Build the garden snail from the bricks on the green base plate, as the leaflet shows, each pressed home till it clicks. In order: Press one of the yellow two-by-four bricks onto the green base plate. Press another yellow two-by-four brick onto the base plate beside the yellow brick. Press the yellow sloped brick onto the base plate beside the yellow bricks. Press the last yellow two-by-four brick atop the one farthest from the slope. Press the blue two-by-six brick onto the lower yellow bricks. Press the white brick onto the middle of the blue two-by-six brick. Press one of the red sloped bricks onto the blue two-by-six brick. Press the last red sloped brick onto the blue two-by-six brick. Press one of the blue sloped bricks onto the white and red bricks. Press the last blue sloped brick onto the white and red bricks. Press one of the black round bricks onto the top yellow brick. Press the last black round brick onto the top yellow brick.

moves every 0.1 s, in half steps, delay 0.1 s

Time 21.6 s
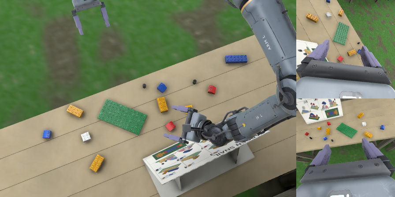C569 R454797432529558424408496462094e436707544 L525807345429560536528476593094e594690327

hold
B500499502
B501497506
B503493511
B505490517
B507486524
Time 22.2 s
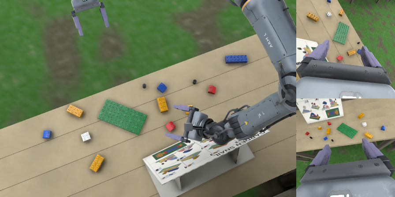C569 R453797431531558425409496460094e434707543 L527807346428560535525476594094e596690330

B508483530
B509480535
B510477540
B512475545
B514472550
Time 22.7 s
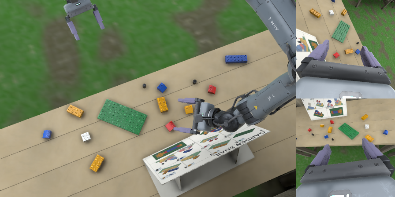C569 R449797427540558430415496448094e417707536 L533807353424560525513476596094e603690344

B515469554
B516467559
B517465563
B519462567
B520460570
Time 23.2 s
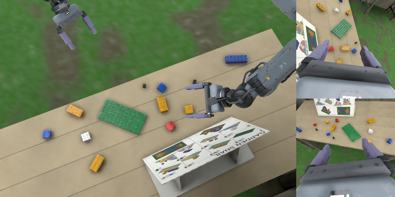C569 R444797419555558440429496430094e389707519 L543807365421561507491476597094e612690371

B521459573
B522458576
B523456578
B523455580
B523455582
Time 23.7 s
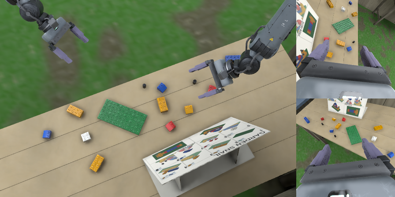C569 R440797408570558459452496413094e359707488 L550807384422561484464476590094e615690409

B524454583
B524453584
B524453583
B524453583
B524454583
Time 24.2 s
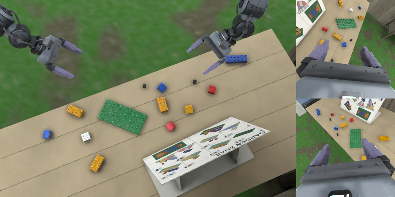C569 R439797394579558483482496402094e337707444 L551808407431560460437476574094e605690451

B524455583
B524455581
B523456579
B522457577
B521458574
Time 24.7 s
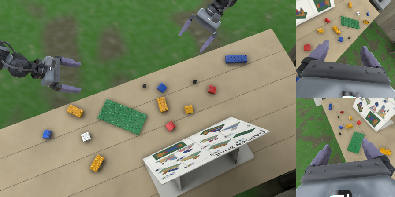C569 R443797381581558508513496401094e330707397 L545808428447560441417476551094e583690487

B520460572
B519462568
B518464564
B517466561
B516468557
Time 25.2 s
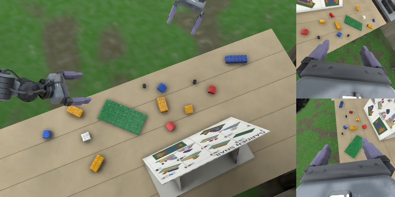C569 R449797371576558529539496408094e336707356 L536807444464560429407476527094e555690511

B514470552
B513473547
B511476542
B510479537
B508482532
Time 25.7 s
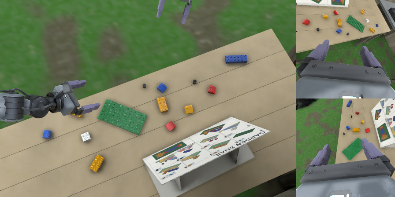C569 R455797366569558543555496417094e348707329 L527807453478560423403476509094e532690523

B507486526
B505489520
B504492514
B502495509
hold
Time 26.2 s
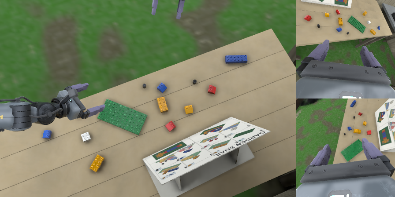C569 R458797364565558548562496422094e355707316 L522808456484560422403476501094e521690527

hold
hold
hold
hold
R493502490504514500460 L510514488501492497460
R485506476509532500460 L519528472503486494460
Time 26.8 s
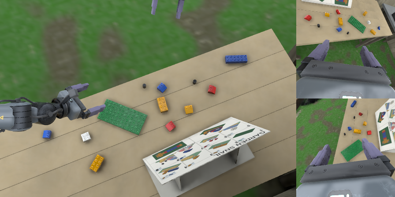C569 R458797364565558549562496422094e356707316 L522807457485560422403476501094e520690528

R467512459511544503460 L521540453505480493460
R455514440512552505500 L525546440507476492500
R439516430508552507500 L521550424507476492473
R431518428505548509473 L514546411506478495500
R427516430501542511500 L508538403506482495500
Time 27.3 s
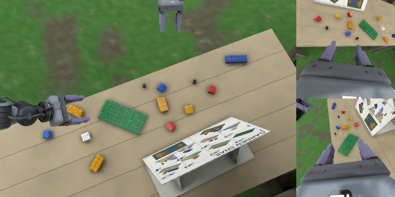C569 R448800351578558524526506404064e338710320 L528819442503564424403483482052e512706530

R425514431499538512500 L504530401507486496500
R422512433498536513500e447472512 L496522398507490496500
R419510436498532513500 L494514395506494495500
R417506440496530513500 L492506394506496495500
R416504443496530513500 L490498395506498495500
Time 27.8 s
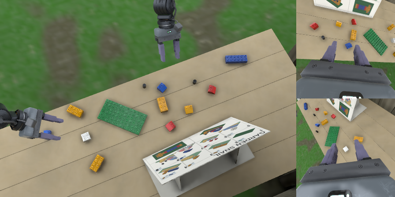C569 R426803333575567496489506401052e321704324 L528826414515568428405489469052e506728519

R426500449495526512500 L488490396506500495500
R439496457497520511500 L485486397505502493500
R455496470497516508500 L487482410505504493500
R469498480498512505500 L489482427503504494500
R486500494 L494486449503504494500
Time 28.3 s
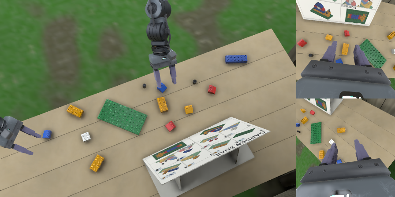C569 R407803320564574478467500406052e311696329 L523824386519571432405496470052e504741502

L494490467
L496494484501502497500
L500498496
R500500500
hold
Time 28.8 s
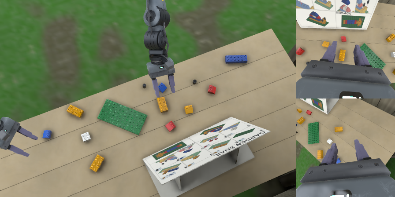C569 R405803319563574476464500407052e310696330 L522821378520571432404500472052e504743496

hold
R500508500e504506498 L500508500e496510500
R500522500e504520498 L500522500e496524500
R500534500e502534499 L498536501e498536501
R500546500e502544499 L501546502e499542498
R500552500e505548497 L500550500e498544496
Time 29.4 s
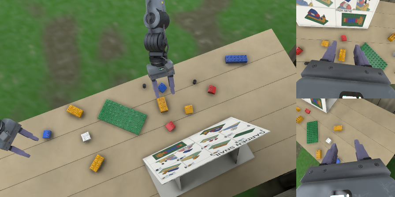C569 R405808319562574476464500407052e310700329 L522826378520571432404500472052e504748496

R500546500e504544498 L500544500e499542498
R500538500e500540500 L500540500e500540500
R500540500e500540500 L500540500e500540500
R500540500e500542500 L500540500e500540500
R500538500e498540501 L500538500e500540500
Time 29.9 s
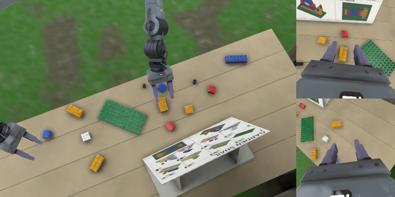C569 R405821319563574476464500407052e311712329 L522839378520571432404500472052e503759496

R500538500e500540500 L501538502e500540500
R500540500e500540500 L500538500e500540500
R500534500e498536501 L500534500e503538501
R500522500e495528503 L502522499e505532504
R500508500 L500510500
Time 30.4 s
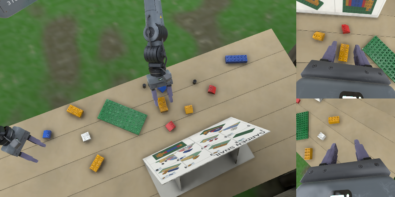C569 R405831319563574476464500407052e311723329 L522849378520571432404500472052e503770496

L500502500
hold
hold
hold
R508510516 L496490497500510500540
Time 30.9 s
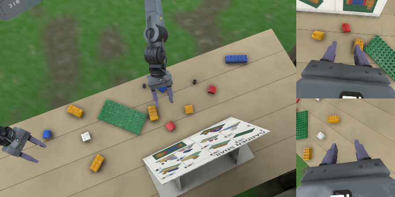C569 R405832319563574476464500407052e310724329 L522851378520571432404500472052e504772496

R515518533500502500500 L495480494500522500540
R529524555 L498474492500534500540
R535524572499504498500 L494476489500546500540
R541524582 L492478489500552500537
R542524589500504500500 L490480489501556502500
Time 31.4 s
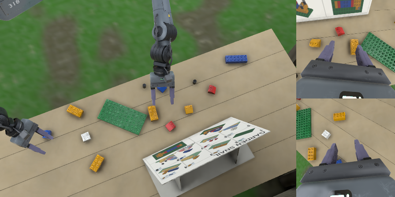C569 R411837330562574475463500407052e315732328 L521846376503571429400501497071e511767495

R545524590 L490482489501558502500
R545524590499502498500e557574511 L493482490500560500500
R543526590499504498500e562578519 L489486492500560500500
R540528590 L489486492501558502500
R536528578500502500500 L489488492501558502500
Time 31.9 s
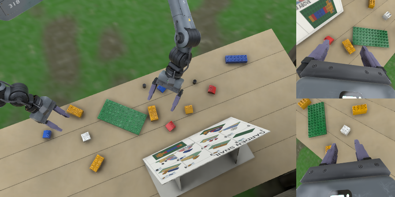C569 R423843355562573473460500408052e330752330 L518841373465571439413500550094e521760481

R530526561500502500500 L492490493500558500500e528460393
R519520535500502500500 L494492492500548500500e525450401
R508516516 L497494495500538500500e522442412
R503512510 L495498498502536499500
R502508508 L496500497502536499500
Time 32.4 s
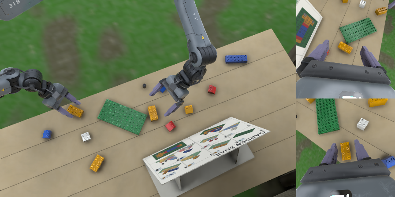C569 R430850369562573472459500409052e340765337 L516838372440570462446500584094e528748455

L497504499500538500500
L498508501500534500500
L499512503502524499500
L497510504502512499500
L499506503
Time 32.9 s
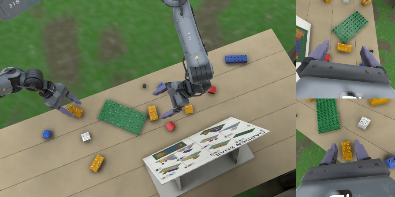C569 R430851370562573472459500409052e341766338 L516839371432571482475500597094e524738433

hold
hold
hold
L498500501500502500500
L498504501500502500490
L492518497500500500500e496506497
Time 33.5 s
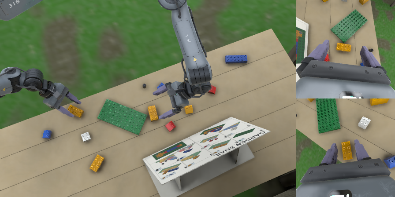C569 R431851370562573472459500409052e341766338 L515840371431571483477500597094e523738432

L482534496e488516495
L470550495e478530489
L466560491e468540485
L476560492e459546483
L489552497
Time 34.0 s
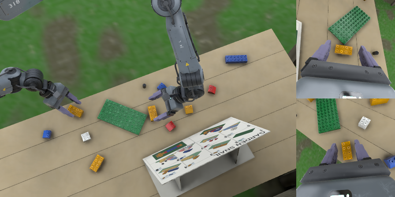C569 R431851370562573472459500409052e341766338 L510850370431571484477500597084e518745429

L497538499
L500524500500498500460
L502510499500498500460
L502504499500500500460
L502500499
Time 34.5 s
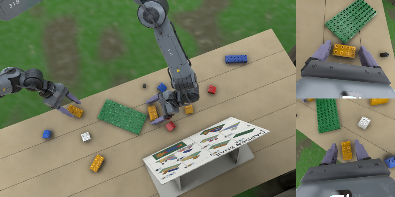C569 R430851370562573472459500409052e341766338 L508859370431570483476500597084e509754426

L498500501500500500460
L500500500500500500460
L500496500500500500490
L496482497500496500490
L492468497500490500490
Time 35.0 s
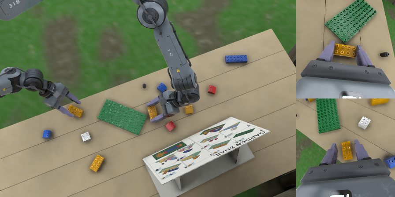C569 R430851370562573472459500409052e341766338 L508859370431570483477500597063e509754426

L475466495500474500500e580448566
L456470489500460500500e575464592
L442474485500450500500
L436480482500440500500
L435486480498436501500
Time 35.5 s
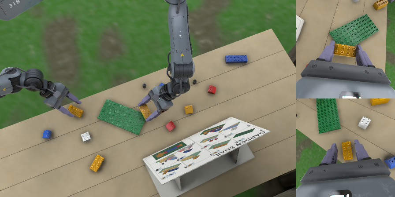C569 R431851370562573472459500409052e341766338 L499851368439571465450499587063e527744444

L435492484498434501500
L441500486498440501500e483546563
L451508489498448501500
L467516493500464500500
L482520496500482500500
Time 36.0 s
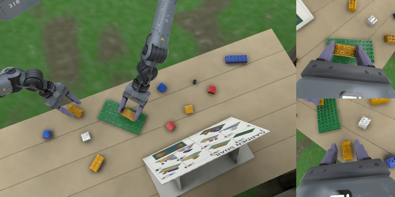C569 R430851370562573472459500409052e341766338 L484850363467571437411500546063e526754464

L492516497
L498510501
hold
hold
L500510500
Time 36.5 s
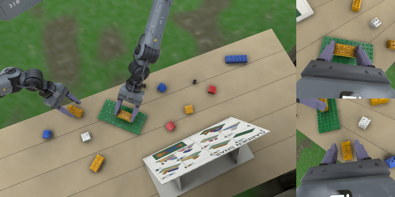C569 R431851370562573472459500409052e341766338 L481853363473571435408500538063e523758464

L502518499
L500516500
L500510500
L500508500
L500508500500498500500
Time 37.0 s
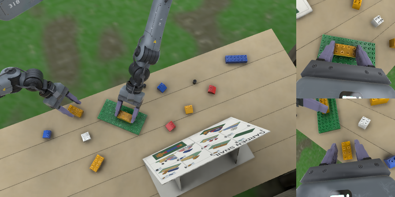C569 R430851370562573472459500409052e341766338 L481856363473571435408500538063e522759463

L498510501
L498516501502500499500
L499520503
L499522503
L499522503
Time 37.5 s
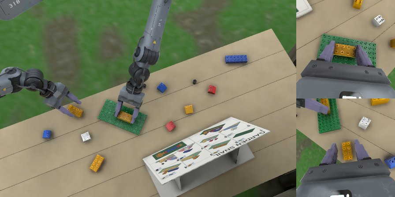C569 R431851370562573472459500409052e341766338 L481857363473570434408500538063e521760463

L499518503
hold
hold
R497484499 L499510503502500499500
R497472499 L498504501500500500515
R498496501 L500502500
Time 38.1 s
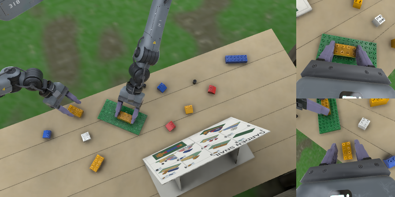C569 R430849370562573472459500409052e340766338 L481858363473570434407500538063e521760463

R500528504
R500546504
R498548501
R500536500
R500524500
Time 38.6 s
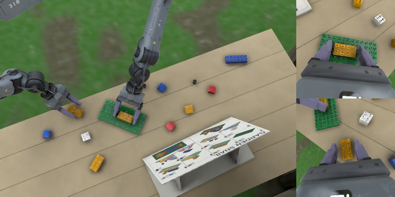C569 R430857370562573472459500409052e342768340 L481858363473570434408500538078e521760463

R500512500
hold
hold
R500500500500500500460
R500500500500500500460
R500500500500500500460
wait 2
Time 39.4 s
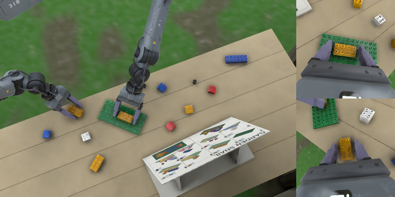C569 R430859370562573472459500409045e342769341 L481858363473570434408500538078e521760463

R500500500500500500462
hold
hold
R500498500 L500496500
R503484501 L500482500
R510470502e505490488 L505466502500498500475
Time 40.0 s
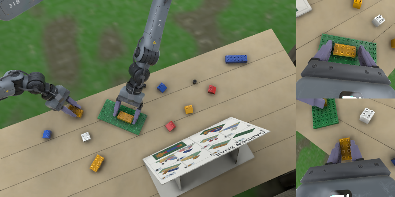C569 R430859370562573472459500409030e342769341 L481857363473570434408500538078e521760463

R534464500 L531456504500492500500
R564464501500498500500 L561456509500486500500
R585468503 L589464514500478500500
R594472503500496500500 L606476517500474500500
R598480501 L611486518498472501500
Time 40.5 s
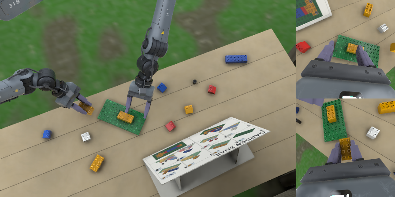C569 R445849371562573472460500408030e349768338 L496846365482570431403500525059e527753470

R598486501500496500500 L613492518498470501500
R585498503 L613496518500470500500
R568508501502498499500 L615500517499472498500
R541514501 L613506518499472498500
R516516501 L610510519500472500500
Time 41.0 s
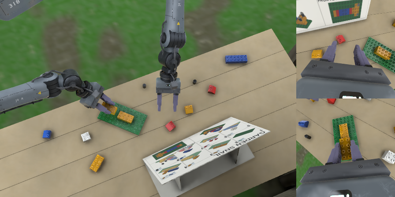C569 R468848370563573474462500407030e363771341 L528845369501570428400500498053e529749478

R503512501 L592516517500474500500
R499506498 L577520514499480498500
L549522508499486498500
L527520504500492500500
L510512502
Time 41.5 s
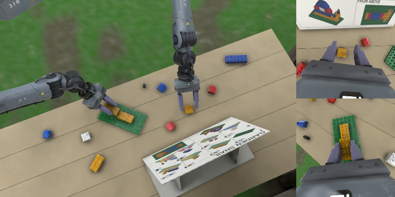C569 R469850370563573475462500407030e365772342 L549850373515569429402500479053e528751478

hold
hold
R500512500
R500522500
R502522499
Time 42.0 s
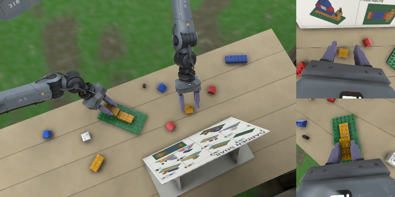C569 R469852370563573475462500407030e365773343 L550851373515569430402500479053e528752477

R504518498
R502514499
R500510500
R500508500
R500508500
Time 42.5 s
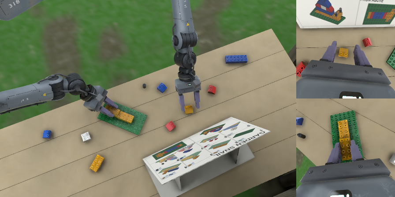C569 R470856370563573475462500407030e366774344 L550851373515569430402500479053e528752477

R500510500
R500514500
R500518500
R500520500499500503500
R500520500
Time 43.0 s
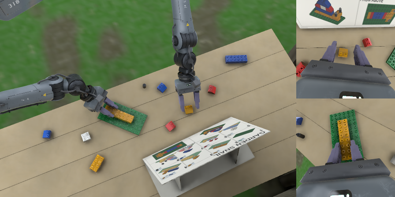C569 R470858370564573475462501407030e367774345 L550851372515569430402500479053e528752477

L501500502
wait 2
R500510500 L501484502
R500504500500500500515 L501472502
R500502500 L503492501500502500500
L500526500500504500500
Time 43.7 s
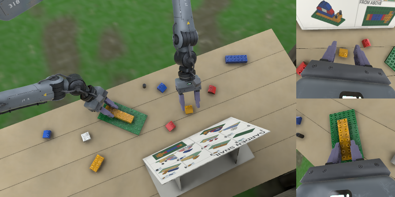C569 R470858370563573474462500407030e367774345 L550848373515569430402500479053e529750478

L497546499
L500550500
L501538502
L500524500500500500460
L500510500500500500460
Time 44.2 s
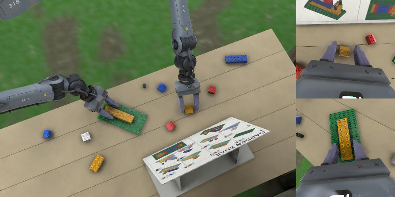C569 R470858370563573474462500407045e367775345 L550858373514569429402500480053e525756474

L500504500500500500460
hold
L500500500500500500460
L500500500500500500469
R500498500 L500498500
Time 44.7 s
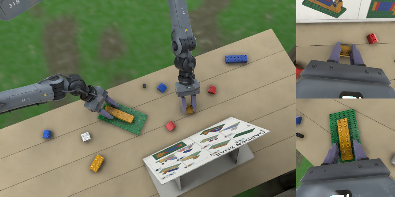C569 R470858370563573474462500407045e367774345 L550859373514569429402500481031e525756473

R500482500 L497484499500498500500
R499466494500500500539 L492472497500494500500
R493462465499502498500 L470468491500484500500
R484466431499504498500 L443470482500472500500e500500513
R477474408499504498500 L424476476500462500500
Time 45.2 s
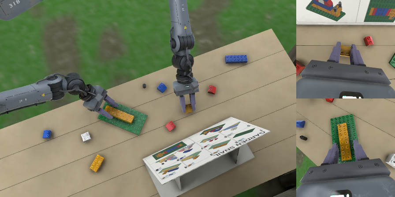C569 R469852367563573474461500408045e365772342 L547854372518569430403500475031e526755476

R477482395499506498500 L417478476500456500500
R477490392498506496500 L415482477500454500500
R477494392498506496500 L415486477499454498500
R475498391499506498500 L415488477499454498500
R476502393499506498500 L414492477500454500500
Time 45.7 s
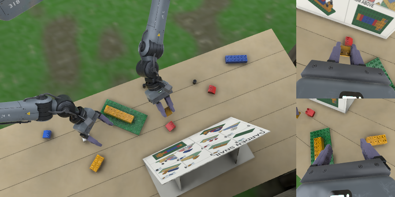C569 R463847339564571469457500410084e353763333 L525848366544569443421500439031e519763472

R480506406498506496500 L413496480502454499500
R483510425 L414498482502456499500
R487514450499502498500 L424504484502460499500
R494516471 L440510484502468499500
R499512489500502500500 L464512492500480500500
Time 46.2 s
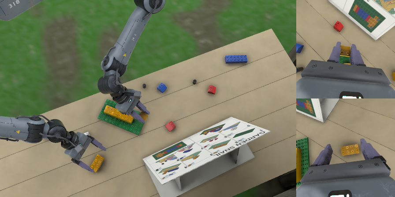C569 R457849316564569466453500412084e349759329 L501847361563569466453500412031e504773450

L486516498500490500500
L498514501
hold
L499502498
hold
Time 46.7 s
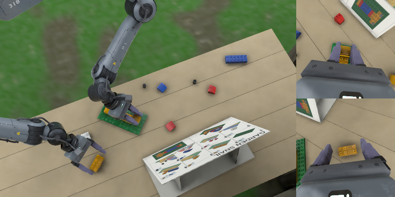C569 R457851315564569465452500412084e349759330 L496850360567569472462500408031e497775444

hold
hold
L502508499
L502518499
L498522501
L498520501
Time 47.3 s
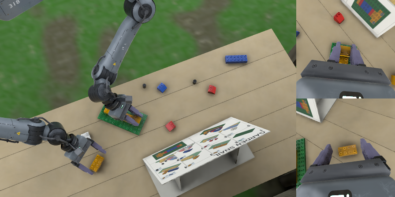C569 R457851315564569465452500412084e349759330 L496852359567569472462500408031e496776444

L498514501
L500510500
L500508500
L500508500
L500508500
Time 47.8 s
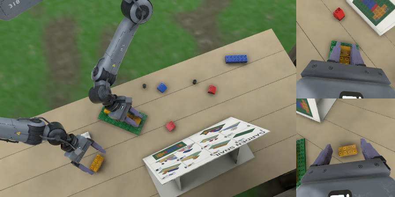C569 R457851315563569465452500412084e349759330 L496856360567569472462500408031e494777444

L500508500
L498508501
L498510501
hold
hold
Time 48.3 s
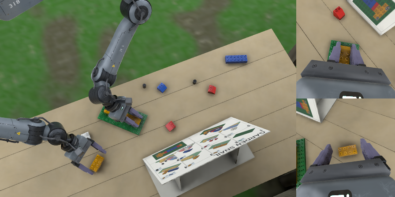C569 R457851315564569465452500412084e349759330 L496857360567569472462500408031e493777444

hold
R497484499 L500504500
R497472499 L500502500500500500514
R499494498500498500500
R502528499500496500500
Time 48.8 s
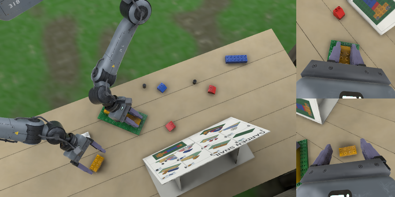C569 R457847315564569465452500412084e348758329 L496858359567569472462500408031e493777444

R502546504500496500500
R501548502
R500538500
R500522500
R499510498
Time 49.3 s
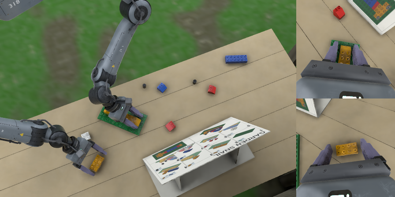C569 R457858315564569467454500411084e352762332 L496858360567569472462500408045e493777444

hold
hold
R501500502500500500460
R501500502500500500460
R500500500500500500460
hold
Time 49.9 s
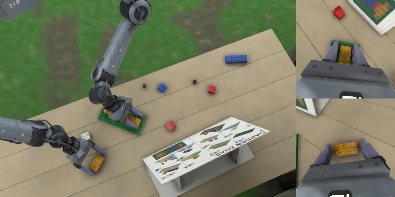C569 R457859315564569467454500411076e353763332 L496858360567569472462500408045e493777444

R500500500500500500460
R500500500500500500490
R501498502500500500490 L500496500
R500484504500500500490 L500482500
R501468515 L505470504500500500507
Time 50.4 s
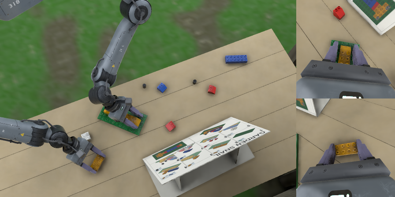C569 R457859315564569467454500411062e353763332 L496857360567569472462500408045e493777444

R506462542500498500500 L530468518500496500500
R511464573500496500500 L556474538500494500500
R516470595500496500500e504504503 L576482555500492500500
R516476604500496500500 L585488559500490500500
R515478607500494500500 L587490558499490498500
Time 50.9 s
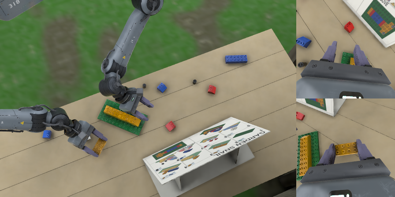C569 R460849333565569468456500410062e350761331 L509850369568569476467500406052e503773451

R515482610502494499500 L585492559499490498500
R516486612500494500500 L585494559500490500500
R516490609500496500500 L585494559500490500500e514492565
R514498596500496500500 L586496561502490499500e508494563
R512506579500496500500 L586498561500490500500
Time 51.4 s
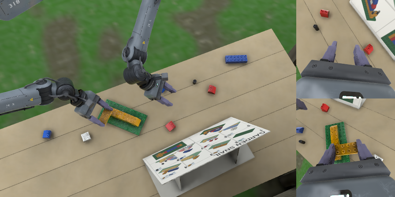C569 R465845363566569472461500408062e357768337 L533848385570569482476500403052e512770469

R507514548 L587496558499490498500
R504516521 L587496558499490498500
R500512504 L584498557500490500500
R500506500 L585498559500492500500
R500504500 L586498561500492500500
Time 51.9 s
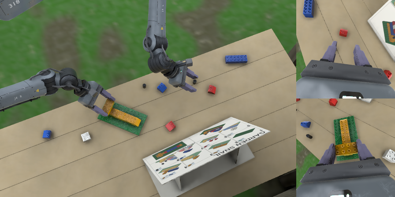C569 R466848372567569473462500407062e362773343 L558847401572568489485500401052e514767484

L586500561500490500500
L585500559499490498500
L584500557499490498500
L585502559500490500500
L585502559500490500500e501498506
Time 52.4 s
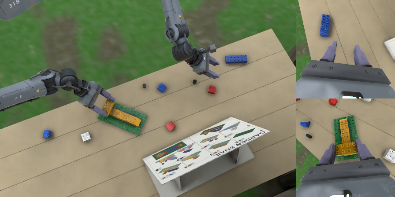C569 R466848372567569473462500407062e362773343 L584847419573568496495500400052e515764493

L585504559500490500500
L583506558500490500500
L574506551500492500500
L561508543502494499500
R500500500 L540512529502494499500
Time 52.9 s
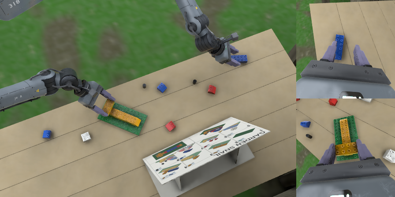C569 R466848372567569473462500407062e362773343 L605849432573568502503500400052e516763492

L524512517
L511508508
hold
hold
hold
R499508498
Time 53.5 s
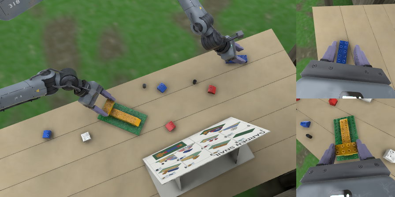C569 R466848372567569473462500407062e362773343 L609851435573568504505500400052e517763488

R501514497
R502514499
R500510500
R498508501
R500508500
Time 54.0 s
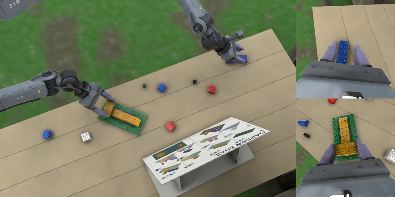C569 R466851371567569473462500407062e363774344 L609851435574568504505500400052e517763488

R500508500
R499510498
R499514498
R499514498
hold
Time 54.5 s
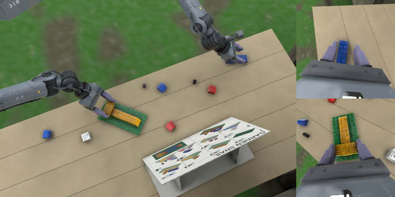C569 R466853371567569473462500407062e363774344 L609851435573568504505500400052e517763488

hold
R500506500500500500500 L496510505
R500502500500500500515 L490520507
L490530507
L496532505
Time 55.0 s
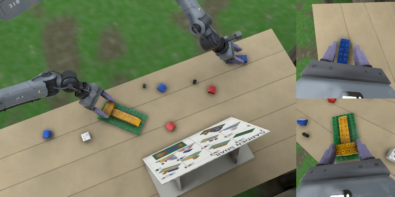C569 R466853371567569473462500407062e363774344 L608854436573568504505500400052e517764488

L498524501
L500516500
R500498500
hold
hold
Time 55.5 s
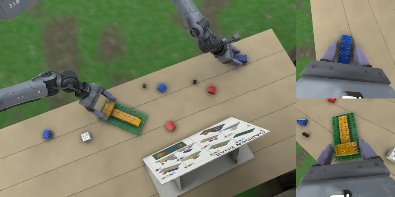C569 R466853372567569473462500407077e363774345 L608859437574568504505500400052e515766484

L500500500500500500460
L500500500500500500460
L500500500500500500460
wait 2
L500500500500500500461
hold
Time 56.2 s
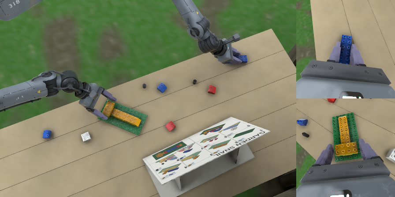C569 R466853371567569473462500407077e363774344 L608859437574568504505500400031e515766484

hold
R500498500 L498498501
R500484500 L494486497500502500500
R496468497500500500474 L485474492
R482456482500496500500 L462472475500504500500
R464452465501492502500 L436476459500506500500
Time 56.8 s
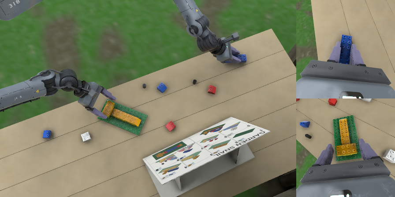C569 R466848371567569473463501407077e362773343 L605855435574568503504500400031e516765487

R447456446501490502500 L416482447498508501500
R437464440502488504500 L409484444500510500500
R434468438502488504500 L409484444500510500500e490506512
R432470434499488503500 L409486444500510500500
R431474432500486504500 L407488443500510500500
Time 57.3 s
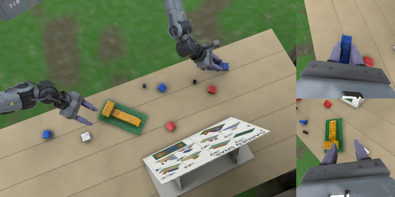C569 R449837356568571481472500404051e343759330 L581850421573568497495500400031e514764495

R431476432502486504500 L409488444499508498500
R431480432502486504500 L410488441499508498500
R429484433500486504500 L407490443500510500500
R437490440499488503500 L407490443500510500500
R449498450501490502500 L409490444500510500500
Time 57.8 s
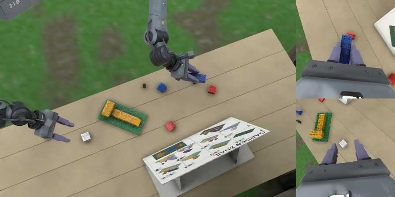C569 R429831338567573489485500401051e323739326 L555846406573567490486500401031e514766490

R464506467501492502500 L409492444500510500500
R478510480e495486498 L409492444500508500500
R491508491 L409492442500508500500
L409492442500510500500
L408494444500510500500
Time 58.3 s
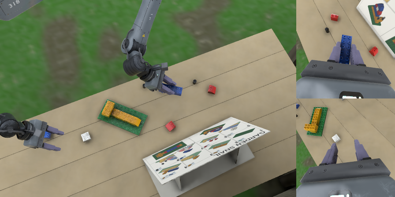C569 R422832331567574493489500401051e318732326 L529844390572567483477499403031e516766473

R500500500 L408496444503510501500
L407496443503510501500
L406496441500508500500
L407498443500508500500e457512423
L408500444500510500500e450514434
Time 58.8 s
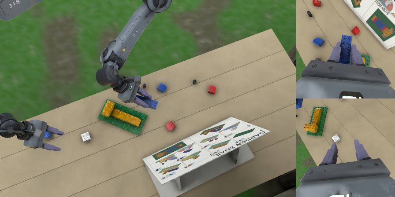C569 R422832331567574493489500401051e318732326 L503843375570567477469500405031e511767450

L418502451500510500500e452514446
L433506458500508500500
L457512475
L478514489
L494510497
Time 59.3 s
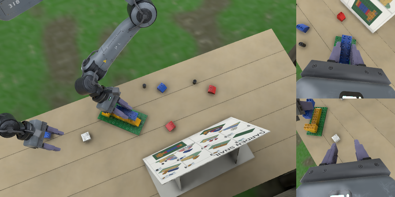C569 R422832331567574493489500401051e318732326 L485844364569567473463500407031e499770437

L499506498
hold
L500500500
hold
hold
L500510500
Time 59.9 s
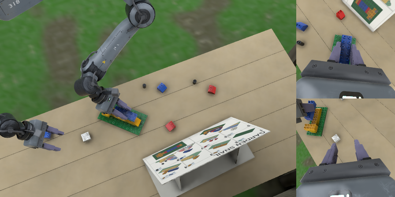C569 R422832331567574493489500401051e318732326 L485846364569567473463500407031e497771437

L500520500
L500522500
L500520500
L500514500
L500508500
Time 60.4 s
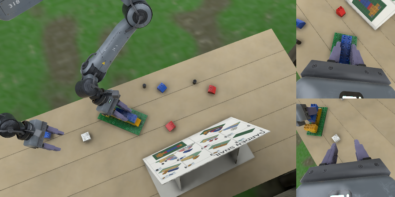C569 R422832331567574493489500401051e318732326 L485850364569567473463500407031e494774438

L501506502
L501508502
L500510500
L500512500501500502500
L500516500
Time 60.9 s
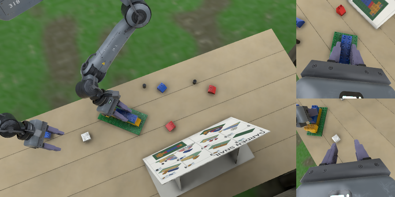C569 R423832331567574493489500401051e318732326 L485852364569567473463500407031e493775439

L500518500
hold
hold
hold
L500508500
L500502500500500500515
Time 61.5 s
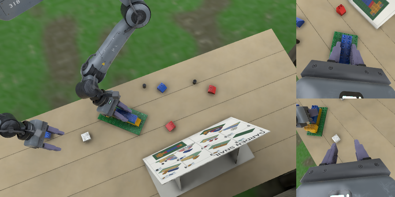C569 R423833331567574493489500401051e318732326 L485852364569567473463500407031e493775439

hold
L500500500
hold
hold
hold
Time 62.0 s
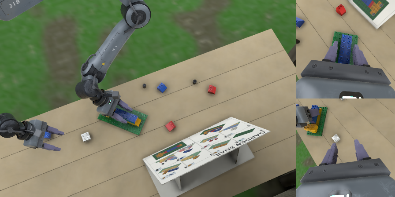C569 R422832331567574493489500401051e318732326 L485852364569567473463501407046e493775439

hold
L500492500
L500482500
L500476500
L500478500
L500486500
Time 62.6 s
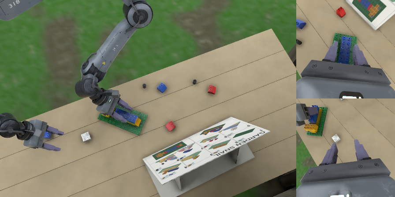C569 R422832331567574493489500401051e318732326 L485849364569567473463500407046e495773438

L498492501
hold
hold
L500500500500500500460
L500500500500500500460
L500500500500500500460
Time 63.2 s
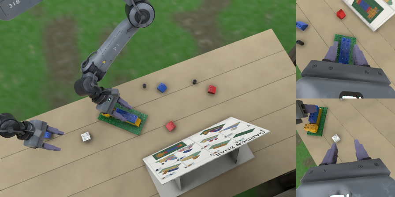C569 R422832331567574493489500401051e318732326 L485846364569567473463500407046e497772437

hold
L500500500500500500465
hold
hold
hold
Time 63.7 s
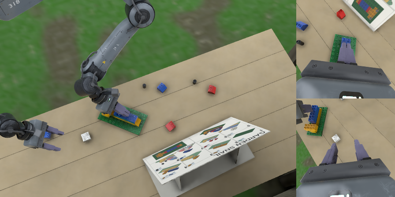C569 R422832331567574493489500401051e318732326 L485846364569567473463500407001e497772437

hold
L500508500
L500514500
L498518501
L500520500
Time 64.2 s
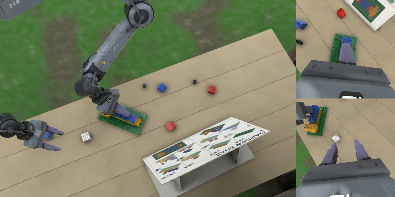C569 R422832331567574493489500401051e318732326 L485848364569567473463500407000e496773438

L500518500501500502500
L500522504
L501522506
hold
hold
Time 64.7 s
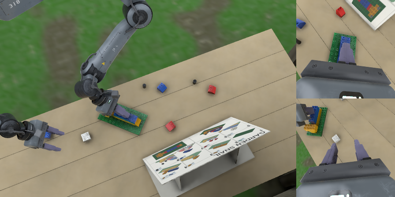C569 R423833331567574493489500401051e318732326 L485849363569567473463500407000e494773438

L501500506
L501484506501502502540
L502480504500500500540
L502490499500500500540
L499498498500500500540
L498500501500500500540
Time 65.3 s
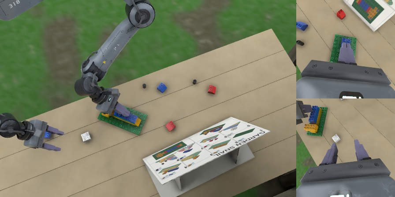C569 R422832331567574493489500401051e318732326 L485847364569567473463501407007e497772437

L500500500500500500527
hold
hold
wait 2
L502504499498500501500
L502512499
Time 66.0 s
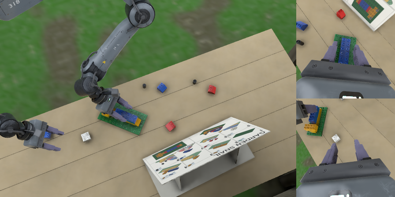C569 R422832331567574493489500401051e318732326 L485847364569567473463501407049e497772437

L502522499
L499526498
L500524500e477516508
L498514501
hold
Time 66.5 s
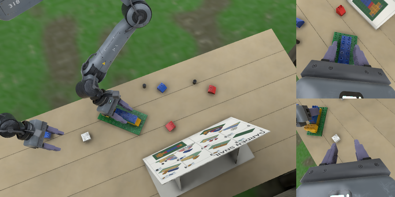C569 R422832331567574493489500401051e318732326 L485852364569567472463500407049e493775439

L502500499
L503500501500500500460
L501500502500500500460
L498500501500500500460
hold
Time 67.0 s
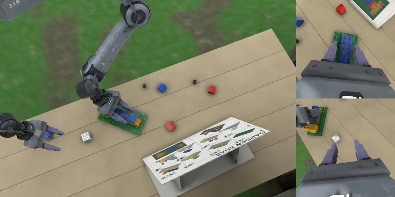C569 R422832331567574493489500401051e318732326 L485853364569567472463500407049e492775439

hold
L500500500500500500465
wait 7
L500498500
L499498503
hold
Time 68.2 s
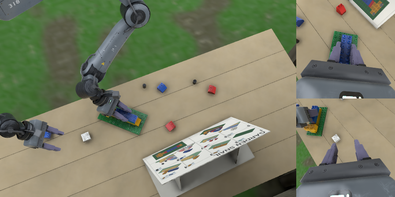C569 R422832331567574493489500401051e318732326 L485852364569567472463500407031e492775439

L500502500
hold
L496502502
hold
L496502500
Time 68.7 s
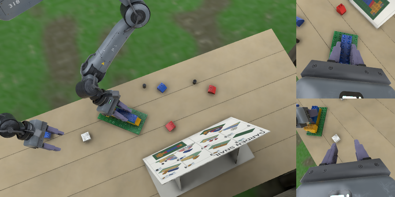C569 R422832331567574493489500401051e318732326 L485853364569567472463500407031e492775439

L498502496
L501502497
L504502498
L505502502
L505502504
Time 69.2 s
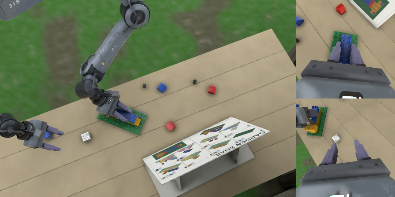C569 R422833331567574493489500401051e318732326 L485853364569567472463500407031e492775439

L502508504501498502500
L498514501
L498518501501500502500
L496520502
hold
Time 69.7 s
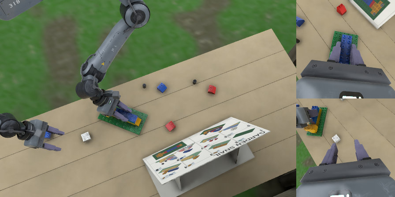C569 R423832331567574493489500401051e318732326 L485853364569567473463500407031e492775439

hold
L498510501501500502500
L499502503500500500514
hold
hold
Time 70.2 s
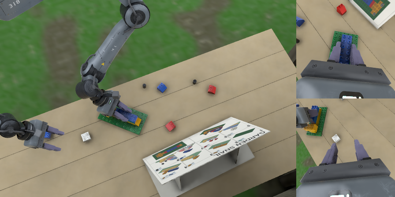C569 R422833331567574493489500401051e318732326 L485853364569567473463500407031e492775439

hold
L500502500
hold
L500498500
L500488500
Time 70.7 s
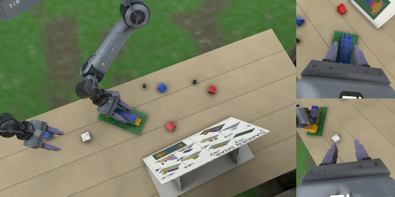C569 R422832331567574493489500401051e318732326 L485853364569567473463500407045e492775439

L500478500
L502474499
L502476499
L500484500
L498490501
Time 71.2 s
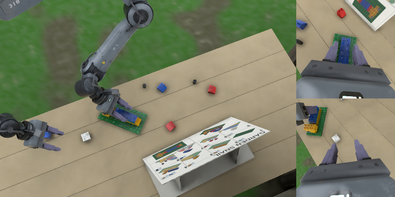C569 R422832331567574493489500401051e318732326 L485848364569567473463500407045e496773438

hold
hold
L499500498500500500460
L499500498500500500460
L500500500500500500460
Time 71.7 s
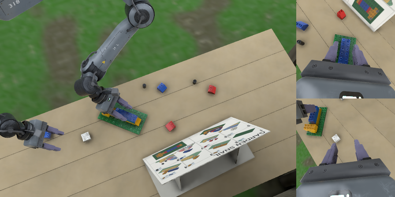C569 R422832331567574493489500401051e318732326 L485846364569567473463500407045e497772437

hold
L500500500500500500469
hold
hold
hold
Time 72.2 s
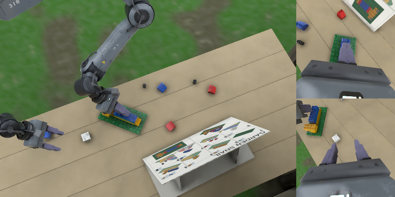C569 R422832331567574493489500401051e318732326 L485846364569567473463500407000e496772437

L500502500
L500508500
L500514500
L498518501
L499520503
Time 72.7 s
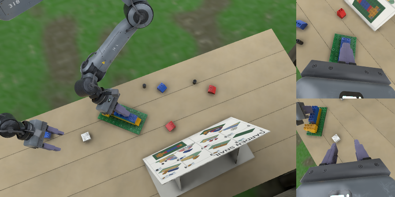C569 R422832331567574493489500401051e318732326 L485848364569567473464500407000e495773437

L500516500501500502500
L500516504
L500518504
hold
hold
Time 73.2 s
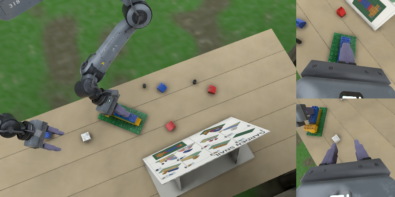C569 R423833331567574493489500401051e318732326 L485849364569567473464500407000e494773438

L502498504
L502482504501502502540
L502480504500500500540
L503492501500500500540
L497498499500500500540
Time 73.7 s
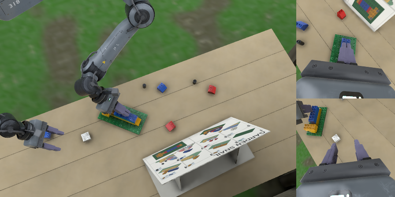C569 R422832331567574493489500401051e318732326 L485847365569567473463500407009e497772437

L498500501500500500533
hold
hold
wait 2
L502500499
L504504498501500502500
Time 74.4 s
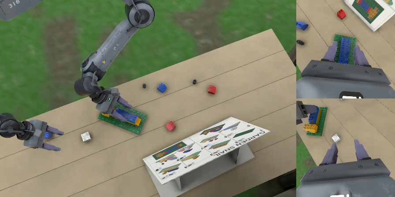C569 R422832331567574493489500401051e318732326 L485847365569567473463500407049e497772437

L502514499
L500522500
L497526499
L500524500
L500514500
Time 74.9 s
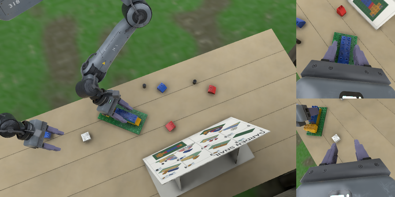C569 R422832331567574493489500401051e318732326 L485852364569568473463500407049e494774439

L500504500
hold
L500500500500500500460
L501500502500500500460
L500500500500500500460
hold
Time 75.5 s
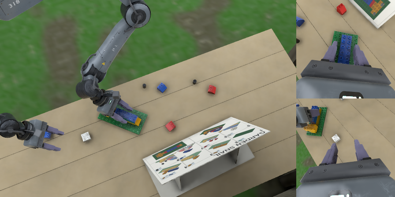C569 R422832331567574493489500401051e318732326 L485853364569568473463500407049e493775439

L500500500500500500462
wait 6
L500498500
L498498501
hold
L500502500
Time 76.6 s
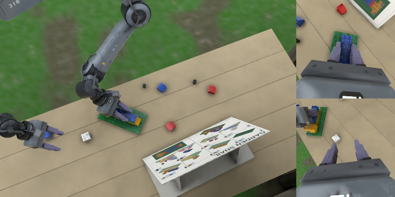C569 R422832331567574493489500401051e318732326 L485852365569568473463500407031e493775439

L501502502
L499502503
L498502505
L496502502
L496502497
L499502494
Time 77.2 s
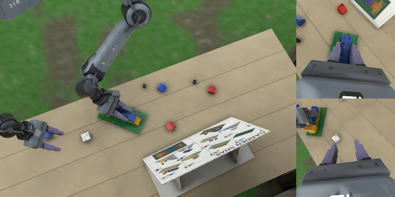C569 R422832331567574493489500401051e318732326 L485853365569567473463500407031e493775439

L503502494
L507502501
L505502506
L500508504
L496514502
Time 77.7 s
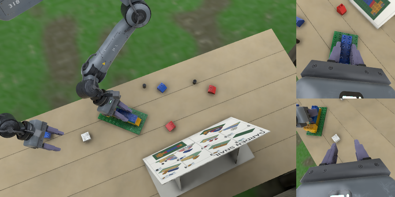C569 R422832331567574493489500401051e318732326 L485853364569567473463500407031e493775440

L496518502
L496520502501500502500e482514509
hold
hold
hold
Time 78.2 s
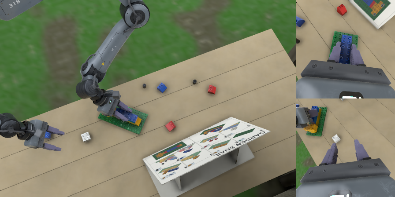C569 R423833331567574493489500401051e318732326 L485853365569567473464500407031e492775439

L498508501
L498500501
L498498501
L499500503
hold
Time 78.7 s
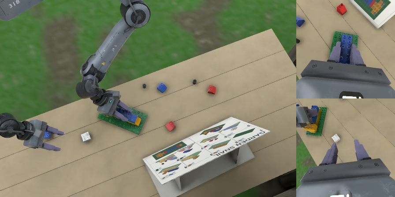C569 R422832331567574493489500401051e318732326 L485853365569568473463500407031e492776440

L501502502
L499502503
L500502504
L496502502
L495502498
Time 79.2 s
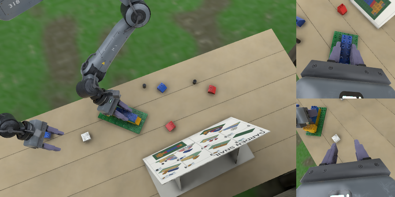C569 R422832331567574493489500401051e318732326 L485853365569567473463500407031e493775440

L497502495
L502502495
L506502499
L506502503
L502508504
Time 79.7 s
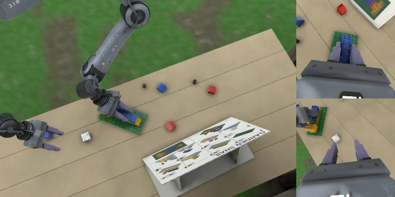C569 R422832331567574493489500401051e318732326 L485853364569567473463500407031e492775440

R500500500 L497514504
L496518502
L497520504
hold
L497520504
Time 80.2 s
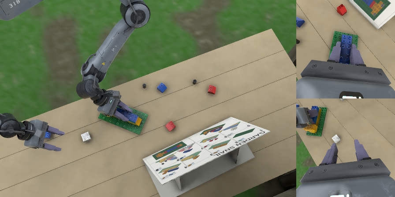C569 R423833331567574493489500401051e318732326 L486853365569567473463500407031e492775439

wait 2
L498510501
L498500501
L499498503
hold
L503502501
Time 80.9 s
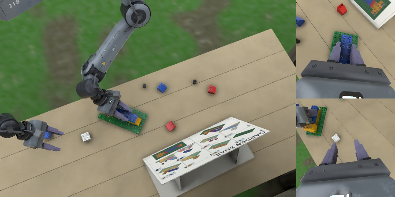C569 R422832331567574493489500401051e318732326 L485853365569568473463500407031e493775440

hold
L499502503
L500502504
L497502504
L495502498
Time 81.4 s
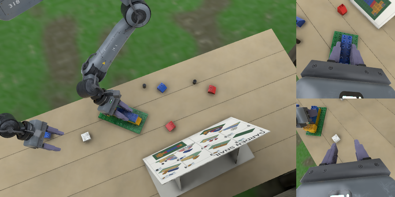C569 R422832331567574493489500401051e318732326 L486853365569567473463500407031e493775440

L497502495
L501502493
L504502498
L505504502
L502508504
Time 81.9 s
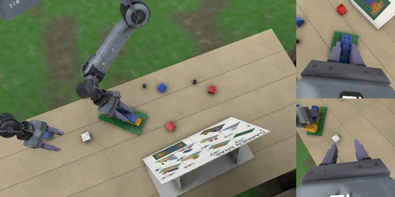C569 R422832331567574493489500401051e318732326 L486853364569567473463500407031e492775440

L500514504
L498518505
L498520505
hold
hold
L499510503
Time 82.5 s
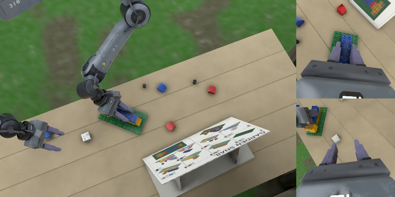C569 R423832331567574493489500401051e318732326 L486853364569567473463500407031e492775440

L499500503
hold
hold
hold
L500502500
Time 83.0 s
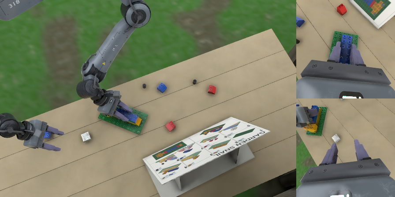C569 R422832331567574493489500401051e318732326 L486853365569567473463500407031e493775440

L499502503
L498502505
L496502502
L495502496
L499502494
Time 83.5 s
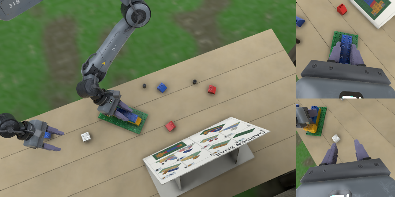C569 R422832331567574493489500401051e318732326 L485853365569567473463500407031e493775440

L504502495
L507502501500500500500
L505502506
L500508504
L496514502
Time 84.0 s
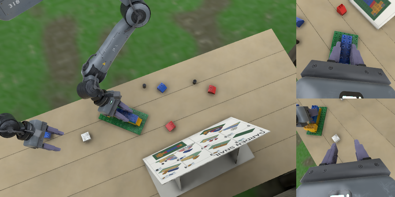C569 R422832331567574493489500401051e318732326 L486853364569567473463500407031e493775440

L496518502501500502500
L496520502
hold
hold
L498512501
L498504501500500500514
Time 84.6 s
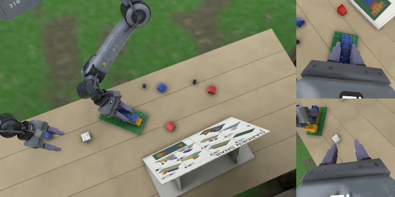C569 R423833331567574493489500401051e318732326 L486853364569567473464500407031e492775440

L500502500
hold
hold
hold
hold
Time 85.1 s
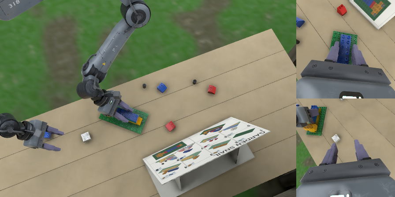C569 R422832331567574493489500401051e318732326 L486853364569567473464500407044e493775439

R501502502 L500496500
R508510503500508500500 L500482500
R514518506500520500500 L504466503500500500507
R524522512500532500500 L528456510500498500500
R532522515499540498500 L553454520
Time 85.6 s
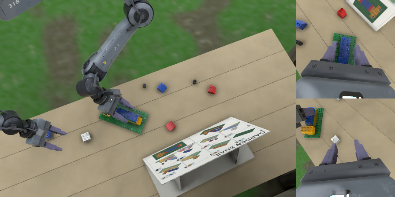C569 R424835332566574486479500402051e320735326 L487848365569567473464500407052e496773439

R538524516499548498500 L578462529500496500500
R536524517499552498500 L593474535500494500500e549486555
R534524518498552496500 L597484539500494500500
R534524518498554496500 L597490539500496500500
R535526520497554499500 L601492537500496500500
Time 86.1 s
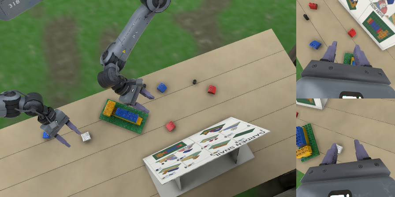C569 R434841336554572457437500422051e332753330 L510840373570568476468500405052e510768451

R533526519498552501500e598574541 L602494539500494500500
R527528517497546499500 L602498539500494500500
R524528515497538499500 L599502538500496500500
R516524510498528501500 L599504538500496500500
R510520506500516500500 L601506537500496500500e485508558
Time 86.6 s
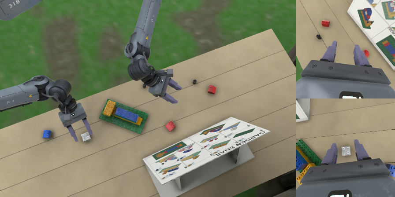C569 R442849341532572438411500455051e356771341 L538839384571568480472500404052e514768473

L598510537498494501500
R499504498 L596514538498494501500
L598518537500496500500
L595522536500496500500
L578528529501496502500
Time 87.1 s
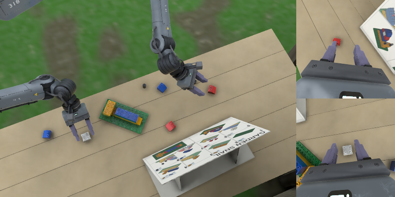C569 R443851341529572436409500459051e360774344 L566843394571568483477500403052e511770484

L558534524501496502500
L533530512
L516524505
L505514502
hold
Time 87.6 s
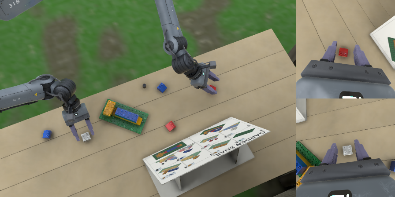C569 R443851341529572436409500459051e360774344 L578851398571569485479500402052e511770481

hold
R500484500
R500474500
R501496497
R499528498498502501500
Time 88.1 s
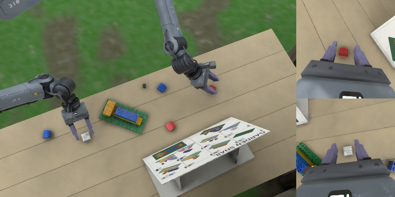C569 R443848341529571436409501459051e361772342 L578851398571569485479500402052e511770481

R499546503
R501548502
R500536500
R499522498502500499460
R500512500502500499460
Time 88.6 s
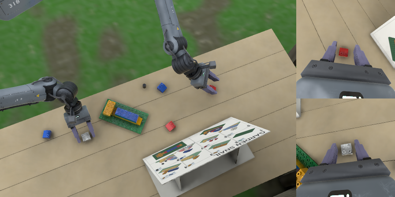C569 R443858341528571436408500460051e361776348 L578851398571569485479500402052e511770481

R498504501500500500460
hold
R500498500500500500461
hold
R502498499
R503486501500498500500
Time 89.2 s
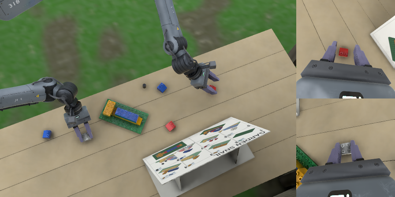C569 R443859341528571436408500460030e360777348 L578851398571569485479500402052e511770481

R509470504500496500500
R527462513500486500500
R551458528500474500500
R570458538500464500500
R580462546500458500500
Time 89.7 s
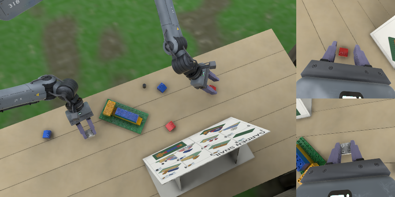C569 R449851344535571439413500450030e362774344 L578851398571569485479500402052e511770481

R584468549500456500500
R585472550500454500500
R585476550502452499500
R585480550502454499500
R576488546500458500500
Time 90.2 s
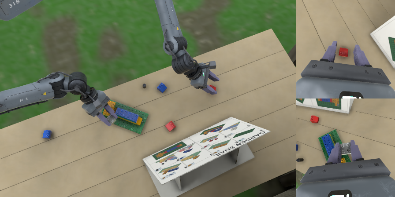C569 R472842357557571459441500419030e366773343 L578851398571569485479500402052e511770481

R561498538500466500500
R535510524502478499500
R515516510
R504512503500498500500e500506509
R500506500
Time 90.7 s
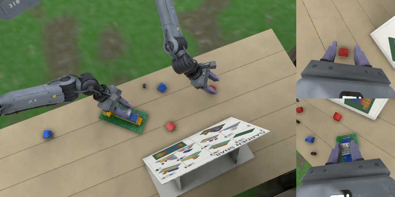C569 R486843365566571475464500407030e372773344 L578851398571569485479500402052e511770481

hold
hold
R499508498
R499516498
R499516498
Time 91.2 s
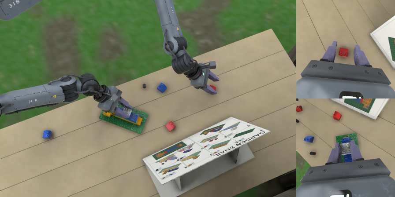C569 R486844365566571475464500407030e372774345 L578851398571569485479500402052e511770481

R499510498
R500506500
R501506502
R501510502
R500514500
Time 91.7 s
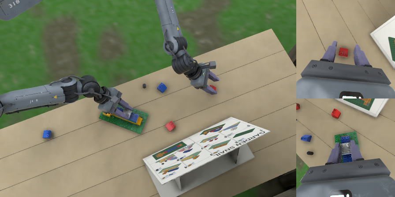C569 R486847365566571475464500407030e373774346 L578851398571569485479500402052e511770481

R498516501
R498516501
hold
hold
R500508500 L501484502
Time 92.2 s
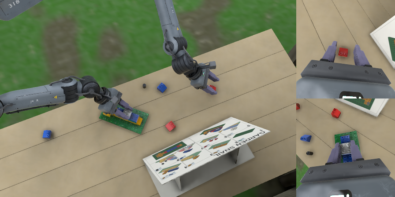C569 R486848365566571475464500407030e373775347 L578851398571569485479500402052e511770481

R500502500500500500515 L501472502
L502494504500502500500
L501526502500504500500
L500546500
L502548499
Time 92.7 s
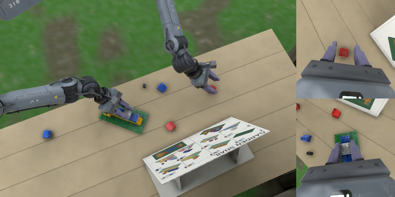C569 R486848365566571475464500407031e373775347 L578852398571569484477500403052e511770482

R500500500 L500536500
L498524501
hold
hold
L502500499
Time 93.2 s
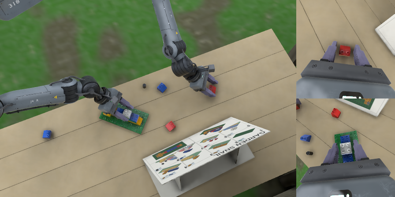C569 R486848365566571475464500407045e373775347 L578859398571569484477500403052e509772477

L501500502500500500460
L500500500500500500460
L500500500500500500460
L500500500500500500460
L500500500500500500466
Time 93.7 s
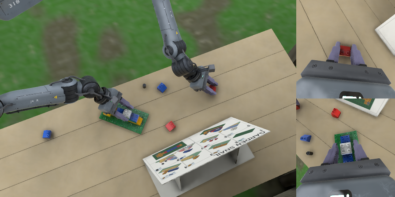C569 R486848365566571475464500407045e373775347 L578859398571569484477500403031e509772477

hold
R500492500 L497492499
R500474500 L494476497e500500518
R490458494500500500506 L477466490500502500500e500498522
R474448484500496500500 L449464477
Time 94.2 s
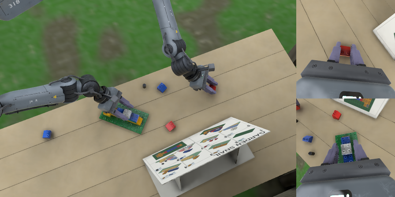C569 R486844365566571475465500407045e372774346 L577855398571569484477500403031e509772478

R451450471501494502500 L423466466500504500500
R429458460501492502500 L409470460500504500500
R418466455501490502500 L406472459500504500500
R413476451499490503500 L404476455500504500500
R412482449499490503500 L404476455500504500500
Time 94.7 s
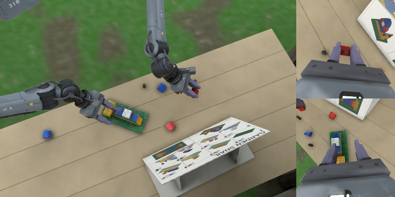C569 R469833356567572480471500404051e355766335 L554846388570569481473500404031e509772480

R412486449501490502500 L403478456500504500500
R410490450501488502500 L403482456500504500500e500502448
R410494450501488502500 L403484456500504500500e499500437
R410496450501490502500 L402484454500504500500e500496428
R410500450501490502500 L404484455500504500500e498492420
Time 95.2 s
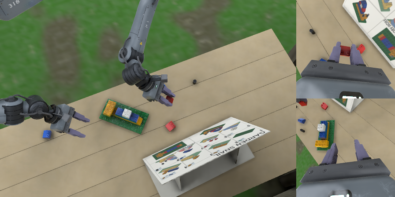C569 R443829342567573487481500402051e331750329 L527841377569569478469500405031e510772468

R417506453501490502500 L403486456500504500500e492490416
R427508459501490502500 L400490455500504500500
R444512471501492502500 L408496458500504500500
R465516480 L421500465502504499500
R484514490 L442506476
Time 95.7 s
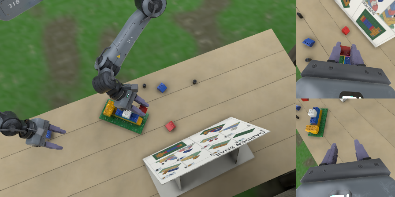C569 R424831332567574493489500401051e316736330 L500838365568568475466500406031e506769446

L468512487
R500502500 L486514494
L497510499
hold
hold
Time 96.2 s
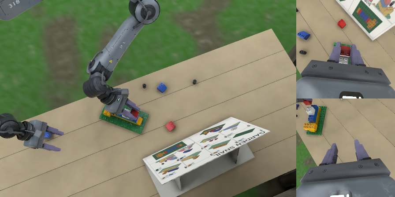C569 R422833331567574493489500401051e315736330 L494841362568568475465500406031e501771440

hold
L500510500
L502520499500502500500
L500522500
L497518499
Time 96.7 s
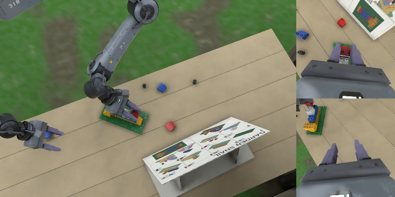C569 R422833331567574493489500401051e315736330 L494844362568569474464500407031e500772441

L497514499
L498510501
L501506502
L500506500
L500508500
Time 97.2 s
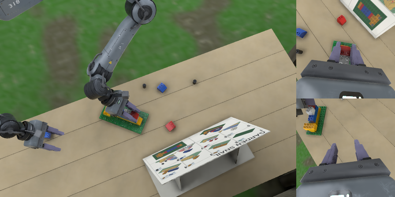C569 R422833331567574493489500401051e315736330 L494847362568568474464500407031e497774442

L500508500
L500510500
hold
L500508500499500503500
hold
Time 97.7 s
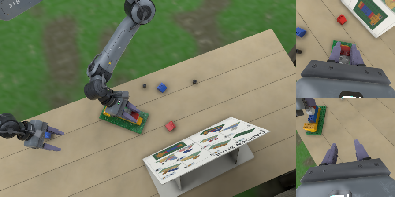C569 R422833331567574493489500401051e315736330 L494847362568568474465500406031e496774442

hold
L500504500
L500502500500500500514
hold
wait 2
L500500500
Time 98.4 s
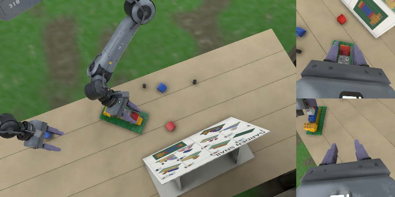C569 R422833331567574493489500401051e315736330 L494848362568569474465500406045e496775443

hold
L500496500
L500488500
L500478500
L500472500
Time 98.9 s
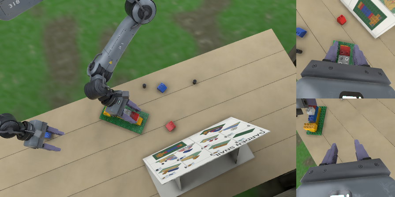C569 R422833331567574493489500401051e315736330 L494846362568569474465500406045e497774442

L500472500
L493480504
L487490505
L488496504
hold
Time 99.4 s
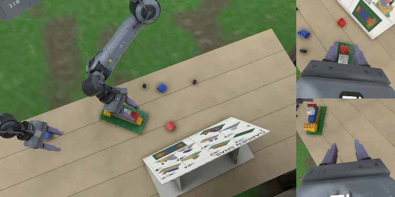C569 R422833331567574493489500401051e315736330 L492841363568569474465500407045e501771440

hold
L500502500500500500460
L500502500500500500460
L500500500500500500460
hold
hold
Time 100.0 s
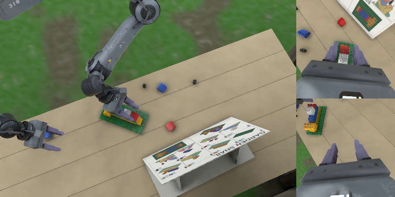C569 R422833331567574493489500401051e315736330 L492841363568569474465500406045e501770440

L500500500500500500466
hold
hold
hold
L500508500
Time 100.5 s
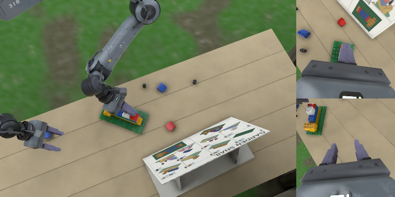C569 R422833331567574493489500401051e315736330 L492840363568569474465500406000e501770440

L500514500
L500518500
L500520500e480516508
L498518501501500502500
L498516501
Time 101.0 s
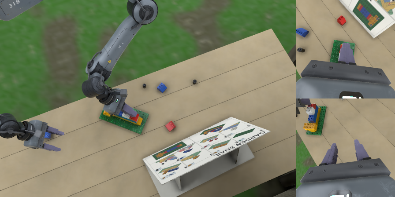C569 R423833331567574493489500401051e315736330 L492844363568569474465499406000e498773441

L498518501
hold
hold
L498504501
L500494500500500500500
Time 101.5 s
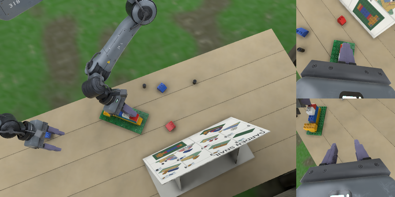C569 R423833331567574493489500401051e315736330 L492844363568569474465500406000e498773441

L500490500
L502490499
L503480501
L505468506500498500540
L532464522500488500540
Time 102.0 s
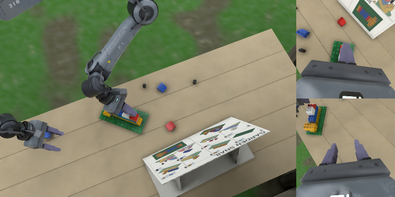C569 R422833331567574493489500401051e315736330 L492841363568569474465500406000e500771440

L560468541501478502540
L581476555501472502540
L590482564501468502537
L592486564501466502500e535486540
L591488565501466502500
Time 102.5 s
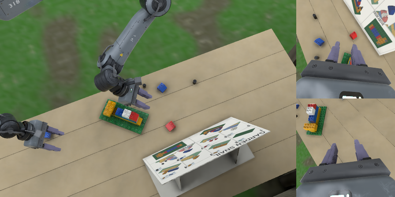C569 R422833331567574493489500401051e315736330 L509833374571570489485500401043e511765446

L590490564500466500500
L591492565500466500500
L591494565501466502500
L591494565499466503500e505502540
L591496565498466501500
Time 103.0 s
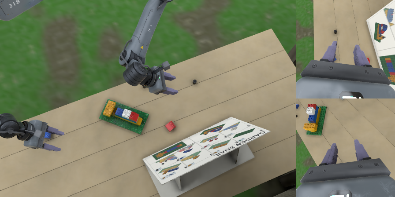C569 R422833331567574493489500401051e315736330 L534830392569571512518500402052e517764459

L590496564500466500500
L590498564501466502500
L587502563501466502500
L576506555500470500500
L562508544499476498500
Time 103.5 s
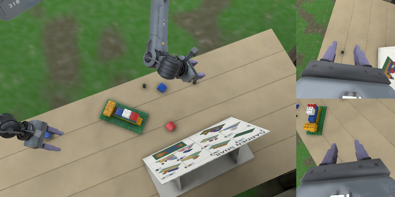C569 R422833331567574493489500401051e315736330 L560830409560572534549500413052e515767467

L544512531500484500500
L525512518500490500500
L510508506
L503502501
hold
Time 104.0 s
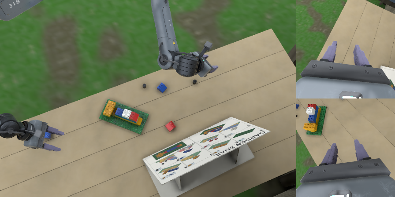C569 R422833331567574493489500401051e315736330 L570832417555572542561500421052e511771467

hold
B501497500
B503489500
B507478499
R495498496498498501500 B511466499
B514455499
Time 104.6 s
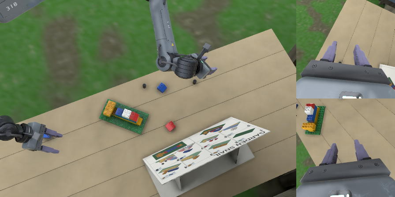C569 R420833328567574493489501401051e312736326 L568832414555572542561500420052e508771463

R497498495500500500500 B516448499
R498500496 B517443498
B518440498
B519440499
B518443499
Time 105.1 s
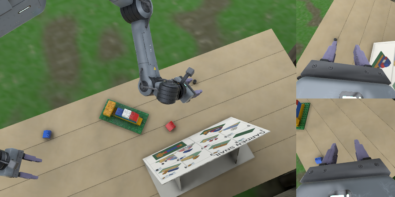C569 R402833302567574493489500401051e294736301 L551832387555572542560500420052e492771437

B516448499
B514455499
B511464499
B508474499
B505486500
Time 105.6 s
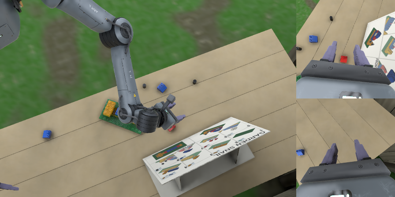C569 R385832277567574492489500401051e278736278 L534832362555572541560500420052e476771413

hold
hold
hold
hold
hold
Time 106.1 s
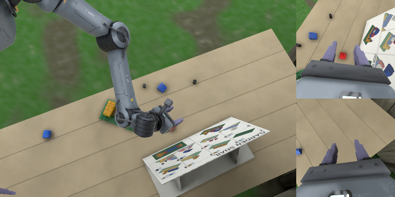C569 R384833275567574493489500401051e276736275 L533832360555572542560500420052e474771410

hold
hold
R505508518 L499514498
R510516540500502500500 L498530496
R514520565 L496546497
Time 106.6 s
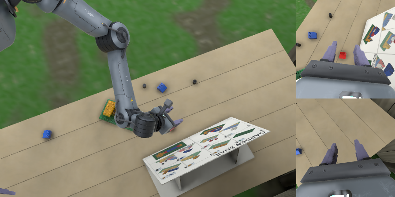C569 R384833276567574493489500401051e276737275 L533833359555572541560500420052e473771409

R519520583500502500500 L495554496
R524518593500504500500 L495556494
R524518602500504500500 L495550496
R524520607500504500500 L498538496
R526520606500504500500 L497526499
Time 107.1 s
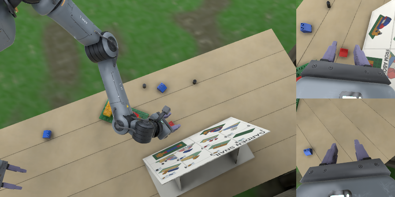C569 R390839299566574491486500401051e282749279 L532847358555572542560500420052e463777403

R526520606500504500500 L500512500
R526520606500504500500
R525522604500504500500e547572555
R525524600500504500500
R521524588500504500500 L500500500
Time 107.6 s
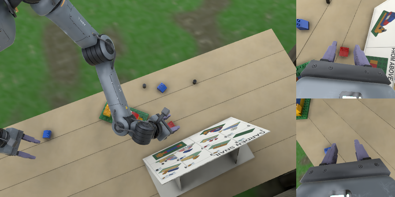C569 R398844328566574489482500402051e292769291 L532851358555572541560500420052e461778401

R516522573
R510522549498502501500
R507518526
R504510512
R501504502
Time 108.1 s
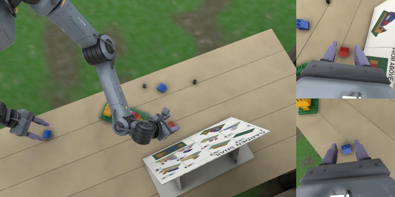C569 R402850345565575486480500402051e301780304 L532851358555572541560500420052e461778401

hold
R500500500
L500498500
L500484500
L500474500
L502496499
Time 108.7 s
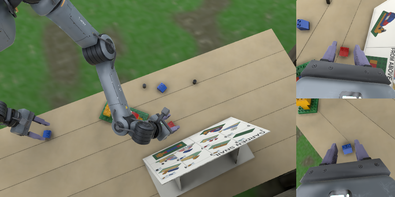C569 R402851346565575486480500402051e301781305 L531849358555572541560500420052e462778402

L500526500
L497546499
L500548500
L500536500
L500524500500502500460
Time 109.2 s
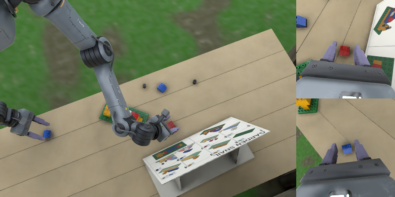C569 R402851346565575486480500402051e301781305 L532856358555572542560500420052e459779398

L500512500500502500460e490502489
L500504500500500500460
hold
L500498500500500500460
hold
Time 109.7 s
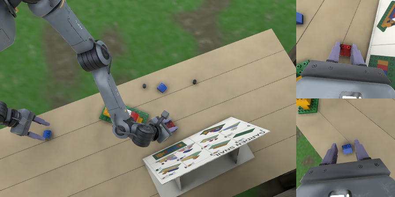C569 R402851346565575486480500402051e301781305 L532859358556572541559500420031e457779396

L500498500
L499484498
L496468497500506500500
L478456493500520500500
L458450488500536500500
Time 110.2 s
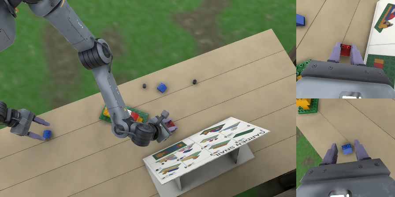C569 R402851346565575486480500402051e301781305 L531855357556572540558500418031e458780399

L436454490500548500500
L421460496500554500500
L412466505500554500500
L410472513502550499500
L409476520502548499500e523468574
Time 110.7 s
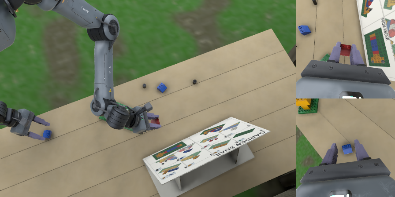C569 R402851346565575487480500402051e301781305 L513843356568572512518500402031e465777426

L410482527500544500500e516470566
L408486532500542500500e514470556
L409490534500538500500
L420498533500532500500
L437504526500526500500
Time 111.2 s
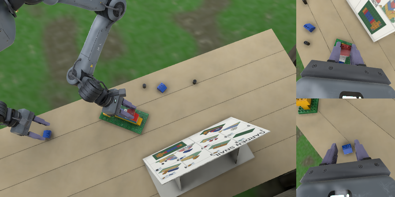C569 R402851346565575487480500402051e301780305 L488838364567572484476500403031e470769443

L462510518500516500500
L482514509500508500500
L494510501
L497506499
hold
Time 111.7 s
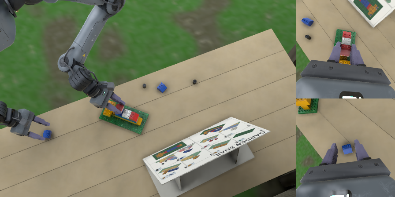C569 R402851346565575486480500402051e301780305 L478840368564572475463500407031e469767448

hold
hold
L502510499
L501520497
L501522497
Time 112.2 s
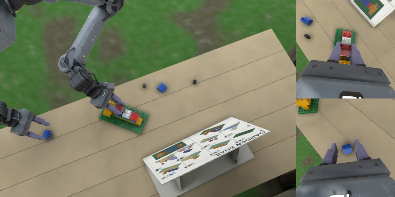C569 R402851346565575486480500402051e301780305 L479842368564572475463500407031e469767448

L504520498
L502514499
L500510500
L500508500
L500506500
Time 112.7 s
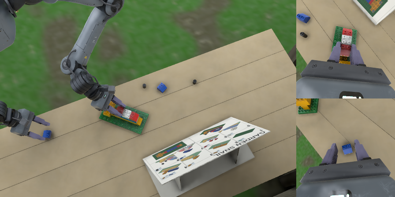C569 R402851346565575486480500402051e301780305 L479847368564572475463500407031e468768447

L500506500
L500508500
L500508500
L500510500
hold
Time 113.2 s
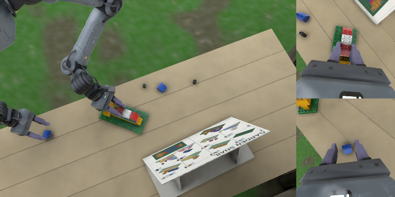C569 R402851346565575486480500402051e301780305 L479848368564572475464500407031e468768447

hold
hold
R500482500500498500500 L500502500
R500470500500496500500 L501502502500500500514
R503494501500488500500
R504526500500480500500
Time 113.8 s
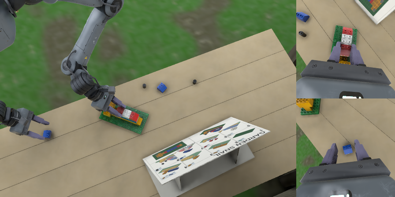C569 R402848346565575487481500402051e300780304 L479848368564572475464500407031e467768447

R504546498502484499500
R500550500
R499538503500498500500 L500498500
R499524503500498500460 L500498500
R500512500500500500460
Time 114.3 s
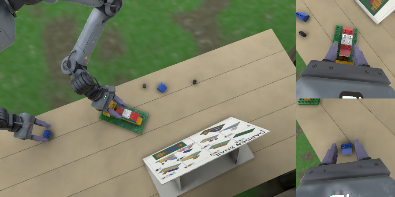C569 R403858346567574495492500400051e302779301 L479848368564572475464500407045e468768447

R500504500500500500460
hold
hold
R499500498500500500462
hold
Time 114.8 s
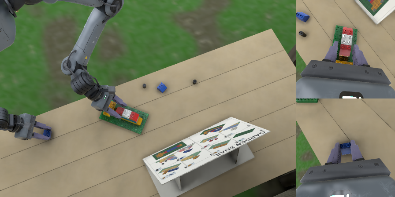C569 R403859346567574495492500400031e302779302 L479848368564572475464500407045e468768447

hold
R502498499 L500498500
R502484499 L500484500
R503470496500502500500 L498468496500502500507
R506456486500506500500 L492458477500510500500
R512446471500512500500 L486452451500520500500
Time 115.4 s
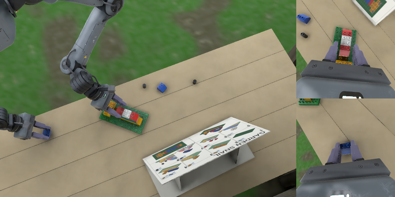C569 R403856346567574495492500400031e302779301 L479844367564572474463500407045e468768447

R521442453500520500500 L478454428500530500500
R528444440500526500500 L472460413500538500500
R529448435500528500500 L470468408500542500500
R532452431500530500500 L467474407500542500500
R534456426500532500500 L469482415501538502500
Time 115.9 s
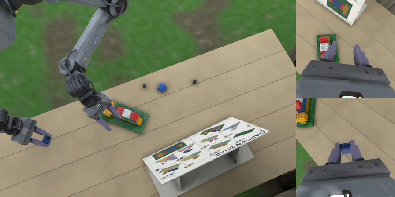C569 R408841332564575482473500404031e301777298 L472833348554572457437500422052e473766443

R533462424498534501500 L474492428501532502500
R532470431498532501500 L482504453500522500500
R526482441500526500500 L489512474499512503500
R517496459500518500500 L494510488499506503500
R509506475500512500500
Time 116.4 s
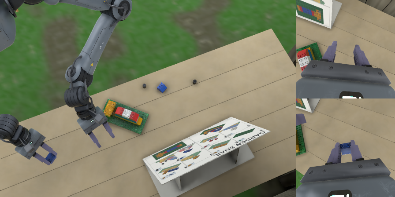C569 R417831313556575465446500416031e309779297 L466832332541573445420500440052e475765439

R506506490
hold
hold
hold
B500503502
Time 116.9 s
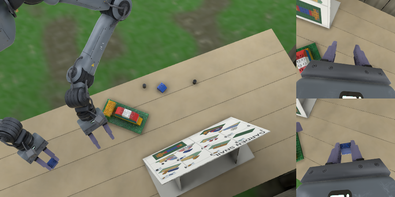C569 R418832310554575462442500419031e310779298 L465832331541573445419500441052e475765439

B501513507
B502525514
B503537521
B503548527
B503556532
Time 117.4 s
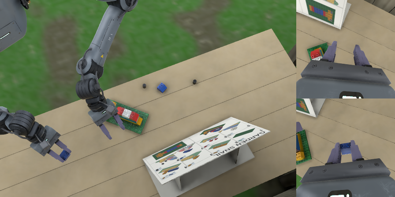C569 R432832320556575464446500416031e322779301 L478832343543573447423500437052e481765449

B504560534
B504561535
B503559534
B503555532
L496502500 B503548528
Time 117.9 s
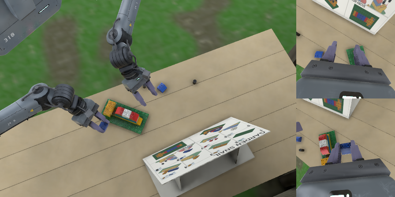C569 R467832349560575472458500409031e359779316 L510832379550573453431500427052e498765484

B503538522
B502526515
B501514508
hold
hold
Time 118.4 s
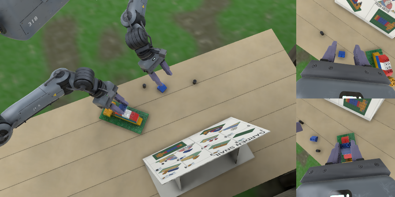C569 R482832365562575476463500407031e380779327 L523832397553573456436500423052e505765504

hold
hold
hold
hold
hold
R504514507500498500500 L501514502
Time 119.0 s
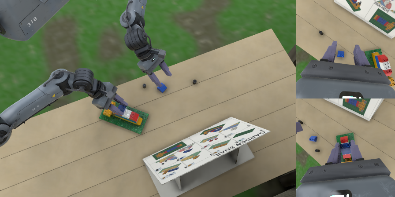C569 R481832364562575476463500407031e379779327 L522832396553573456436500423052e505765504

R506528512 L500530504
R504528512500498500500 L499546507500498500500
R501522506 L500556509
R501514502 L500556509500498500500
L500550509500498500500
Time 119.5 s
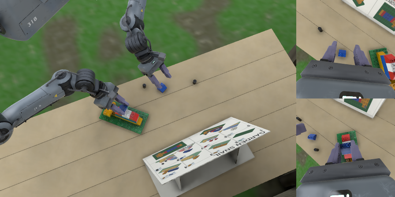C569 R482838367562575477464500407031e380780329 L522842398553573457437500422052e503768503

L500538504500498500500
L500524500
L500512500
hold
hold
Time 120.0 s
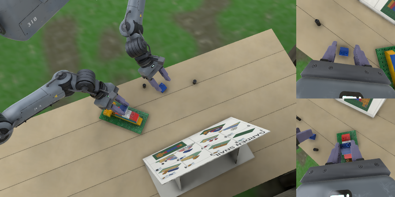C569 R482839367562575477465500407031e380781329 L522851399554573457438500422052e501771500

L500500500
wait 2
R502510499
R501518497
R499516498
R498510501500498500500
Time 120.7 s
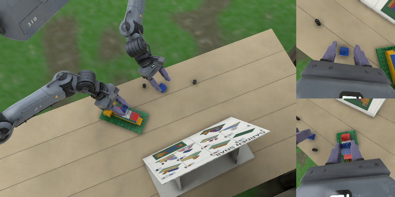C569 R483841366562575477464500407031e380781330 L522851399554573457438500422052e501771500

R500508500
R500508500
R500510500
R498514501
R498516501
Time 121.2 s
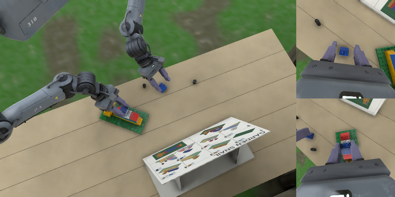C569 R483843366562575477465500406031e379781330 L522851399554573457438500422052e501771500

R498514501
hold
hold
R500508500 L501484502
R500504500500500500514 L500472500
R500502500 L502494499500502500500
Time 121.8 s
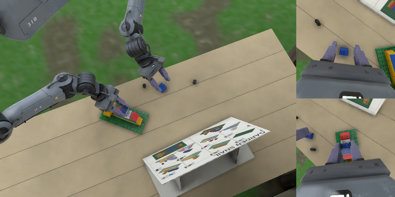C569 R483843366563574477465501406031e379781330 L522850399554573457438500422052e501770501

L502526499500504500500
L500544500
L498548501
L497538499
L500524500
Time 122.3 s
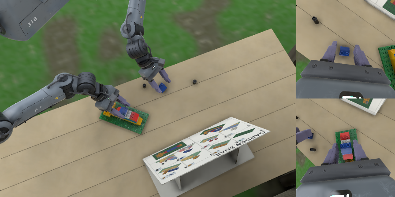C569 R483844366563574477465500406045e379781330 L523856399553573456436500423052e500772499

L500510500
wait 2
L500500500500500500460
L500500500500500500460
L500500500500500500460
hold
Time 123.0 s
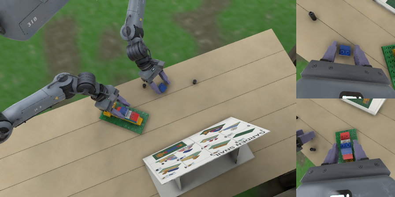C569 R483844366563574477465501406045e379781330 L523859399553573456436500423052e499773498

hold
L500500500500500500461
hold
hold
R500490500 L500492500
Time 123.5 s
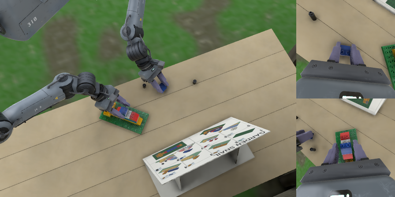C569 R483844366563574477465500406045e379781330 L522859399553573456436500423031e499773498

R500474500 L501478497
R494460488500496500507 L500464487500498500500
R482452466500488500500 L496454466500494500500
R468456440500482500500 L488450443500490500500
R458466420500476500500 L483452428500488500500
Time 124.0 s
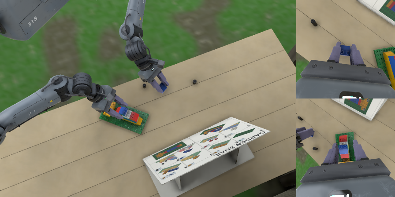C569 R480834362564574481471501404045e376777325 L522850394554573458439500421031e500773497

R452476412500472500500 L474456425500486500500
R448484410500472500500 L465458428500484500500
R448492410502472499500 L454462434500484500500
R448498410502470499500 L445466438502484499500
R453502419501474502500 L437472445502484499500e517490360
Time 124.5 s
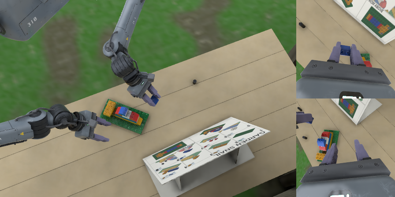C569 R466829338567574497496500400052e355755306 L512839375559573466450500413031e499779476

R460506433501480502500 L433478454500486500500e532462346
R471510450500482500500 L435484466500486500500e539436342
R480516465500488500500 L440490475502486499500e526434364
R489516479500494500500 L448498482502488499500e503456410
R496510493 L465508493e489492465
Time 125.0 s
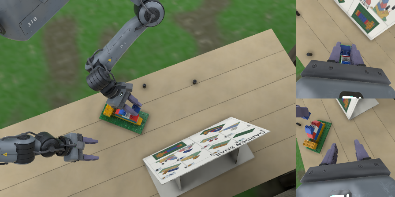C569 R457832322566574509512500401052e348740300 L494834364563572473462500408031e505768436

R498504501 L484514499e488510499
L496510500e492512511
L500506500500500500500e498506510
Le501502506
hold
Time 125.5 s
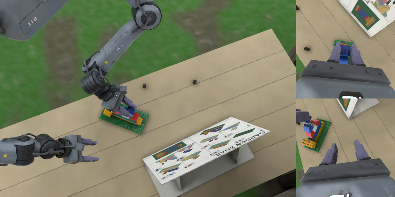C569 R457833322566574509513501401052e348740300 L490836364564573475463500407031e503768433

R500500500 L500500500
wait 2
L500502500
L502510499500498500500
L502518499
L500520500
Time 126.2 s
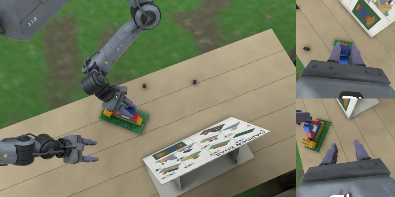C569 R457833322566574509513501401052e348740300 L490838363564573476464500407031e502769434

L498520501e490514516
L498514501e496508513
L497510499
L499508498
L500508500
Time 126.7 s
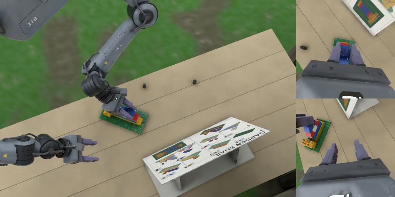C569 R457833322566574509513500401052e348740300 L490842363564573475464500407031e499773438

L501508502
L501510502
L501512502
hold
L501508502
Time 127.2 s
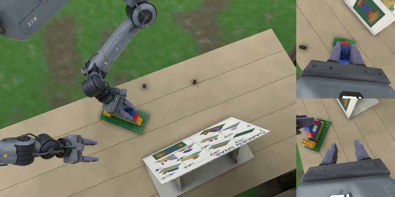C569 R457833322566574509513501401052e348740300 L490843363564573475464500407031e498774438

hold
hold
L500504500
L500502500500500500514
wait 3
R501500502500498500484 L500496500
R511496517 L500482500
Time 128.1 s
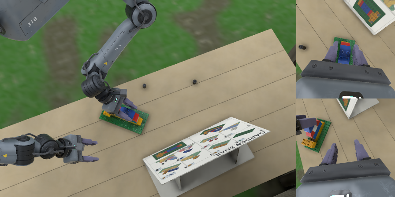C569 R457833322566574509513501401052e348740300 L490843363564573475464500407045e498774438

R521490536499496498500 L504470503500500500491
R535490558499494498500 L530468518
R543494577502492499500 L555474537
R551498593502490499500 L576484550e558482571
R553500597499490498500 L582492554
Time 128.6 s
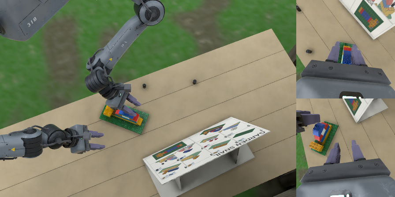C569 R464831334566574512518501402036e353747301 L496837367564573475464500407036e507768440

R555502597499492498500 L583498556
R554504598501490497500 L583502556499500498500
R554508598501490497500 L585506555
R555510596502490499500 L585508555
R555512596502490499500 L585510555e472508607
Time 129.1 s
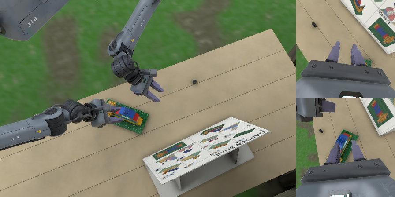C569 R479832361566573519527500404036e368763309 L519836382565572475464500407036e514769468

R552516595499490498500 L585512555499500498500e469506595
R549520594499490498500 L583516556
R549526594502490499500 L582520554
R552532590502492499500 L583524551
R548538583501492497500 L578528550499500498500
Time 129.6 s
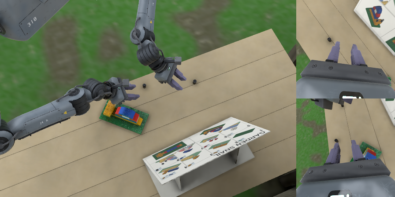C569 R494837387565572526536501407036e387776322 L543840397565572475464500407036e508769493

R536544565501494497500 L561534543
R523548544500496500500 L544538529
R510540524 L524534515
R505528509500498500500 L510526506
R498516501 L504514503
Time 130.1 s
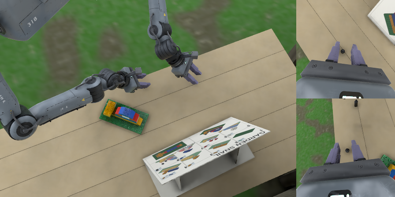C569 R504848403564571529541500409036e400781335 L559849406566571475464500407036e507768498

hold
R500500500
hold
R500498500
R500484500
R500474500
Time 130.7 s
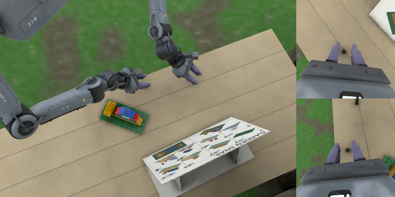C569 R504850403564571529541500409036e400781336 L559851407566571475464500407036e507768497

R501496497
R501528497
R498546501
R499548503
R500538500
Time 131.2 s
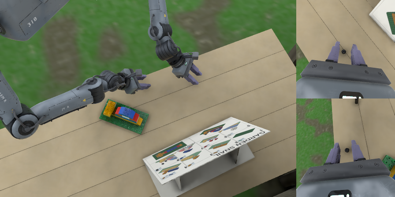C569 R504853403564571530541500409036e401782336 L559851407566571475464500407036e507768497

R500524500
R500512500
hold
hold
R500498500500500500464
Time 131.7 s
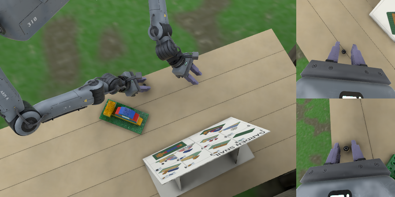C569 R504859403564571530541500409036e402782339 L559851407566571475464500407036e507768497

hold
R500500500
hold
hold
hold
R500498500
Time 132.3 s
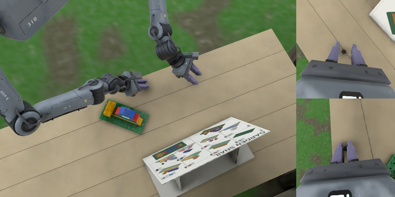C569 R504859403564571529541500409015e402782339 L559851407566571475464500407036e507768497

R496482497500502500500
R489466492500504500500e477500487
R470458477500510500500
R446458461500518500500
R427460448500524500500
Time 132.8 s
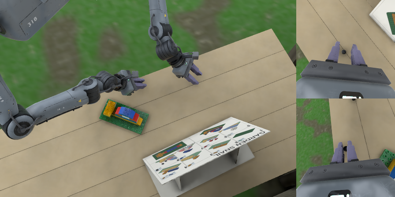C569 R499851400566571526536500407015e396782336 L559851407566571475464500407036e507768497

R418464443500526500500
R415468441499528498500
R414474439499528498500
R421486444500526500500
R435496453500522500500
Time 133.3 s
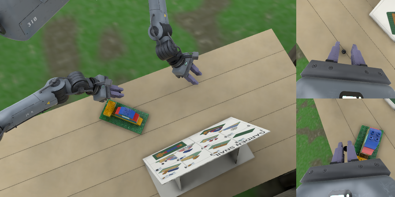C569 R476842384570571509512501401015e373778325 L559851407566571475464500407036e507768497

R460508471500514500500
R482516487
R495514496
R499506498
R500504500
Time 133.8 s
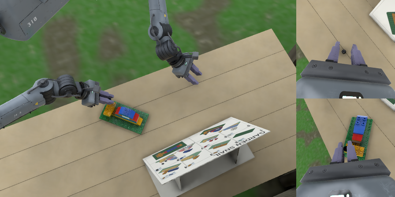C569 R468845379571571503503501400015e365775324 L559851407566571475464500407036e507768497

hold
hold
hold
R501504502
R501508502
R501508502
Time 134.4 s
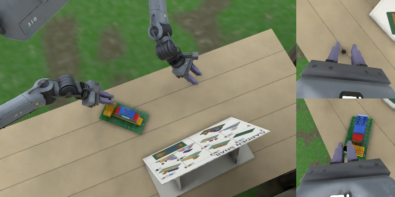C569 R468846379570571503504501400015e365776324 L559851407566571475464500407036e507768497

R500506500
R500504500
R500504500
R500504500
R500504500
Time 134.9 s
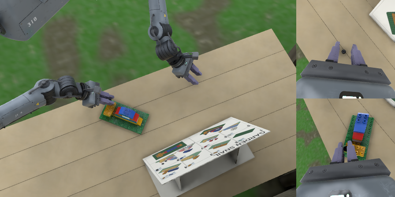C569 R468847379571571503504501400015e366776325 L559851407566571475464500407036e507768497

hold
R500504500
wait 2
R500506500
R500508500
R500506500
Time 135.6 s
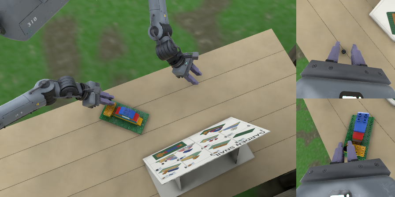C569 R468848379571571503504501400015e366776325 L559851407566571475464500407036e507768497

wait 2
R500504500 L500484500
R500502500500500500514 L500472500
L501494502
L498528501
R500500500 L498546501
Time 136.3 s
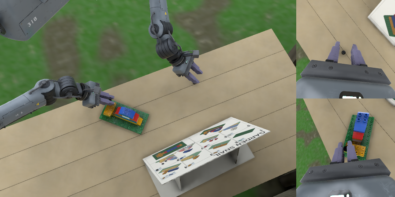C569 R468848379571571503503501400015e366776325 L559848407566571475464500407036e507767498

L500548500
L500536500
L500524500
hold
L500502500
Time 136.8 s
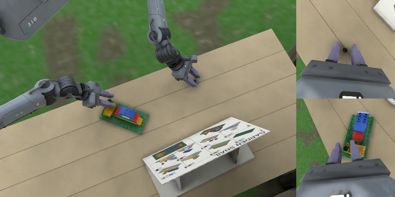C569 R468848379571571503503501400029e366776325 L559859407566571475464500407036e505771494

L500500500
L500500500500500500464
hold
L500500500
hold
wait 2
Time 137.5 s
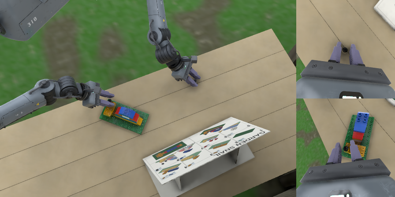C569 R468848379571571503503501400029e366776325 L559859407566571475464500407020e505771493

hold
hold
R500492500 L500492500
R500478500 L500476500
R497466486500500500523 L491458496500502500500
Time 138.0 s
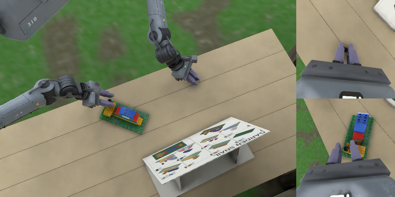C569 R468846379571571503504501400029e366776325 L559858407566571475464500407015e505771494

R493460461501498502500 L476444488500508500500
R489460436499496503500 L454442477500516500500
R485466420499496503500 L433446467500524500500
R483474412501496502500 L419454461500528500500
R482478410501496502500 L412464458500532500500
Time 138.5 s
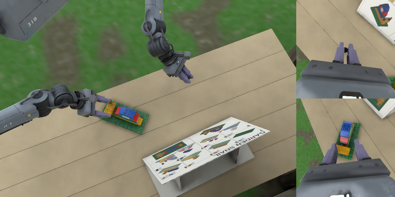C569 R465836364569572505506501400052e360766314 L547843402561571466451501413015e508765500

R483478407499496503500 L409470455500534500500e497500506
R483482407499494503500 L407476456498534501500
R481486408499494503500 L402482454498534501500
R482488406499496503500 L401488453500534500500
R483492412499496503500 L402490454500534500500
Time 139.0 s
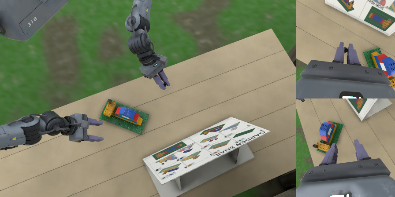C569 R460831339567573507510500401052e352747302 L521836390547571448426500433015e508765501

R487498423 L400492455500536500500
R491506444500498500500 L398496456500536500500
R495512464500498500500 L398500456500536500500
R497510481 L401504457500534500500
R499504494 L401506457499534503500
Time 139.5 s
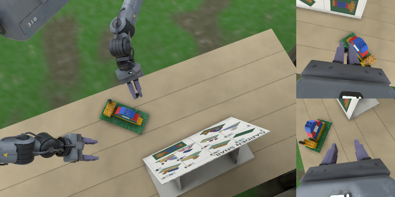C569 R457832323567574509513500401052e349739299 L492835378528571435408501461015e506770495

L399512458499536503500
L400518460500536500500
L411524463500530500500
L429530472500524500500
L452530482500518500500
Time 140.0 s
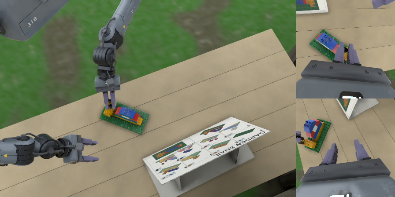C569 R457832322567574509513500401052e349739299 L466839367507571430400500491015e502776485

L477526491
L495518498
L498510501
hold
hold
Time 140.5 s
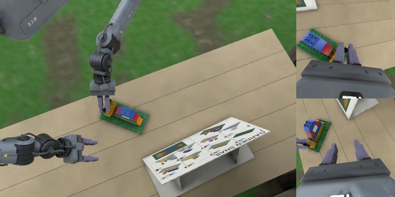C569 R457832322567574509513500401052e349739299 L461845366503571430400500496015e499778481

L502500499
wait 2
L500504500
L500508500
L500508500
L500506500
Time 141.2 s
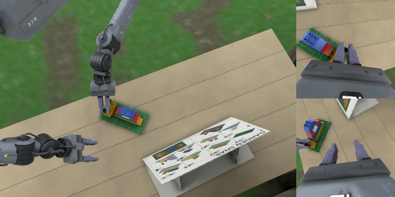C569 R457832322567574509513500401052e349739299 L462846365503571430400500496015e499778480

L500506500
L500506500
L501506502
L501508502
hold
hold
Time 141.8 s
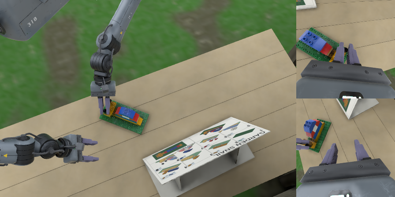C569 R457832322567574509513500401052e349739299 L462847365503571429400500496015e499779480

L500502500
L500498500
R498500501
L501498502
L501502502
hold
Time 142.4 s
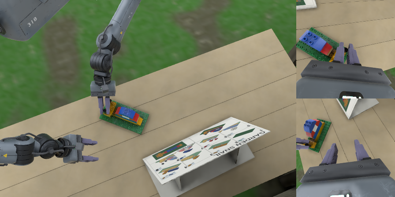C569 R456832322567574509513500401052e349739299 L462846365503571430400500496015e499779480

L499502503
hold
L496500502
L496500497
L499500494
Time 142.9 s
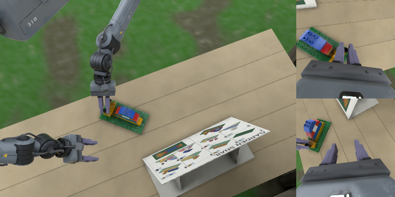C569 R457832322567574509513500401052e349739299 L461847366503571430400500496015e499779481

L503500494
L506500499
L506502503
L502504504
L496504502
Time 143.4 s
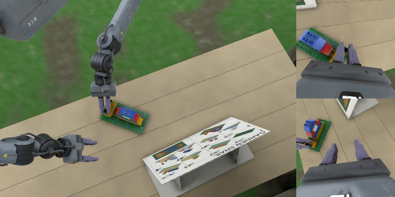C569 R457832322567574509513500401052e349739299 L462847365502571430400500496015e499779480

L496504502
hold
hold
L498508501
L500510500
hold
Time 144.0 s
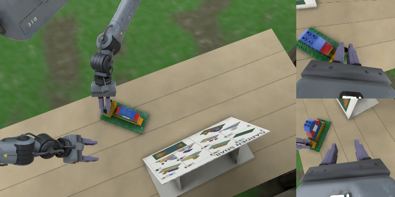C569 R457833322567574509513500401052e349739299 L462848365503571429400500496015e499779480

hold
L500502500
L500500500500500500514
hold
hold
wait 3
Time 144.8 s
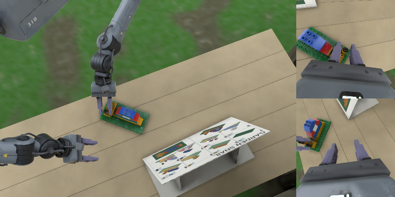C569 R457832322567574509513500401052e349739299 L462848365503571430400500496029e499779480

L500498500
L500484500
L501466502500500500537
L499450512
L499438523
L499434541
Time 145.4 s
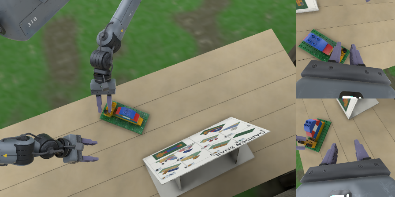C569 R457832322567574509513500401052e349739299 L462839367503571430400500496035e502776484

L497434556
L495440568
L495446573
L496458570
L498472560
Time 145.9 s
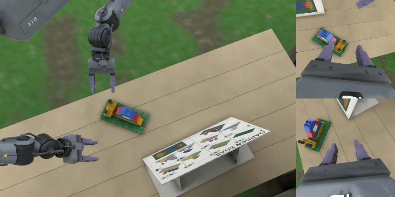C569 R456832322567574509513500401052e349739299 L461823382503571430400500496066e506769497

L497490542
L498504526
L499508512
hold
hold
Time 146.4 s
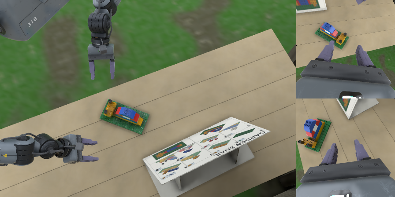C569 R456832322567574509513500401052e349739299 L461821393502571429400500496066e506764506

hold
hold
hold
hold
hold
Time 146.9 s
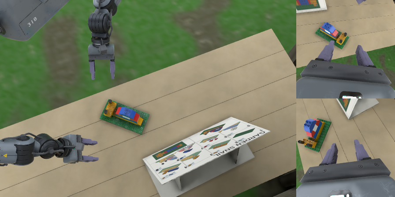C569 R457832322567574509513500401052e349739299 L461821393503571429400500496066e506764506

hold
hold
hold
hold
hold
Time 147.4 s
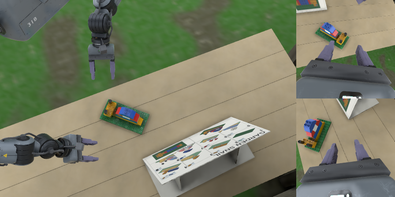C569 R457832322567574509513500401052e349739299 L461821393503571429400500496066e506764506

done
